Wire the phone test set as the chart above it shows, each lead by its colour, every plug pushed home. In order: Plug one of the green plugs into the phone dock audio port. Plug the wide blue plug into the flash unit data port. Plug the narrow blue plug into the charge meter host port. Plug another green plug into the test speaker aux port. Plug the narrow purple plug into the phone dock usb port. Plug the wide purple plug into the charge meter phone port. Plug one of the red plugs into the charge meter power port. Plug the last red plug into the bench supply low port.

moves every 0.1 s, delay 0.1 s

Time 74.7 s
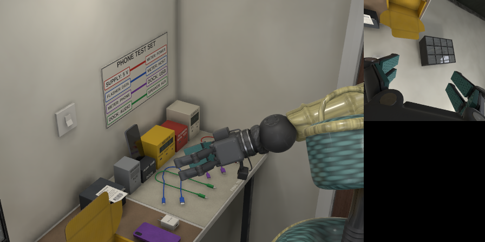C530 R501676494408539503481462409112e667612492

hold
B501500503
B503500510
B506500520
R499500501 B508500530
B511500539
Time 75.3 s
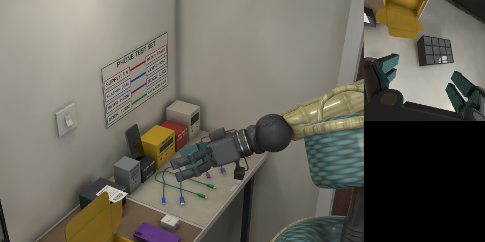C530 R498676492408539499485462408112e665612496

B514501548
R499500500 B516501556
R498501500 B518501562
B520501568
B522501574
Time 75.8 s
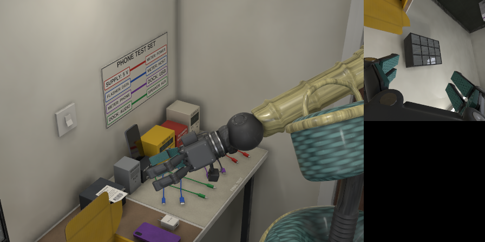C530 R482676482410539480504462407112e646612519

B522502577
B523502580
B524502580
B524502580
B523502578
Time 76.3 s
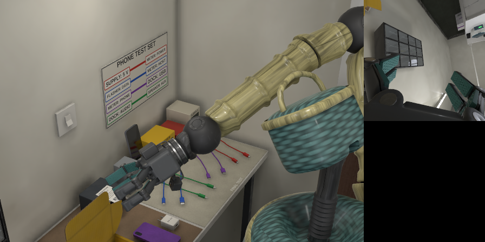C530 R463676464420539455531462413112e610612547

B522502575
B521502571
B519502566
B517501560
B515501553
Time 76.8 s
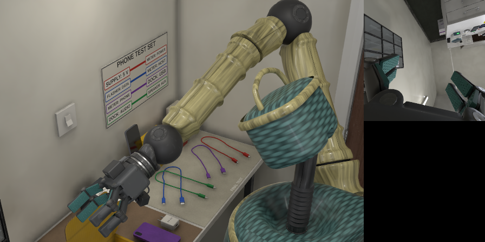C530 R451676442435539435554462424112e569612562

B514501546
R500500500 B511501537
B508501527
R501499500 B505501517
R502499500 B502501508
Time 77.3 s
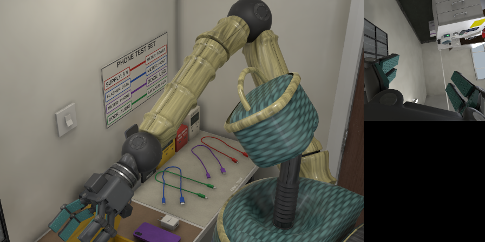C530 R447676430445539426564462433112e545612566

hold
hold
hold
R499500500
hold
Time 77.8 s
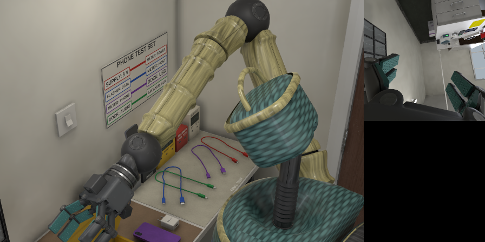C530 R448676430446539426564462433112e543612566

hold
R500499510504499502495 B500500500
R499498522508498504484
R500496535512496506500
R500496546516495507488
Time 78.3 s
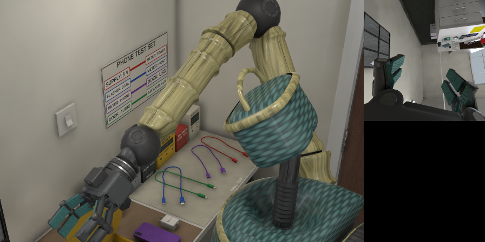C530 R447676436446542427567471432096e550608564

R500497555520493509500
R501499559522492509484
R502501561523491509500e545485479
R503502563524490509484e537490485
R504505563524489508500e530493490
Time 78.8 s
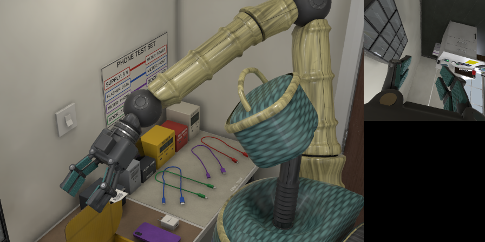C530 R448675467447558438580508440066e577597553

R505507563524488507484e525496493
R507510562524487506500e520503505
R508512561524486506500e516508515
R510514561524485505500e513513524
R511516561523485504500e512519533
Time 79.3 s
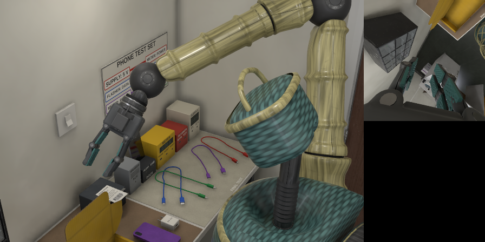C530 R453679501452575454588539472042e590598556

R511518559523485503500e511519530
R513521559523483502500e510522532
R515522557522482501500e510522529
R516525557522482500500e511518522
R517526555521482499500e510514516
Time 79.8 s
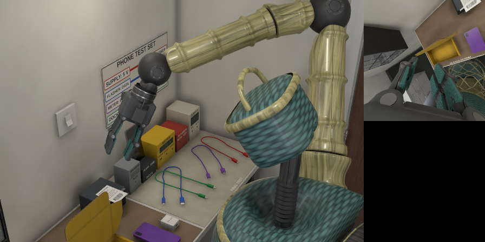C530 R460690533459587473587546518042e597610574

R518528552520482498500e510512514
R519530552520482498500e509512513
R520531551519482497500e509513513
R521532549518481496500e508513512
R522534548518481495500e507513511
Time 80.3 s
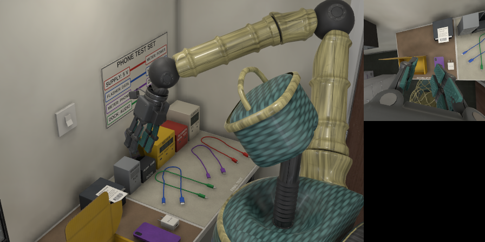C530 R471705562468595493574530560042e604619584

R522536546518482494500e506513511
R523537544517482493500e505513511
R524538544516482492500e505513510
R525539543515482492500e505512510
R525539540513484492500e505513510
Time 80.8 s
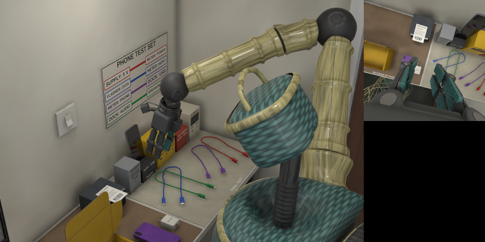C530 R484725587479597512550500587042e609627590

R525540539511486492500e505514511
R524539536507491495500e509517512
R523537532e514520513
R519529524e512518510
R513521516e508513507
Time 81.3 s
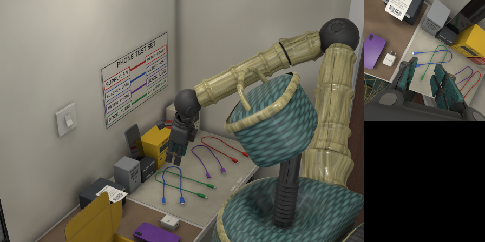C530 R497746607484596521534485593042e614636597

R506511508e503507504
Re500502501
hold
hold
hold
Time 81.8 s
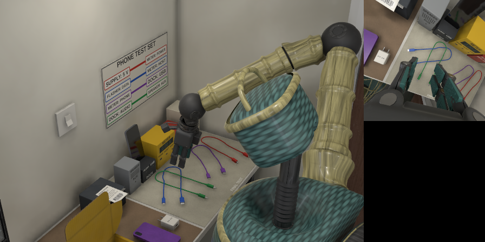C530 R500749610484596521534485593042e617640599

hold
hold
R499500499
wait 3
R500499499
R500499499500499499500
R500500500501498499500
R500501500501497499500
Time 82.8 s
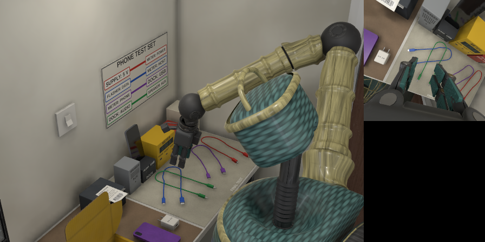C530 R500749610484596521533485593042e616640599

R501502500500496499500
R501502501500494498500
R502503501500493498500e498498499
R502503501500492498500
R502503500501491497500
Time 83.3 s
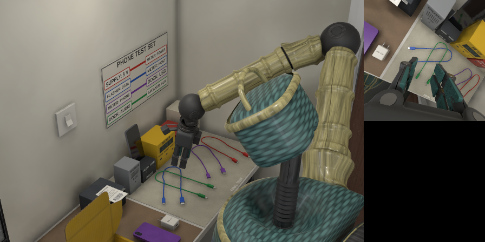C530 R500751611485597520524483596042e616640599

R502504501501490497500e497498499
R502505502501488496500e497497499
R503505502500487496500e498499500
R503505502500486496500e498499500
R504505503501485496500e498498499
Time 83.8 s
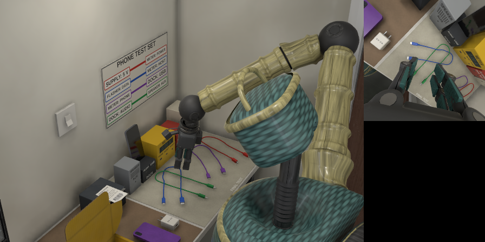C530 R502753611487597518502482598042e615639599

R504506503501484496500e498498499
R504506502500483496500e497498499
R504507502500482496500e497498500
R504507503501481495500e497498500
R505507503501480495500e496498500
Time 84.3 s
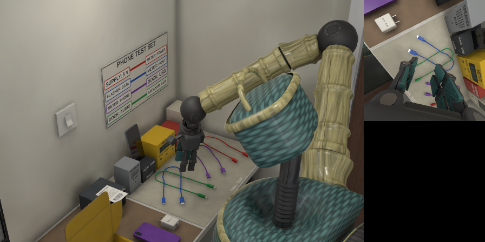C530 R504757613489598515470482594042e614638599

R505507503500480496500e497498499
R505507504500480496500e497498499
R505507504500479496500e496498500
R505507504500478496500e496498500
R506507504500478496500e496498499
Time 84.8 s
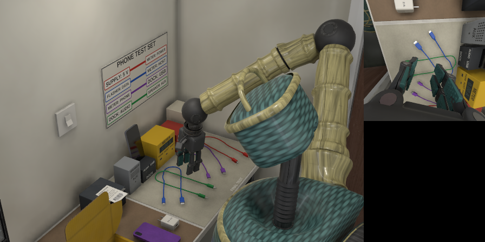C530 R507761615492599512436486575042e612638599

R507507504500478496500e497498499
R507507504500477496500e496498499
R506507504500477497500e496498499
R506507505500478497500e496498500
R506506505500478497500e496498500
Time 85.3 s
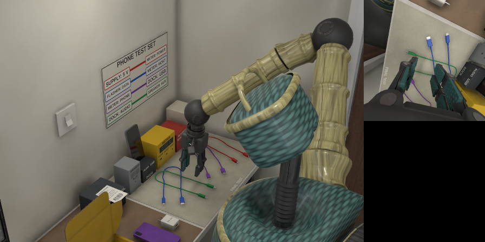C530 R510765618494600508409491541042e610637598

R507507505499477497500e495498499
R506507504499478497500e496498499
R506506504500478498500e496498499
R506506505500478498500e496498499
R506505505500479498500e496498499
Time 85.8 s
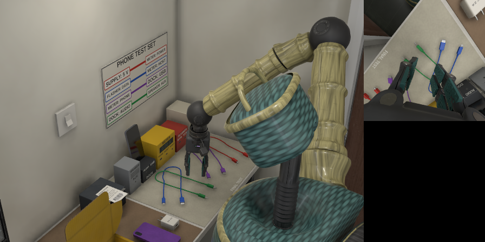C530 R514769621496600505400496500042e608636598

R507505505499480498500e496498500
R506505505499480498500e497498500
R506505504500480499500e496498499
R506504504500481499500e497498499
R505503504500482499500e497498499
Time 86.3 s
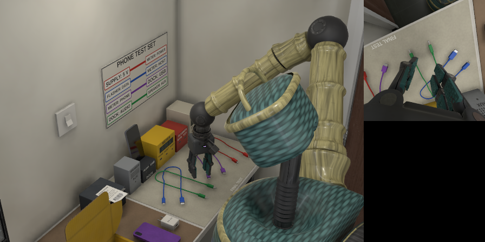C530 R517772624498600503407499462042e606635598

R505504504500483499500e496499499
R505504504499484499500e497499499
R505503504499485499500e497499500
R505502504500486499500e497498500
R504502503500487499500e497498499
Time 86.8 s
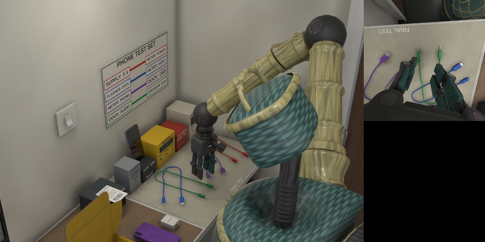C530 R520774626499600501424500435042e605634598

R504503503500489500500e498499499
R503503503500490500500e498499500
R503501502500490500500e498499500
R503501501500492499500
R502501501500493499500e498499499
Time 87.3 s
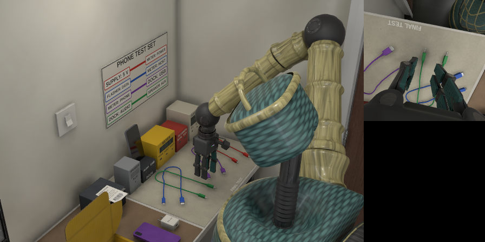C530 R523776628499600500440500420042e604634597

R501501501500494500500
R501501501500496500500e499499500
R501500501500497500500e498499500
R501500500e499499499
hold
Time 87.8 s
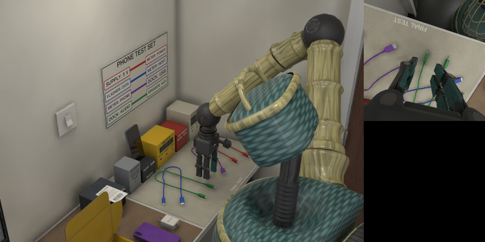C530 R523776629500600500448500414042e603633597

hold
hold
R499509500500501500490
R499519500500501500481
R500526500500501499500
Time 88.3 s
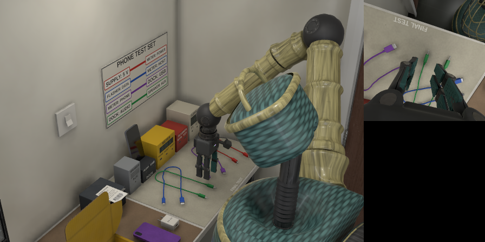C530 R524778629500600500448500415040e602634598

R500527500
R499523500500501500500
R500516500
R500508499
R500504499500500500490
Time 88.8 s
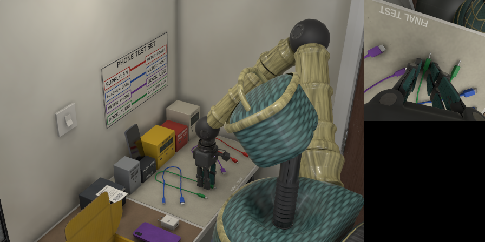C530 R523790629500600500447500415023e595639602

R501504499500500500490
R501504499500500500490
R500504499500500500486
hold
hold
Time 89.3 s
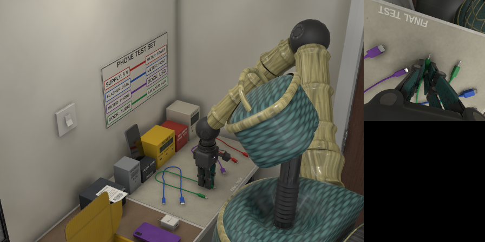C530 R524790629500600500447500415010e595639603

hold
hold
R497494500500508500500
R494483499500518500500
R490469498500529500500
R487464496500538500500
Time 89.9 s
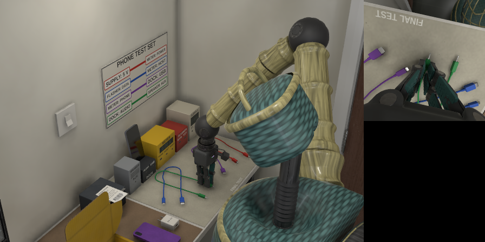C530 R522787629500600500436500423009e593636600

R484470496500545500500
R484484497499549499500
R483494498499551500500
R482498497500551500500
R483499497500551500500
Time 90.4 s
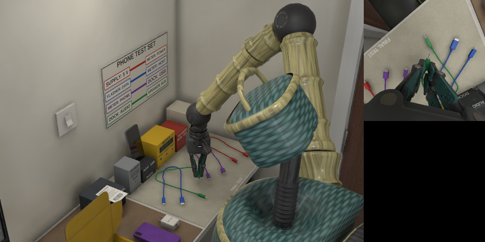C530 R514775628500600499400500497009e577623589

R483499496500551500500
R483499497500552500500
R484500497500552500500
R483500497500551501500e457496478
R483499497500552501500e456498476
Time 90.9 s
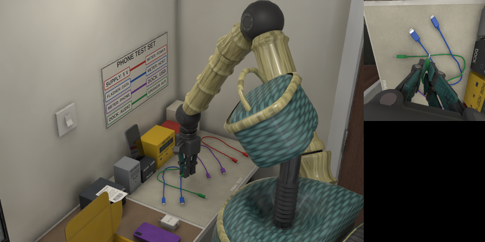C530 R505775626500600499441501581009e553618578

R483500497500551500500
R483501497500550500500
R480504500500545501500
R479507503500538501500
R480510506500523500500
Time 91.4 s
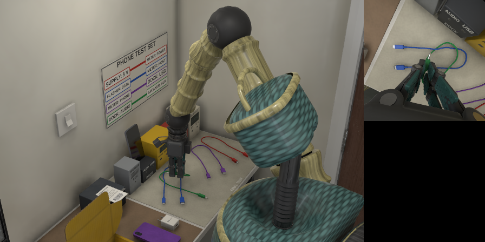C530 R495776625499600500531500595009e530619566

R485510506500508500500
R492506504500502500500
hold
hold
hold
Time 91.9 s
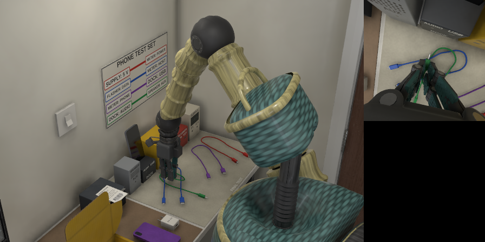C530 R489780628499600500551500586009e521624565

R491502501
R483504503
R478505504501500500500
R478504506501501501500
R483501506
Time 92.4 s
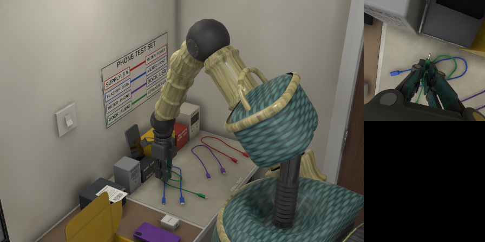C530 R483781629499600501551500586009e517627565

R488500506
R490500505
R491499505e493505499
R491499505
R490499505
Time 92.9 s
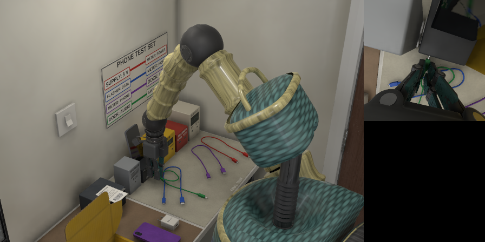C530 R476782632499600501552500586009e513630565

R490499506501499502500
R489499507
R491499505
hold
R491499505502500503500
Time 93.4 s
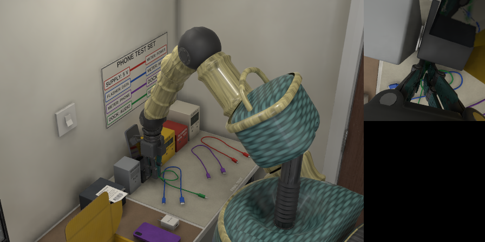C530 R474782633499600500551500586009e512632566

hold
hold
R496499502501500501500
R501499499
R501499498500500501500
R501499498
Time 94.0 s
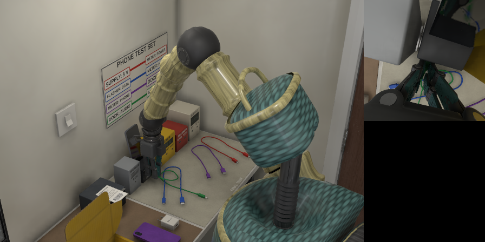C530 R474782633499600501552500586009e512631565

hold
R501499499
R501499499500500500514
hold
R500499499
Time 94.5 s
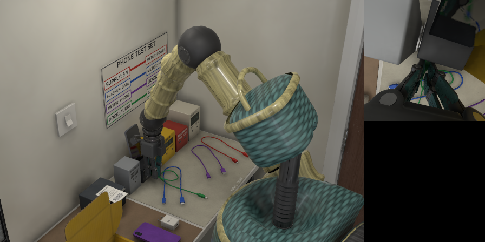C530 R474782633499600500552500586015e512631565

R500500499
hold
hold
hold
R501490499
R503480498500498500500
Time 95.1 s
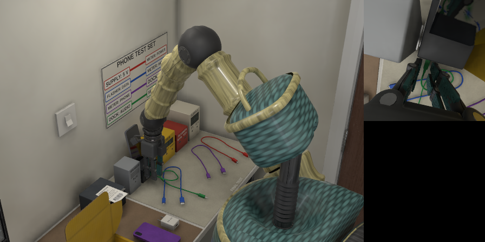C530 R475781633499600500552500586023e513631565

R512477491500490500500
R522480485500480500505
R523490483500466499500
R520500484500454499505
R518504485500448499500e536492519
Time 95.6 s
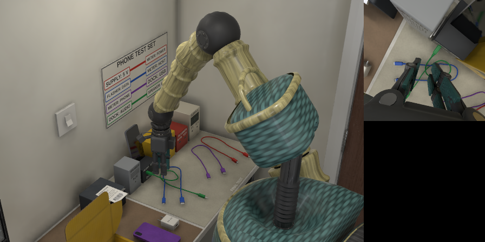C530 R483773626499600500514500599031e524621564

R518504485500447500504e536494518
R518503484500447500500e537496519
R518503484500448499503
R518504484500447499500
R518504484500448500500
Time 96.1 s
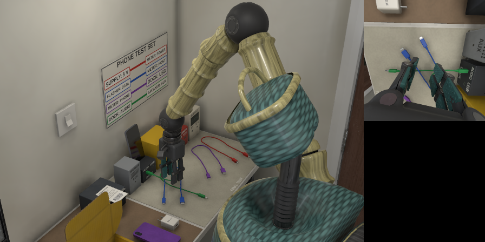C530 R493775618500600500424500565038e544618574

R517503486500452500500
R515502487500457500504
R510502490500468500500
R507501493500479500500
R503501497500490500500
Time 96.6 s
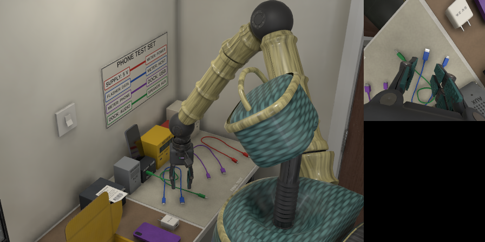C530 R501776611500600500400500494042e562619582

R501500499
hold
hold
R499505498500503499487
R498511498501505499500
R498516498
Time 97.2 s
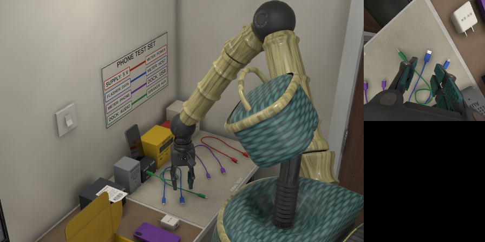C530 R501777611500600500401500490039e563620583

R499518499500501500500
R501518500
R501518500
R499516500
R499514499
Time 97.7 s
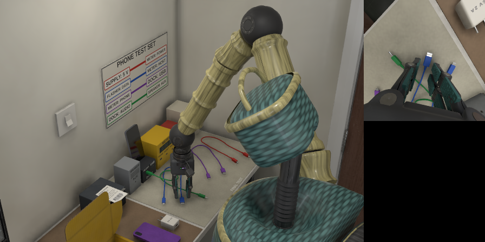C530 R501787611500600500400500493029e555624586

R500508500
hold
R500503500500500500471
hold
hold
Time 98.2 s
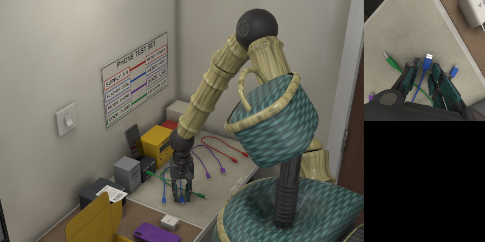C530 R501790610500600500400500493030e553626587

hold
hold
hold
hold
hold
R501492503501503500500
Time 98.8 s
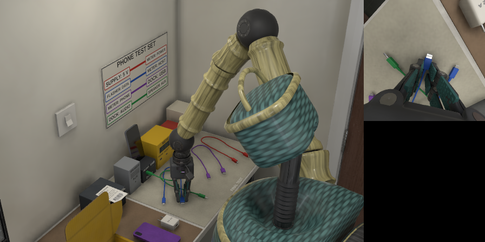C530 R501790610501600499400501493015e553627588

R502480507501507500500
R505466513501513500500e517480485
R508459522501521500500
R513469537502535500500
R517484550502547499500
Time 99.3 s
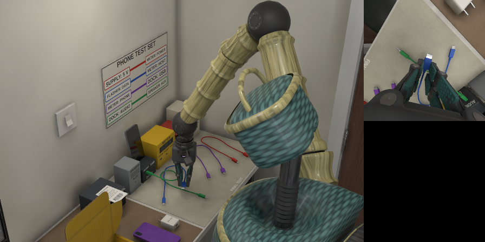C530 R504776619500600501402500519015e560619582

R519495556502553499500
R520499557502554498500
R521500558502554498500
R520500558502554498500
R521500557501554497500e469521510
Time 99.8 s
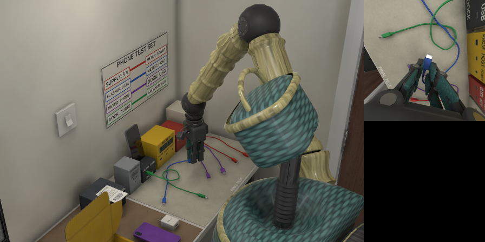C530 R515773649505600501463500593015e553622582

R520501556501553497500
R513504553501548497500
R506507547501540498500
R497510532500524499500
R492511517501510500500
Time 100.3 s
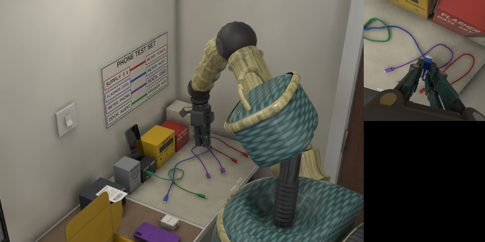C530 R522775677508600495548500588015e540637591

R493506505501502500500
R497501500
hold
hold
hold
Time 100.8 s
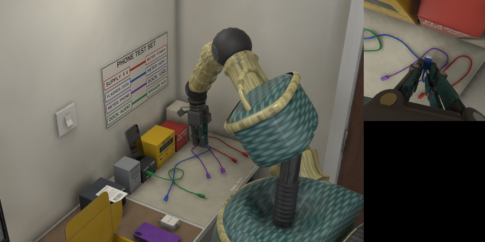C530 R519778680508600495551500586015e537642594

hold
R491502500
R481506502
R476509505
R476508506
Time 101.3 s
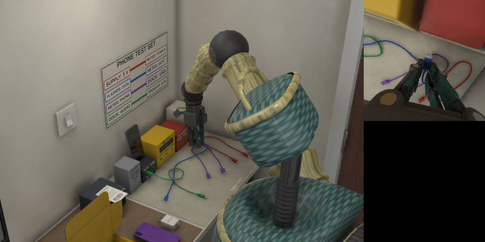C530 R514780681508600495551500586015e535644594

R480503507
R486500506
R490499505
R492499504
R492500504
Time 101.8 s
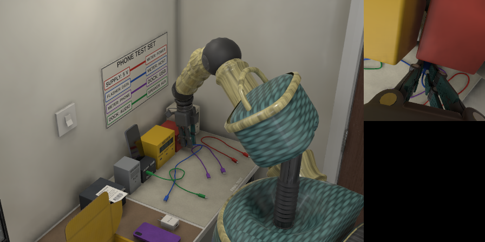C530 R507781684509599494551500586015e530651596

hold
R492500504
hold
hold
R498500501
R503500497
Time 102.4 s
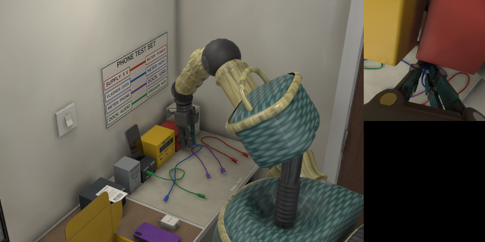C530 R507781684510599494552500586015e529652596

R505499497
hold
hold
R501500500
hold
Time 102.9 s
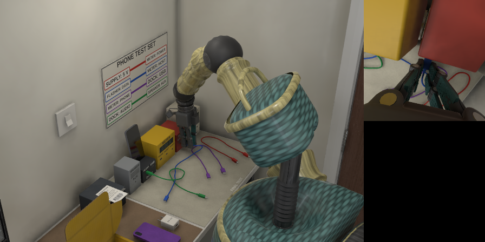C530 R508781683508600495551500586015e531649595

hold
R496499501
R492499502
R491499503
R492500503
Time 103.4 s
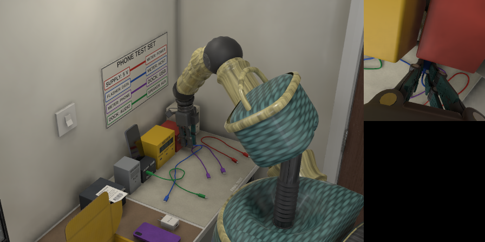C530 R507781684508600495551500586015e530650596

R492500504
hold
R492500504
R492500504502500502500
hold
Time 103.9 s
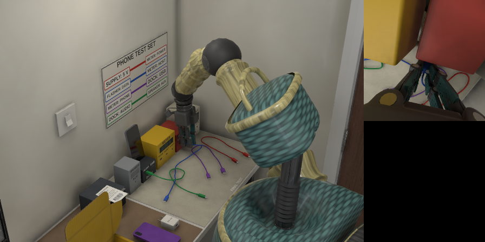C530 R507781684510599494552500586015e530651596

R492500503502500503500
R495501502503500505500
R498501500504500506500
R502500498504500507500e513487498
R503499497503500506500
R503498497502500503500
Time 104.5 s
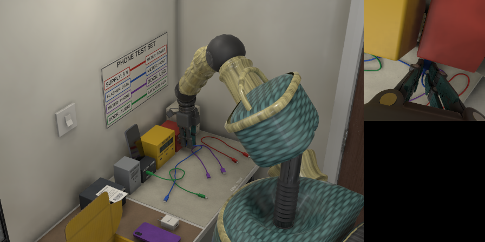C530 R507782684503600498551500586015e533647595

R503500498
hold
R501500500
hold
R500499499
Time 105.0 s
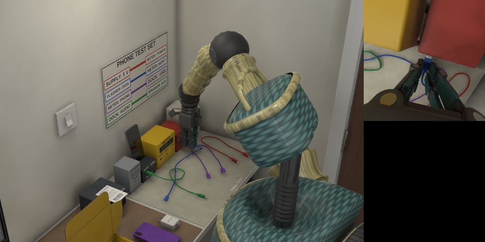C530 R508781683500600500552500586015e535645595

R498499498
hold
R499499499
hold
hold
R497500501
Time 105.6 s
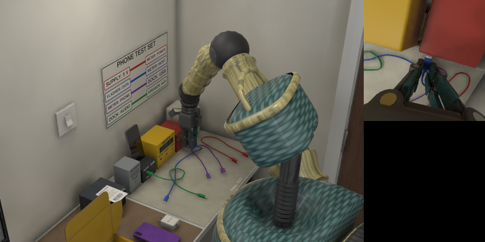C530 R508781683500600500552500586015e535645595

R494500504500500501500
R493500504
R493499504
hold
R495499502
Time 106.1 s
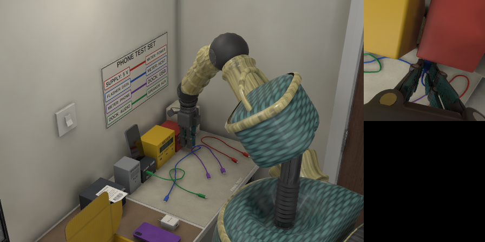C530 R507781684500600499552501586015e535647596

hold
hold
R494499503
R491499505
R489499506502500502500
R488499507
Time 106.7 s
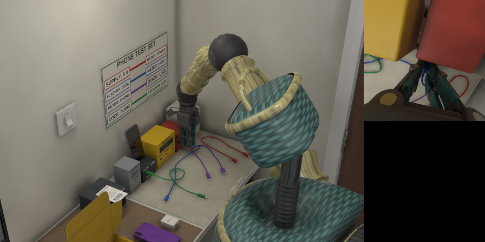C530 R506781685501600499551501586015e534648596

R490498506502500503500
hold
hold
R495498502501500501500
R500499499
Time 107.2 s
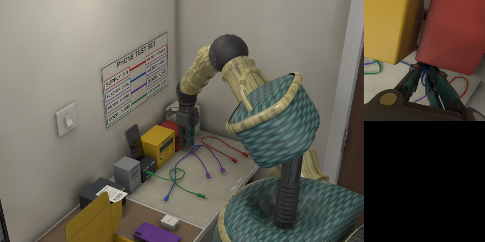C530 R506781685500600499551501586015e534648596

R502499498500500501500
R501499498500500500500
hold
R500498498
R501498499500500500514
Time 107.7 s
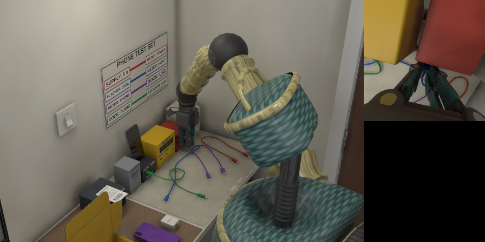C530 R506781685500600500552501586015e535647596

hold
hold
R499500499
R498500499
hold
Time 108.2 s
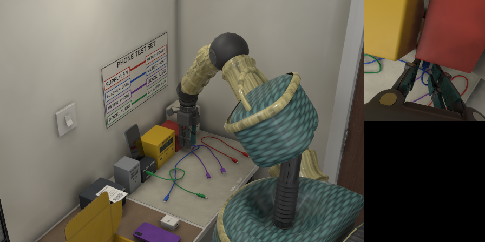C530 R506781685500600499552501586029e535647596

hold
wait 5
R500500500
hold
hold
hold
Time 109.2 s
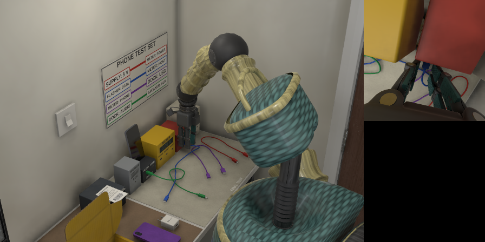C530 R506781685500600499552501586029e535647596

R501489499
R502479496500498500500
R506475484500492500500
R508478469500484500505
R499486455500472500500
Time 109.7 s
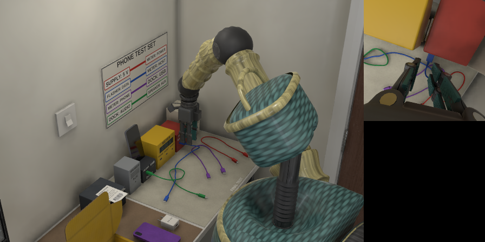C530 R508774680500600499544501590030e538641593

R488495446500462500503
R483499442500457499500
R482500442500456499500
R482501441500455500500
R483503442499456500504e510485489
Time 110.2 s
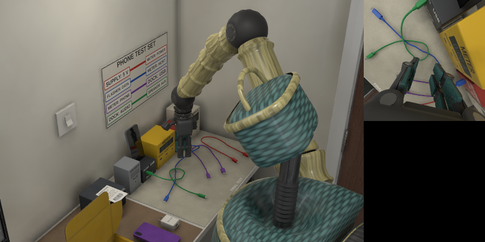C530 R501771651500600500472500596037e546626584

R482505442499457500500
R482507443500457500500
R483508447500460500500
R486508453499465500500
R489506465499474500500
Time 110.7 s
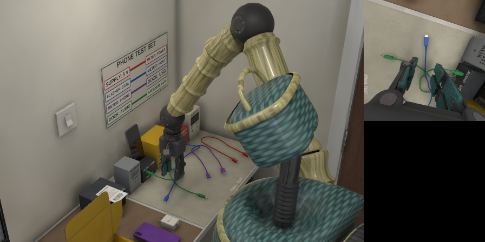C530 R492775621500600501412500548041e548620578

R493504478499483500500
R496502489499492500500
hold
R500500500500500501500
hold
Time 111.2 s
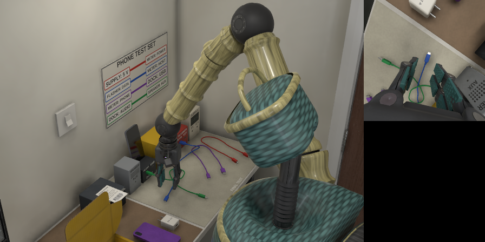C530 R489776613500600500404500527041e548619578

hold
R499505500500502499478
R497512500500504499500
R498516500
R500518500
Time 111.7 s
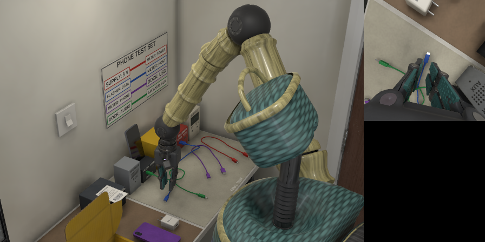C530 R488780613500600500405500530019e546621578

R500518500
R500518499
R499516499
R500514500
R501508500
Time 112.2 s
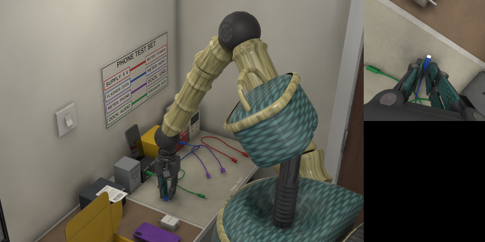C530 R488789613500600500405500530019e541627582

hold
R500502500500500500481
hold
hold
hold
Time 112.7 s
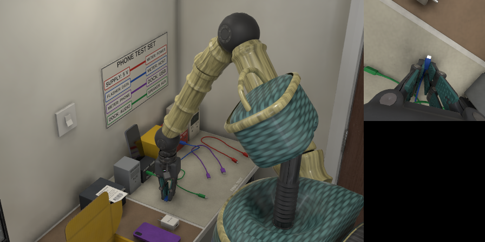C530 R489790613500600500405500530012e540628583

hold
hold
R500492500
R500482500500501500500
R505469503500505500500
R513463507500512500500e521476485
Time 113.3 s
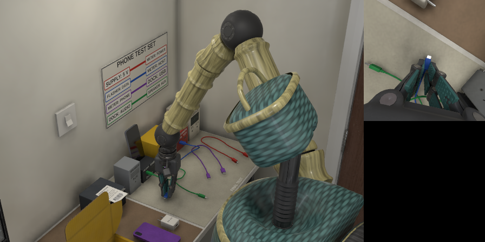C530 R489785613500600500405500532011e542625581

R527471516500526500500e520479486
R538486525499539500500e515487492
R539496532499545500500
R534499537500548500500
R524500540500549500500
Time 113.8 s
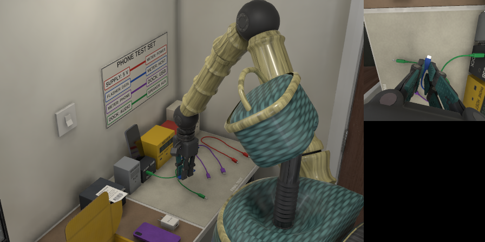C530 R506775626499600499442500582011e552617577

R514500541500549500500
R508500544500549500500
R503501545501548500500
R497505542501542500500e467520505
R492508535501532500500e468523506
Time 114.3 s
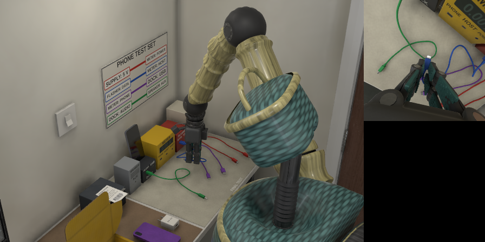C530 R512775649498600500530501595011e544622579

R489510523501518500500
R489509513500507500500
R493505505
hold
hold
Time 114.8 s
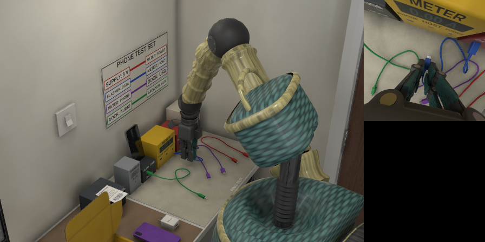C530 R507780658499600500552501586011e533631582

hold
R490501501
R480503503501500500500
R474504505
R475504506
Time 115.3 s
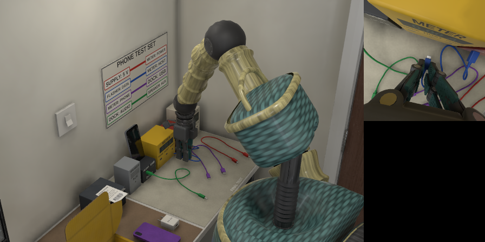C530 R501781659499600501551500586011e530633582

R481501507
R487500507
R490499505
R491499504
hold
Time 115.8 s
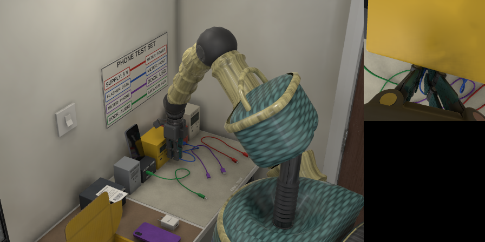C530 R494782663499600501552500586011e525638583

R495499502
hold
hold
R492499504501499502500
R489499506502499503500
hold
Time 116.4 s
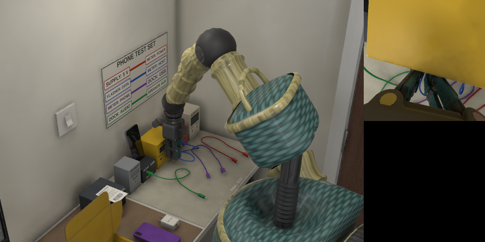C530 R493782663499600500551500586011e524639583

R491499505
hold
hold
R497499502501500501500
R501499499
R502499498501500501500
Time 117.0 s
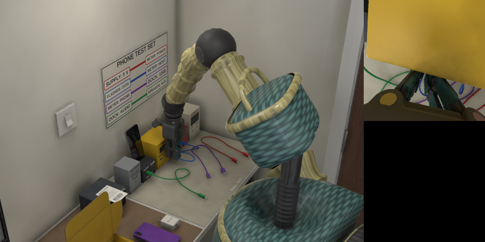C530 R493782663499600501551500586011e524639583

R501499498500499500500
hold
R501499498
R501499498500500500514
hold
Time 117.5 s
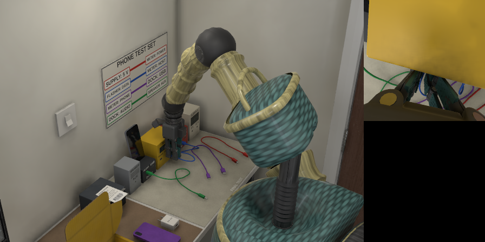C530 R493782663499600501551499586011e524638583

hold
hold
R499500500
hold
hold
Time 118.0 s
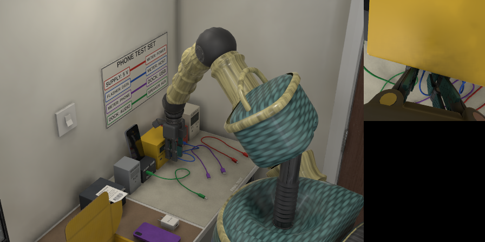C530 R493781663499600501551500586026e525638583

hold
R501490499
R503480497500498500500
R511476489500491500500
R519478480500481500504
R518487475500466500500e532476496
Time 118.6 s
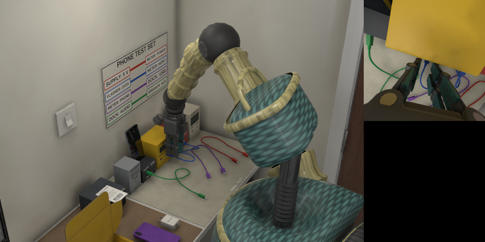C530 R495775661499600501546499589026e528633580

R514495473500453500505e535481502
R511500473500448499500e538486506
R511499473500448499500e540488508
R511498472500449499503e539491508
R511498472500447499505e539493508
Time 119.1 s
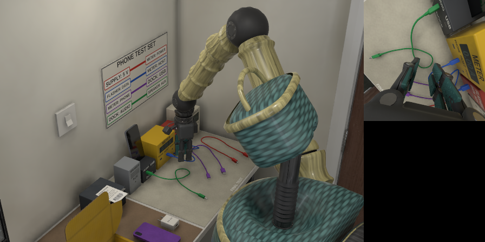C530 R503772647499600501466499594033e548622581

R511501472500448499500e538496508
R510502473500448500500e538498509
R511503473499448500500e537501509
R511504473500448499503e536503510
R511506473500449500500e535506511
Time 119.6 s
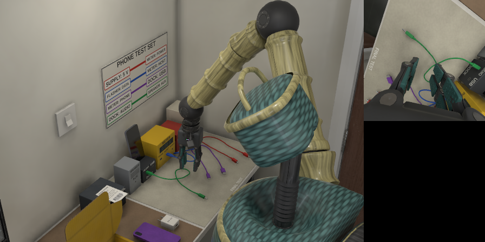C530 R509772632500600500402500521038e568620585

R511507473500449500500e533507511
R510507474500452500500
R509506477500457499500
R506505483500468499500
R504503489500479500500
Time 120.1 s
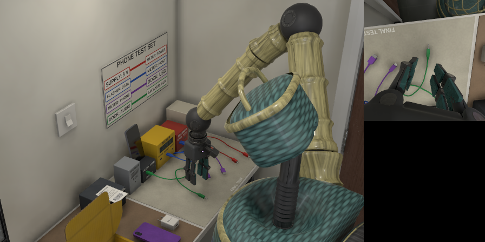C530 R515776618500600500424500435041e585624590

R502501494500490500500
hold
hold
hold
R498506500499501500482
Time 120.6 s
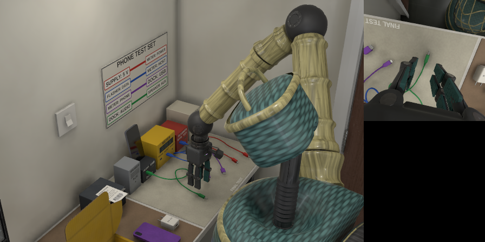C530 R516776615500600501438500421041e588625591

R498512500499502500500
R498516500
R499518499500501500500
R500518499
R500517499
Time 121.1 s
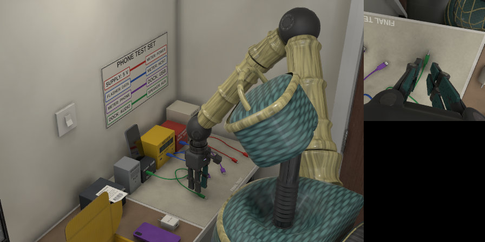C530 R515783615500600499437500423024e583628594

R500516500
R500514500
R500508499
hold
R500502499500500500476
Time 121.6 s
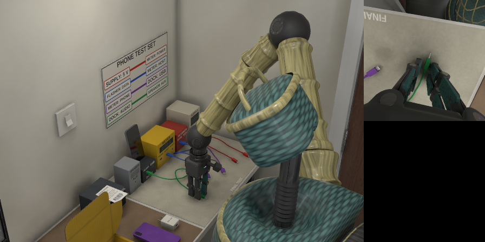C530 R515790615500600500436500423024e578631597

hold
hold
hold
hold
hold
R497493499500508500500
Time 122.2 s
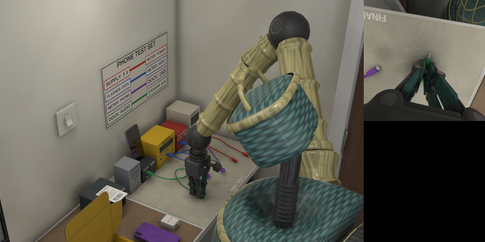C530 R515790615500600500437500423009e578631597

R494483499500517500500
R490471498500527500500
R487466496500536500500
R485472496499544500500
R483484497499547500500
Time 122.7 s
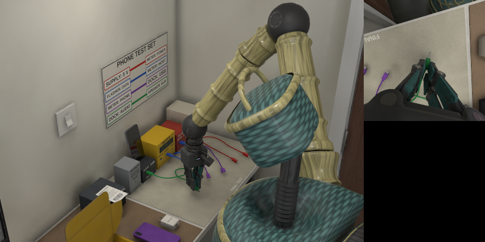C530 R510778614500600500408500461009e575623589

R482494498499549500500
R482498497499549500500
R483499496500549500500
R483499496500550500500e455493474
R482499496500550500500
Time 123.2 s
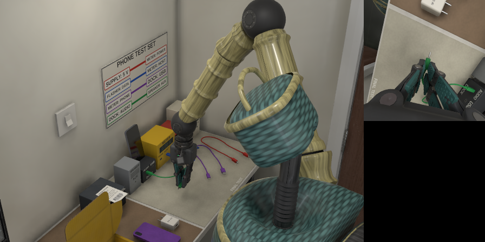C530 R501775612499600499414500550009e555616577

R482500497500550500500
R483500497499549500500
R483499496499549501500
R482500496500550501500
R482501497500548500500e459505470
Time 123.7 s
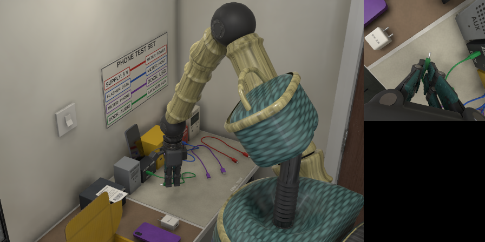C530 R492775611498600499491500600009e534615563

R479504500500543500500e459510474
R477508504500536500500
R481510506500521500500
R487510506500508500500
R493505504
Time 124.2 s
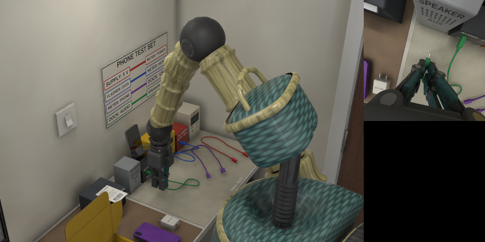C530 R481779612499600501551500586009e514620552

hold
hold
hold
R491502501
R483505502
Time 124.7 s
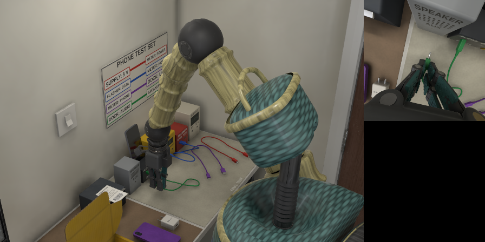C530 R479780613498600501551500586009e513622553

R479505503
R479503505
R484501506
R488500506
R491500505
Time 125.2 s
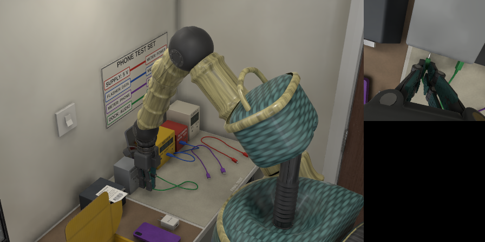C530 R469782616499600501551500586009e507627553

R492500504
R492499504501500501500
R490499505
R490499506501500502500
R489499506
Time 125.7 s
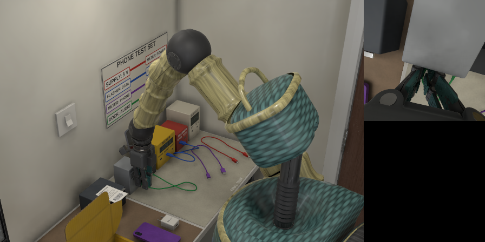C530 R466782618499600501551500586009e505629554

R491499505
hold
R491499505502500503500
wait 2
R496499502501500502500
R501499500500500501500
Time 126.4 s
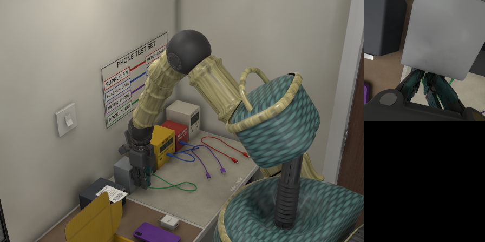C530 R466782618499600500552501586009e505630554

R501499499
R501499499500500500500
hold
R501499499
R501500499500500500514
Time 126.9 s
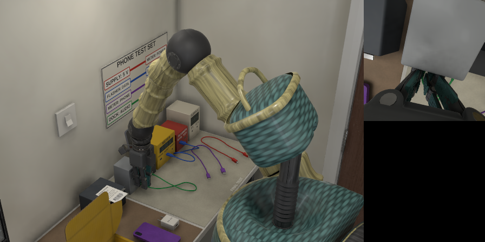C530 R466782618499600500552501586009e505629554

hold
hold
hold
hold
hold
R500489499
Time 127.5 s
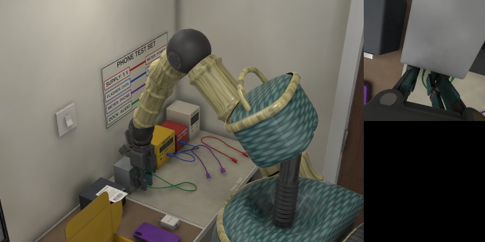C530 R466782618499600500552501586023e505629554

R503479499500499500503e507487490
R517476498500491500500e518481495
R532480500500481500507
R541488512500466500500
R545495522500453500505
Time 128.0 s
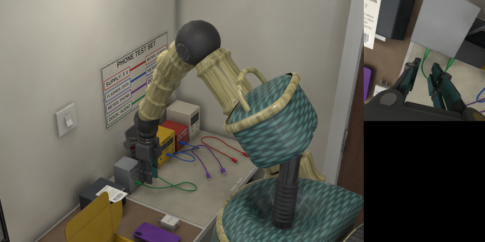C530 R473773617499600500539500592030e514621553

R546500526500448499500
R545500527501448499503e557499541
R545500526501447499500e559502538
R545502525501447500500e561506537
R546505526500447500500
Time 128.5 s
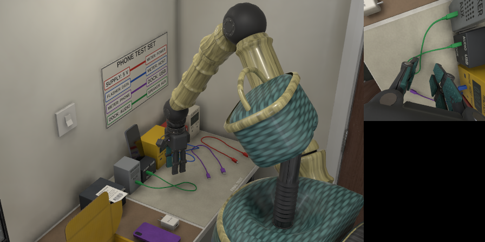C530 R498772630500600500448500585039e546618575

R546507526501448499503
R542508524501452499500
R536507521501457500500
R527506516501467500500
R518504510501478500500
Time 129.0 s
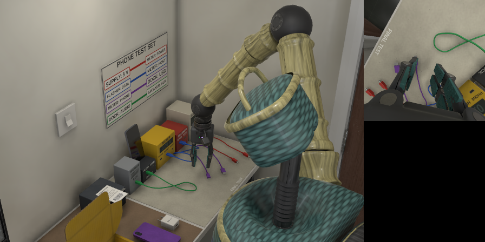C530 R521775644499600500400499509042e581626593

R508501504500490499500
R501499500500497499500
R499499499
hold
R500501500500500500472
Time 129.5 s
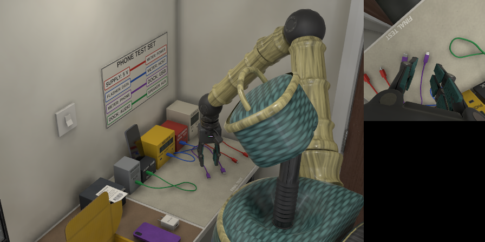C530 R526777647500600500401500488042e588629595

R499505500500499500500
R498511501501497500500
R498516501
R498519500500499500500
R499518499
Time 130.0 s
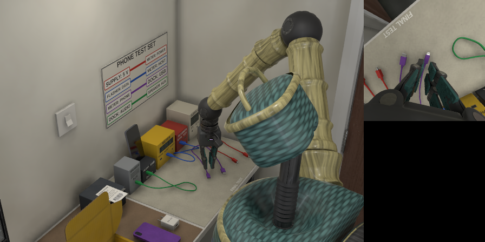C530 R526781647500600500401500485014e586632597

R500514500
R500507499
R500501499500500500511
R500499499
hold
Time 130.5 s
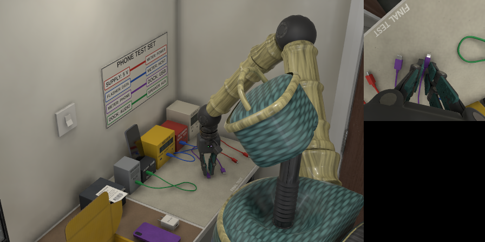C530 R525787647500600500401500485014e584635600

hold
hold
hold
hold
hold
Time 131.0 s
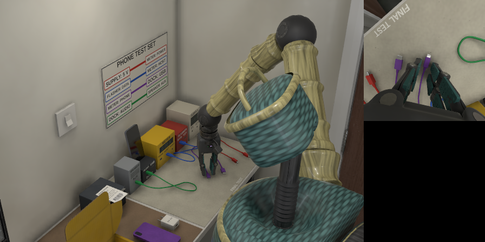C530 R526787647500600500401500485025e584635600

R500500500
R500505500
R500509499
R499507499
hold
hold
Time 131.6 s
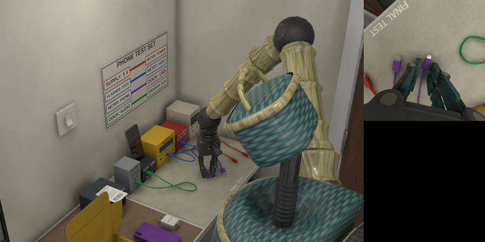C530 R525790647500600500401500485025e583637601

hold
R500501500
R500502500500500500476
hold
R500502500
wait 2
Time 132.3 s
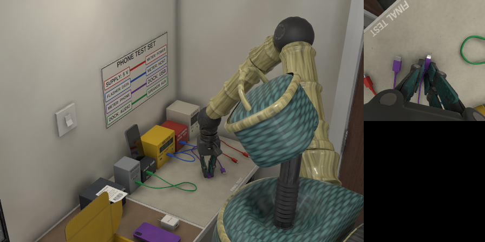C530 R526790647500600500401500485011e583637601

hold
R497493498500506500500
R494482497500514500500
R489469494500525500500
R485462491500535500500
R482471489500543500500e465472472
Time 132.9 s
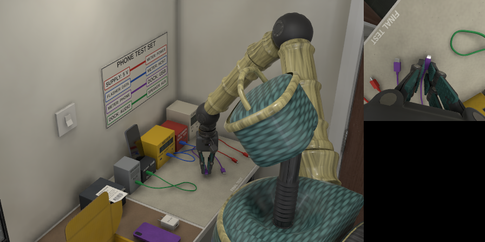C530 R523783646500600500400500506011e580631597

R480486489499548500500e455481475
R479496490499550500500
R480499490500551500500
R480499488500551501500
R479499488500551501500
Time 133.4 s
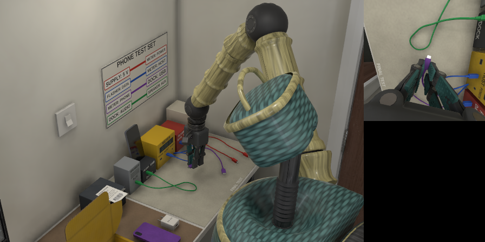C530 R513775641500600500443500582011e556621583

R479499489500551501500
R479501490500550501500
R477504493499545501500e453507477
R476507497499538500500e455512482
R479510502500523500500
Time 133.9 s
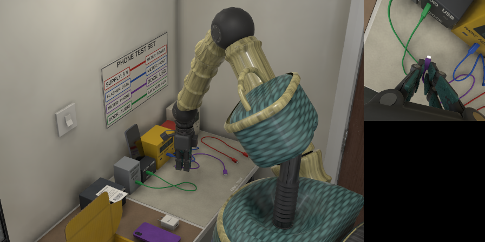C530 R501776635498600501532500595011e531621570

R484510505501509500500
R492506504
R498502501500500501500
hold
hold
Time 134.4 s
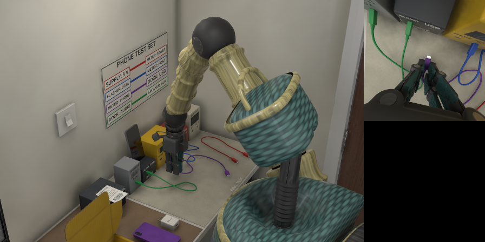C530 R494780637499600501552500586011e522626569

hold
hold
hold
hold
R490501502
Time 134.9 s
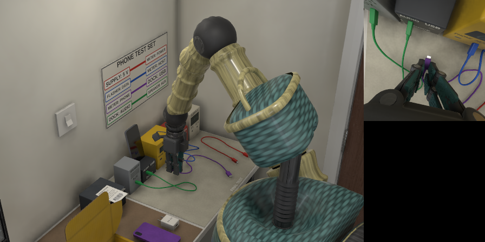C530 R494780637498600501552500586011e523626569

R480504504
R475505505500500499500
R476503507
R481501507
R487500507
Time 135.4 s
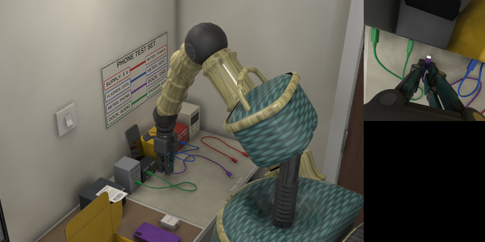C530 R484782639499600501552500586011e516630569

R490500506
R491499505
hold
hold
R498500501
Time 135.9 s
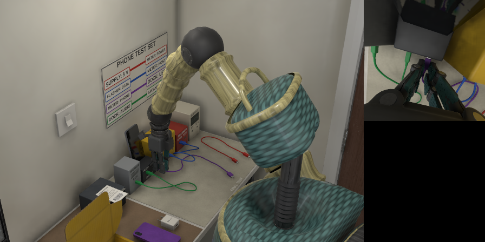C530 R481781641500600500552500586011e514633569

R501500499500500500500
R502500499
hold
hold
hold
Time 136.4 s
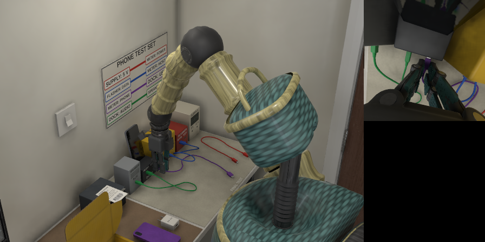C530 R481781641500600500552500586011e514633569

R501501498
R502502497501500501500
hold
hold
hold
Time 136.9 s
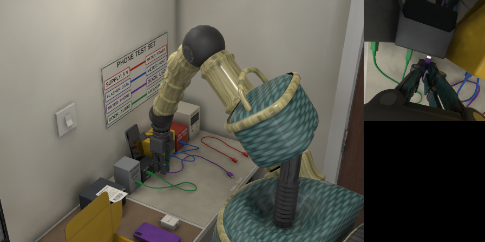C530 R482782640499600501552500586011e515632569

hold
R497499501
R494499503
R493500504
R492501505500500501500
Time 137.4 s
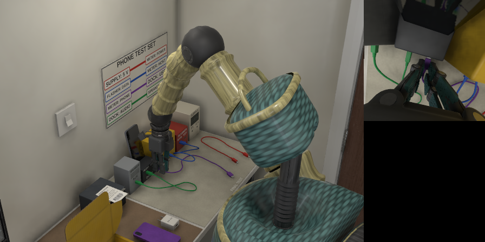C530 R481782641499600501552500586011e515632569

hold
R493501504
R494501504501500501500
hold
R495501503
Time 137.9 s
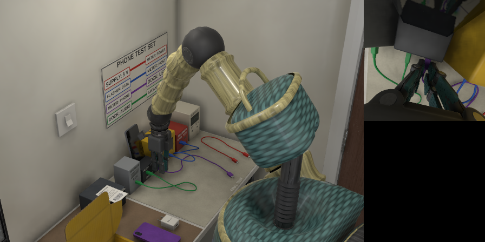C530 R480782641499600500551500586011e515633570

R498500501
R501500499500500500500
hold
R501500498
hold
hold
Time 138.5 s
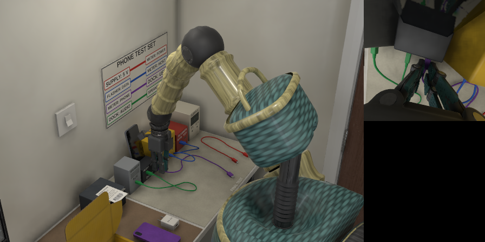C530 R480782641499600500551500586011e515633570

R498499500
R495499502500500501500
R492500504
R490500506502500502500
R488500507
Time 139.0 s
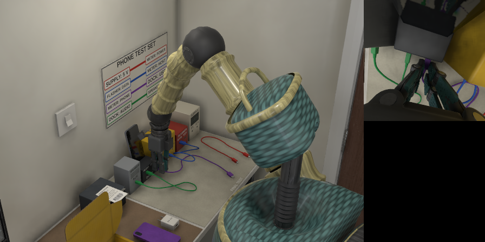C530 R480782641499600499551501586011e515633571

R486499509e496503499
R487499507e497502499
R487500507e500501500
Re502499501
R487500507
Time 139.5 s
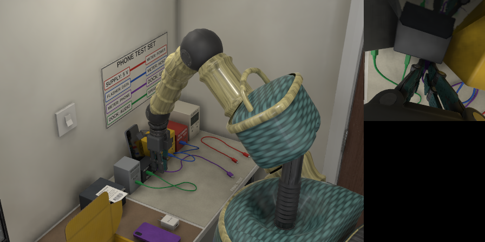C530 R480782642500600499552500586011e513635570

hold
R490500505
R494500503501500502500
R498500501500500501500
R500500499500500501500
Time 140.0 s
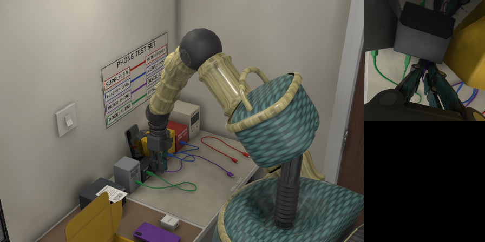C530 R480782642501600499552500586011e513634569

R500500499
hold
R501499499500500500500
hold
R501500499500500500514
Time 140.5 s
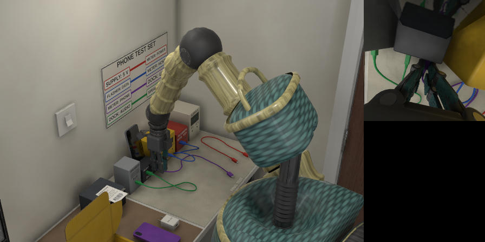C530 R480782642500600499552500586011e513634570

hold
hold
hold
R499499499
R499499499
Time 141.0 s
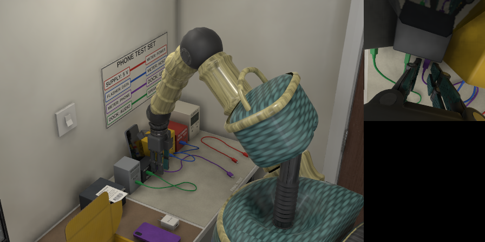C530 R480782642500600499552500585026e514633570

hold
hold
R501490499
R504479498500498500500
R517475496500489500500
R532479494500478500505
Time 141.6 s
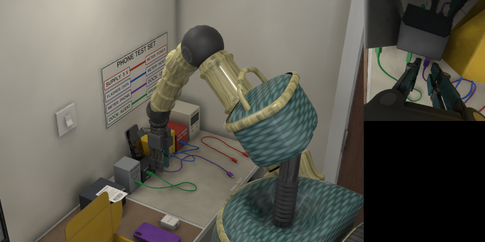C530 R481777641500600499551500586026e515630568

R540488498500463500500e545479513
R542496504500451500508e553486523
R541500507500446500500
R541500507500446500503
R542499506500446499500
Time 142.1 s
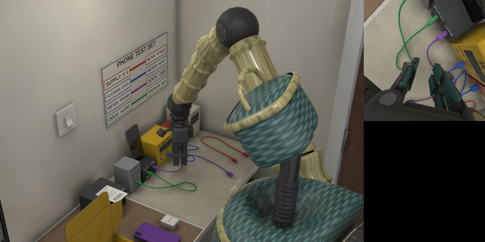C530 R501772642500600500480500598035e542621576

R542500506501446499500
R541502507500445500500
R541504506500445500503e566510520
R542505507500446500500
R541506506500446499500
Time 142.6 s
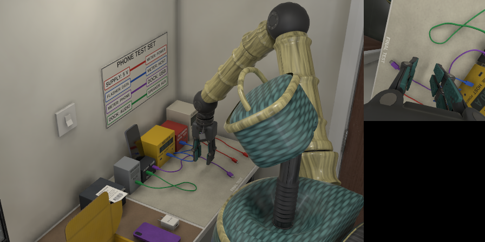C530 R524772645500600500406500533041e578623589

R539507505500449499500
R534508505500455500500
R525506504500466500500
R517503502500477499500
R508501500501489499500
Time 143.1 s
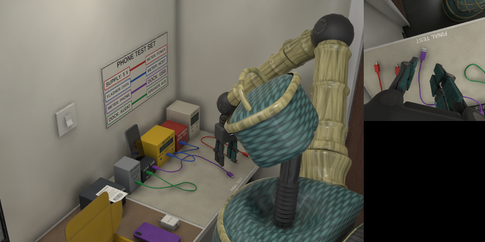C530 R543776648499600500414499448041e611633596

hold
R499499499500500500500
R499499500
hold
R499501499500501500494
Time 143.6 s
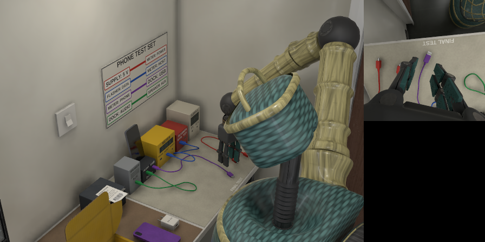C530 R545776649500600500420500440041e614635596

R499508499500503500500
R499516499500505500490
R498524500500506500500
R498527500500505500500
R499523500500503500500
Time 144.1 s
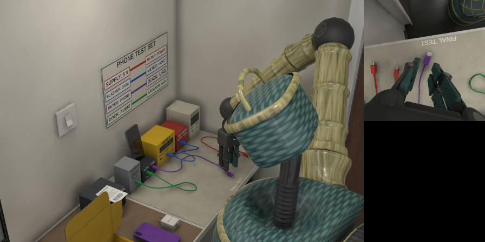C530 R545783649500600500416500445030e610637599

R500515500
R500507499501500500500
hold
hold
R501503499500500500490
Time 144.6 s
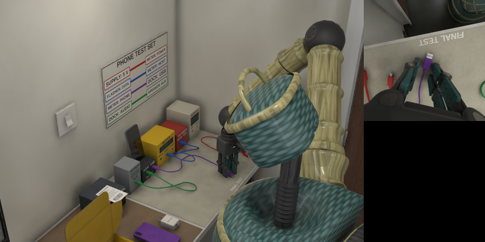C530 R545790649500600500415500448030e605640601

R501502499500500500490
R500503500500500500474
R500502500
R500502500
hold
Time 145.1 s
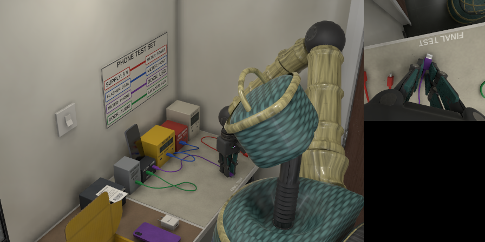C530 R545790649500600500415500448015e606640602

hold
hold
R497493500500506500500
R493482499500514500500
R487469498500525500500
R482463497500536500500
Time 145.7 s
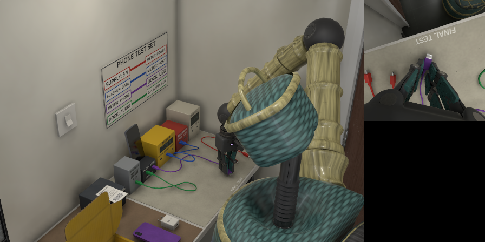C530 R543785649500600500408500461015e604637600

R477471497500544500500
R474486498499548500500
R474496499499550500500
R475499498500551500500
R475499497500551500500e444491486
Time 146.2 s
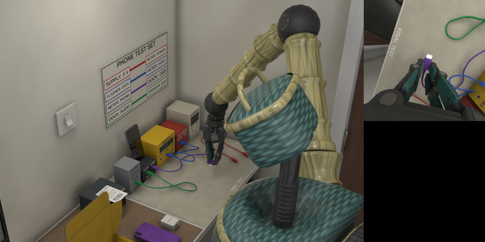C530 R530776648500600499411500545015e583625591

R474498497500552501500e445494485
R474499498500552501500
R475500498500551501500
R475500497500551500500
R474500498500550500500
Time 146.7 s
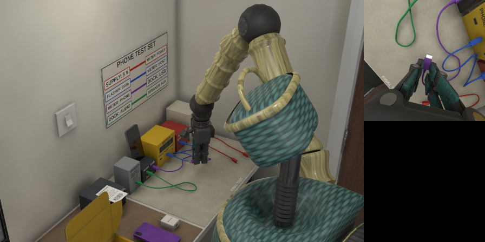C530 R516775647499600500488500599015e554622583

R472503501500545501500
R472508504500537501500
R477510506500523500500e466515494
R484510506500508500500e480513500
R492505504
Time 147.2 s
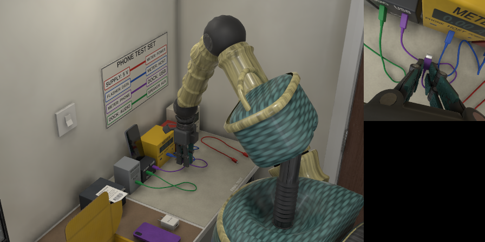C530 R503779649499600501551500586015e530627576

hold
hold
hold
R490502501500501500500
R481504502
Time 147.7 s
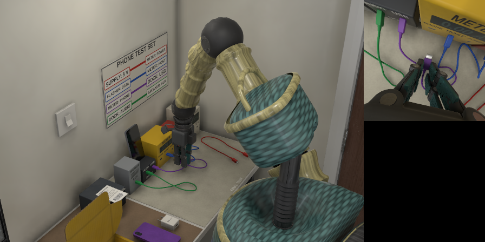C530 R501780649499600501551500586015e528629577

R476504505
R476503506
R482501507
R488500507501500501500
R491499505
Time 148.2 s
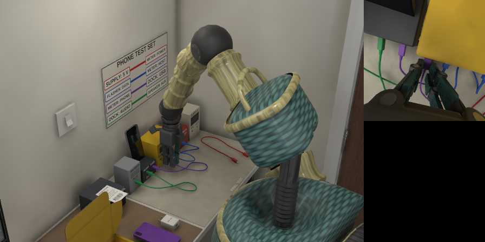C530 R490782653499600501552500586015e521634577

R492499504
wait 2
R496500502
hold
R495500503
R493500504
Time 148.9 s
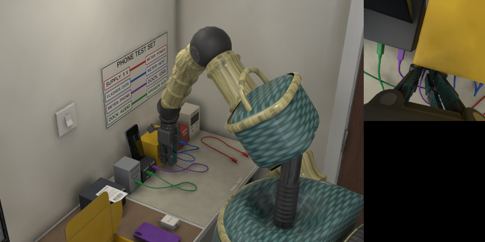C530 R488782654499600501552500586015e520636577

R491500505
R489500506502500502500
R488500507
hold
hold
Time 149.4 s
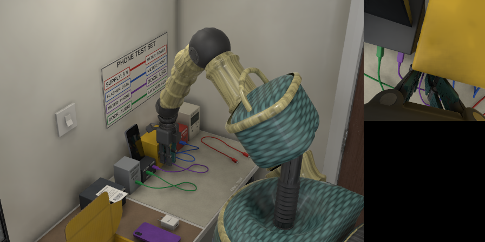C530 R487782654499600501552500586015e519637578

R496500503501500502500
R501500500501501500500
R502500499
R500500499500500500500
hold
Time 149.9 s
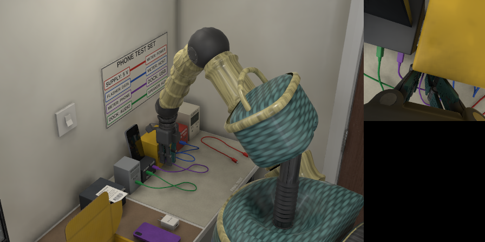C530 R487782654500600501552499585015e519636577

R501500499
R501500499500500500514
hold
hold
R499499500
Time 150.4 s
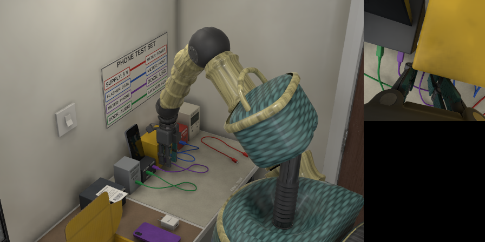C530 R488782654499600501552500585029e520636577

hold
hold
hold
R501489499
R504479498500498500500
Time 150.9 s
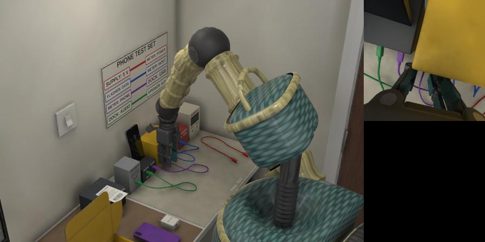C530 R488781654500600501552500585029e520636577

R517476496500490500500
R531480496500480500504e532478502
R539488503500465500500e546483514
R541496511500453499503e556491525
R541499515500448499500e561497529
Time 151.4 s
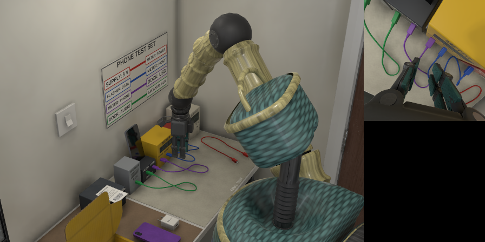C530 R501772654499600501514499599035e534626578

R541499515500446500500e564500528
R542499513500446500500
R541500513500446499504
R541502514500447499500
R541504514500447500500
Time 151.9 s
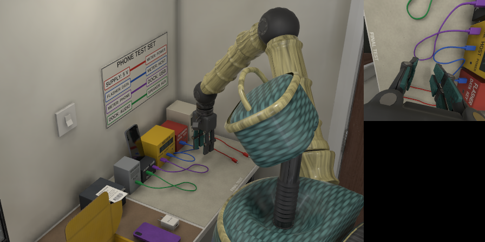C530 R524772662500600500423500564040e569627592

R541505514501446500500
R540506514501447500500
R537507512501451499500e554523510
R534507511501456499503e547522507
R525505508500467500500e535518505
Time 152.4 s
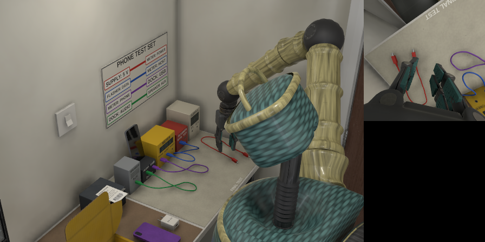C530 R546775670500600500404500472040e604638601

R516503505500478500500e523512503
R507502502500489499500e510506502
hold
hold
R499498498
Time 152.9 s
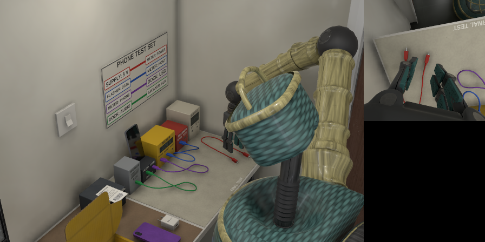C530 R552777672500600500416500446043e616644602

hold
hold
hold
hold
hold
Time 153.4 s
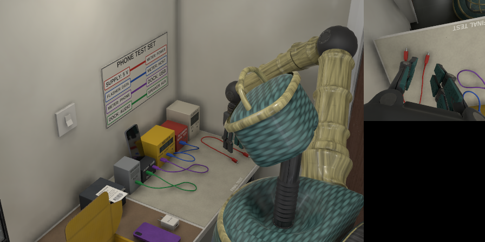C530 R552777672500600500415500447043e616644602

hold
hold
R499509500501500500490
R498518500501499500482
R498525499
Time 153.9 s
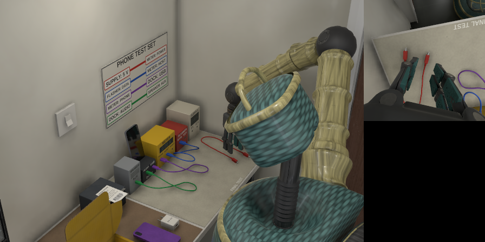C530 R552779672500600500415500447031e615644603

R498526500
R499522500
R499515500
R499507499
hold
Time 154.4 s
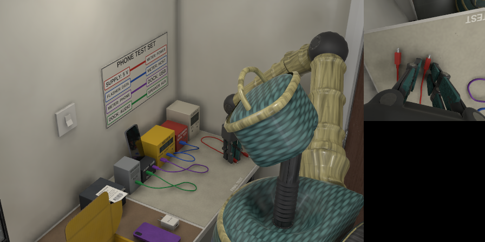C530 R551790672500600500416500446025e611650607

R500502499500500500490
R500502499500500500490
R500502499500500500490
R501502499500500500485
hold
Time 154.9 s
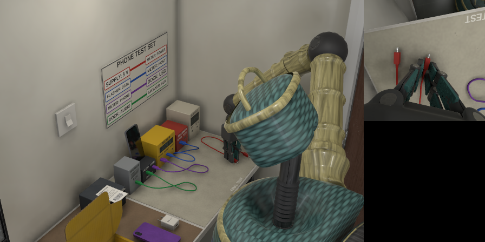C530 R551790672500600500416500446012e611651607

hold
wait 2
R501492499
R500481499500501500500
R497466497500506500500
R494458495500514500500
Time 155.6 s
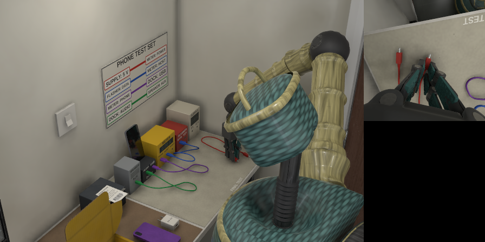C530 R551787672500600500416500446010e612649606

R488468490500529500500
R482484486500543500500
R479495486499550500500
R480499488499550500500
R481500491499550500500
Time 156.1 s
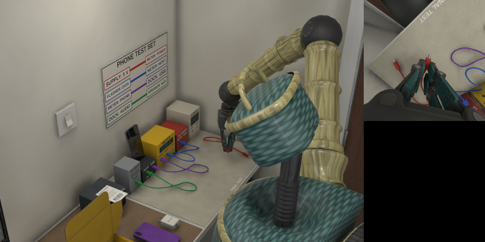C530 R544774667500600500400500505010e599634598

R480500493499550501500
R478499495499549501500
R477499496500550500500
R476499498500550500500
R476499499500550500500e447497486
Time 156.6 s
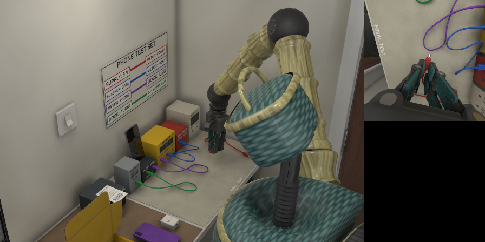C530 R533774664499600500446500584010e573627593

R477499500500551501500e447500485
R476500500500550501500
R474503503500544501500
R473508506500535500500
R478510507500521500500
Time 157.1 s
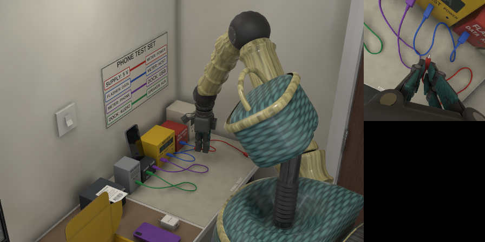C530 R519775664498600501534500594010e545628586

R485510506
R493505503500502501500
hold
hold
hold
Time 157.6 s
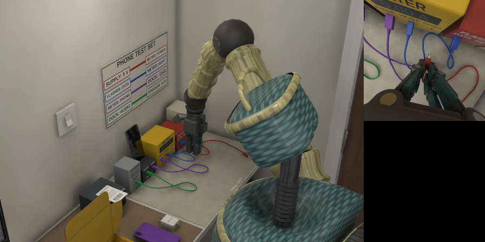C530 R512779667498600501552500586010e537634587

R491501502
R482503505
R479505505
R480506504501500500500
R485505503
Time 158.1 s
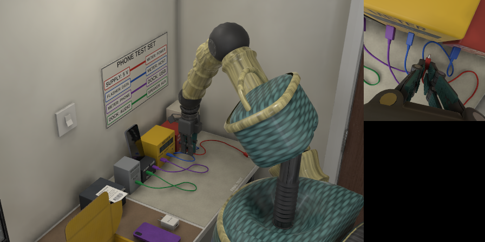C530 R506780669499600501551500586010e533637587

R489504503
R491502504
R491501504
R491500505
R491499505
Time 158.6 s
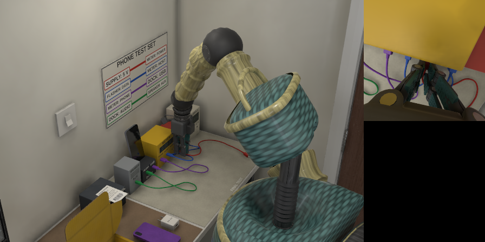C530 R500782671498600501551500586010e529641588

R490499505501500501500
R488499506502500502500
R490499505
hold
R491499505
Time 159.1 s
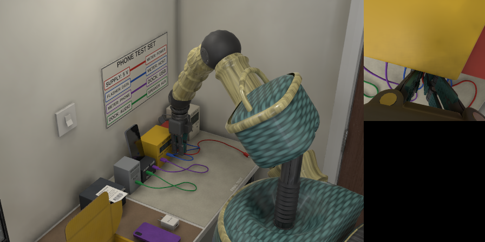C530 R498782672499600501552500586010e528643589

hold
R491499504
R496500501501499501500e499498498
R500500499e499497497
R501500499501500500500e501497498
R500499498500500500500e501499500
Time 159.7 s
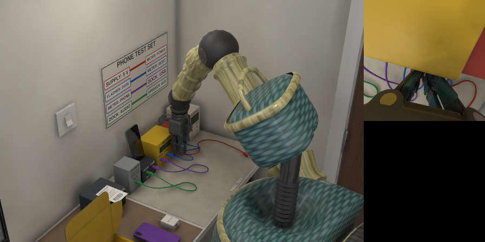C530 R498782672499600502552499586010e527642588

hold
R501499499
R501499499500500500514
hold
hold
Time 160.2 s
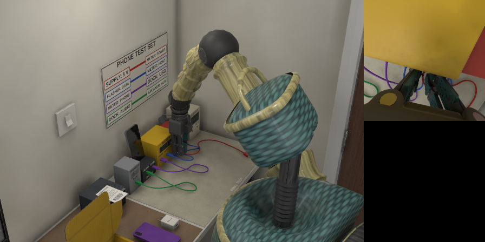C530 R498782672499600501552499586023e527642588

hold
R498500499
hold
hold
hold
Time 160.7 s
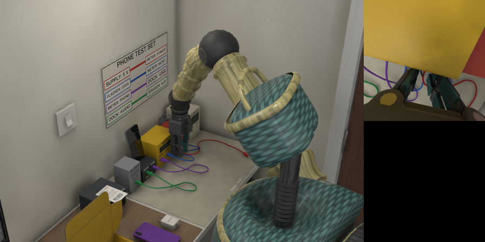C530 R498782672499600501552499585024e527642588

R501489499
R504479498500501500500
R515475495500510500500
R527479493500522500505
R533488498499536500500
R533496504499548500507
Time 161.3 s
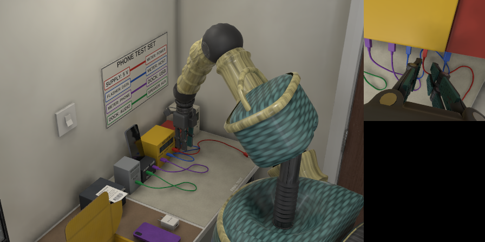C530 R505773670499600502565499576025e529634583

R532500508499553500500e480508493
R532500508499554500503
R532499506500554499500
R532498507500553499503
R532500507500553500500
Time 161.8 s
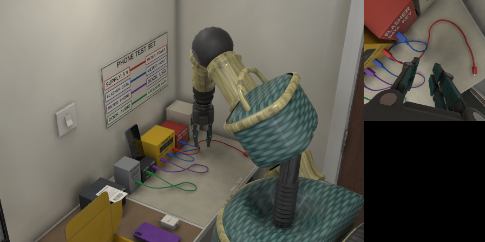C530 R523772674500600501599500489035e521638580

R532500507500554500500e484517502
R532501507500554500500e484520503
R532502507500554500503e486521505
R533503506500554500500e489522508
R532504507500553500500e491522509
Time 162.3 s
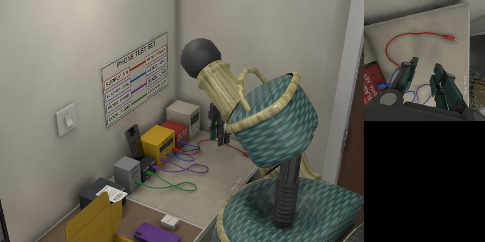C530 R540772678500600500542500409041e513647581

R532506507500553500500e494523511
R532506507500553500500e496523512
R530506506500550500500e497522512
R527505505500545500500e498520511
R519503504501533500500e499515508
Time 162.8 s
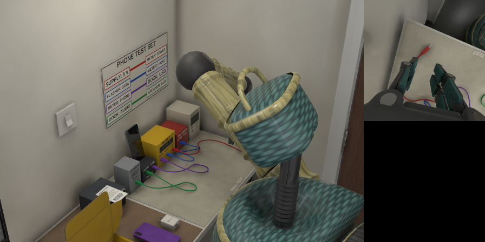C530 R558775682500600500447500415041e511659587

R513502503501522500500
R506500501500511500500
hold
hold
hold
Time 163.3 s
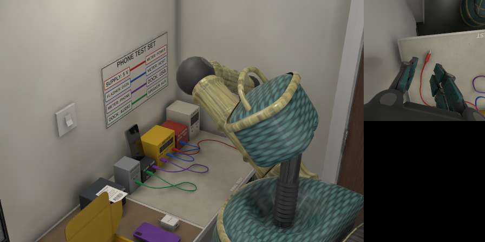C530 R564776683500600500420500440041e511663590

R499509498500502499492
R499518497500504499484
R499525497500505500500
R499527498501505500500e497516505
R500523498e497516505
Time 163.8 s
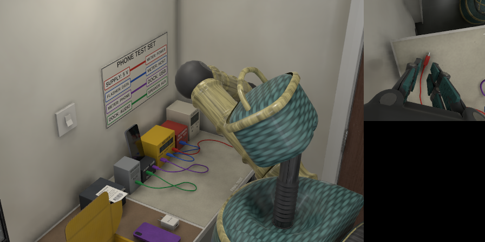C530 R564785682500600500416500445025e510667591

R499515499
R500507499500500500500
hold
R500502499500500500476
hold
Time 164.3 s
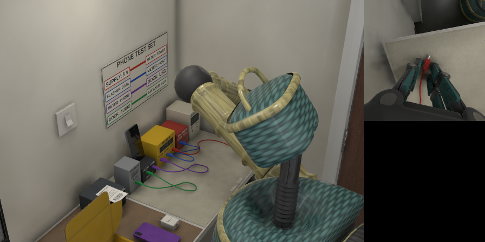C530 R564790682500600500416500446025e509672593

hold
hold
hold
hold
R499493502500491500500
R496483503500480500500
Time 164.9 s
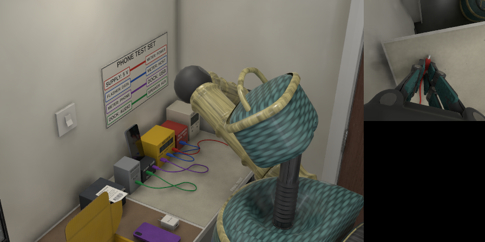C530 R563790682501600500416500445010e509672593

R492472505500469500500e505477493
R489466505500459499500e507474493
R488472506500453499500e511474495
R488483507500450500500e515478499
R488493508499448500500
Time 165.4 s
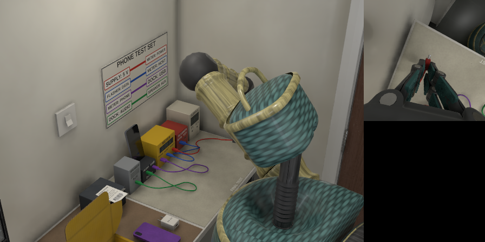C530 R559777685501600501472501404010e513660590

R487497508499448499500
R487499508500448500500
R487499508501448500500e520486505
R488499507501447500500e520488505
R486499507500447500500
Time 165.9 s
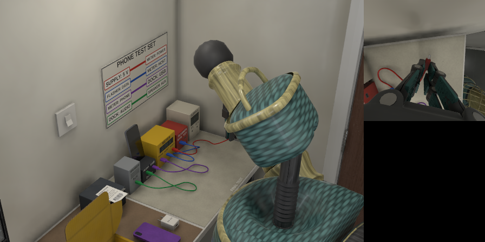C530 R552776690501600501566500424010e524651592

R487500507500448500500
R488499508500448500500
R487499508500448500500e525493508
R487499508501448500500e524495508
R487499507501447500500
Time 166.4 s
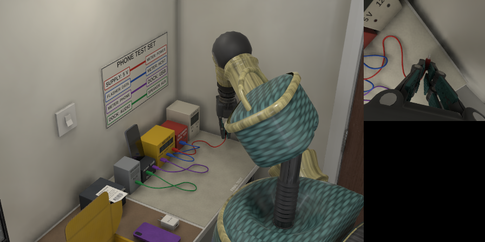C530 R545776694500600501599499514010e537646596

R486499507500448500500
R484503509500453500500
R481508511500460500500
R482510511500475500500
R486509508501491501500
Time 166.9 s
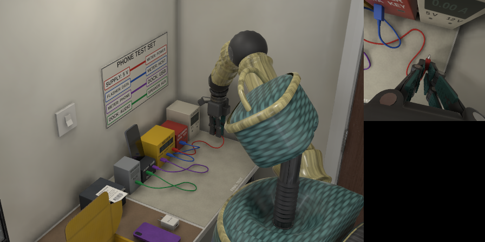C530 R536778700499600501554500584010e550648602

R492505504
hold
R499499499500500500500
hold
R498500499
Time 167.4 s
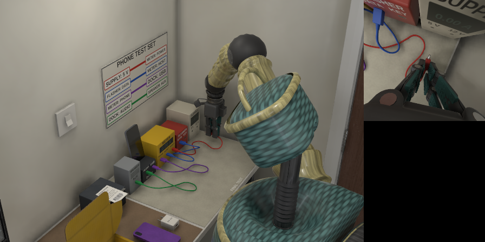C530 R533780701499600501551500586010e550651605

R490501501
R480503503
R475504505
R475503507e483515502
R481501507
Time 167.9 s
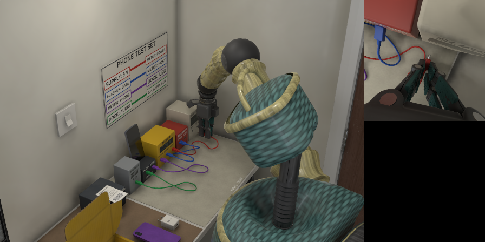C530 R524782703499600501551500586010e545655605

R486499506
R490499504
R491499504
R489500506
R488500506501499502500
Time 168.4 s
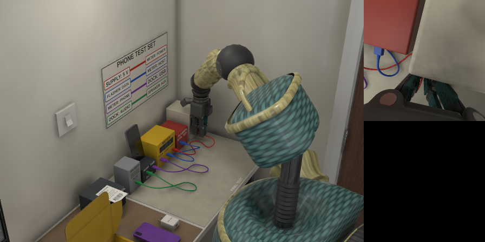C530 R519782706499600501552500586010e541660606

hold
R491500503
R490500503
hold
R491500503
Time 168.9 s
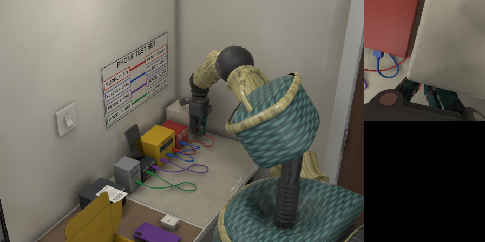C530 R518782707499600501551500586010e540661606

R496500500501500501500
R500500498500499500500
R500500497
R500501497
hold
R500500497
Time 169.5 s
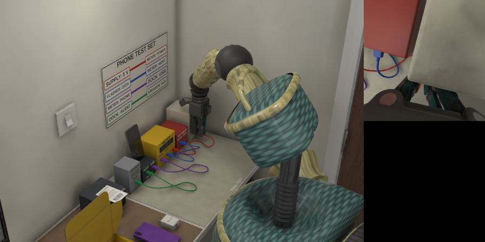C530 R518782707499600501551499586010e540660606

R501500497499500500514
hold
hold
hold
R500500500
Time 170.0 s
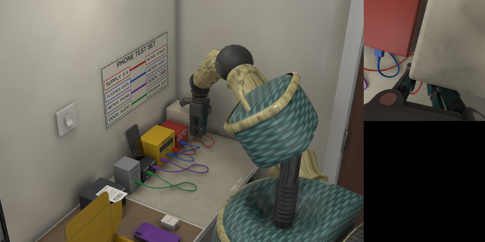C530 R519782706499600501551500586024e541660606

R498500499
hold
hold
hold
R501490500
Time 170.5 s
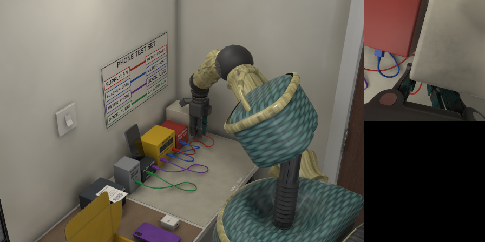C530 R518782706499600501551500586024e541660606

R502480498500499500505
R509471490501499501500
R515466482502500503523
R513460473504500506500
R506456468505500510528e529442470
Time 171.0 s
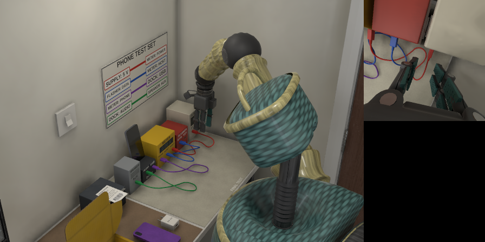C530 R523769701496600503551500586048e545649602

R502453465506500511500e535443467
R502454465506500511524e541448467
R502459468506500511500
R502464473505500509510
R500474480503500507500
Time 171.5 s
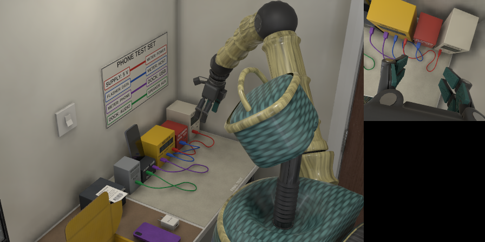C530 R525746683476596515551499586086e565620584

R499483487501500504500
R500492494500500502500
R500498498
hold
R499499500
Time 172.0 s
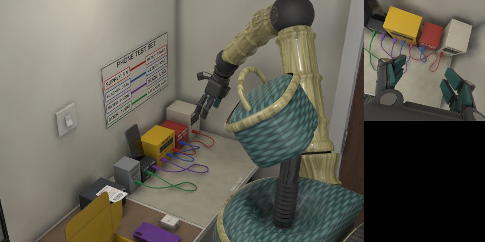C530 R525740679471594517551500586090e574613578

hold
hold
hold
hold
hold
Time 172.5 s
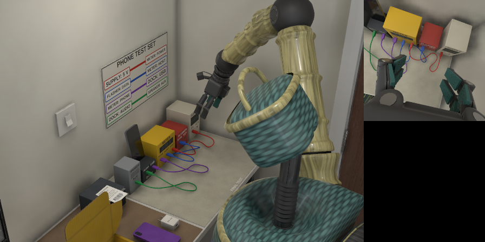C530 R525740679471594517551500586090e574613578

hold
hold
hold
hold
hold
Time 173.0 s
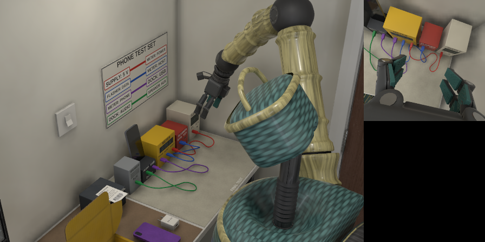C530 R525740679471594517551500586090e574613578

done
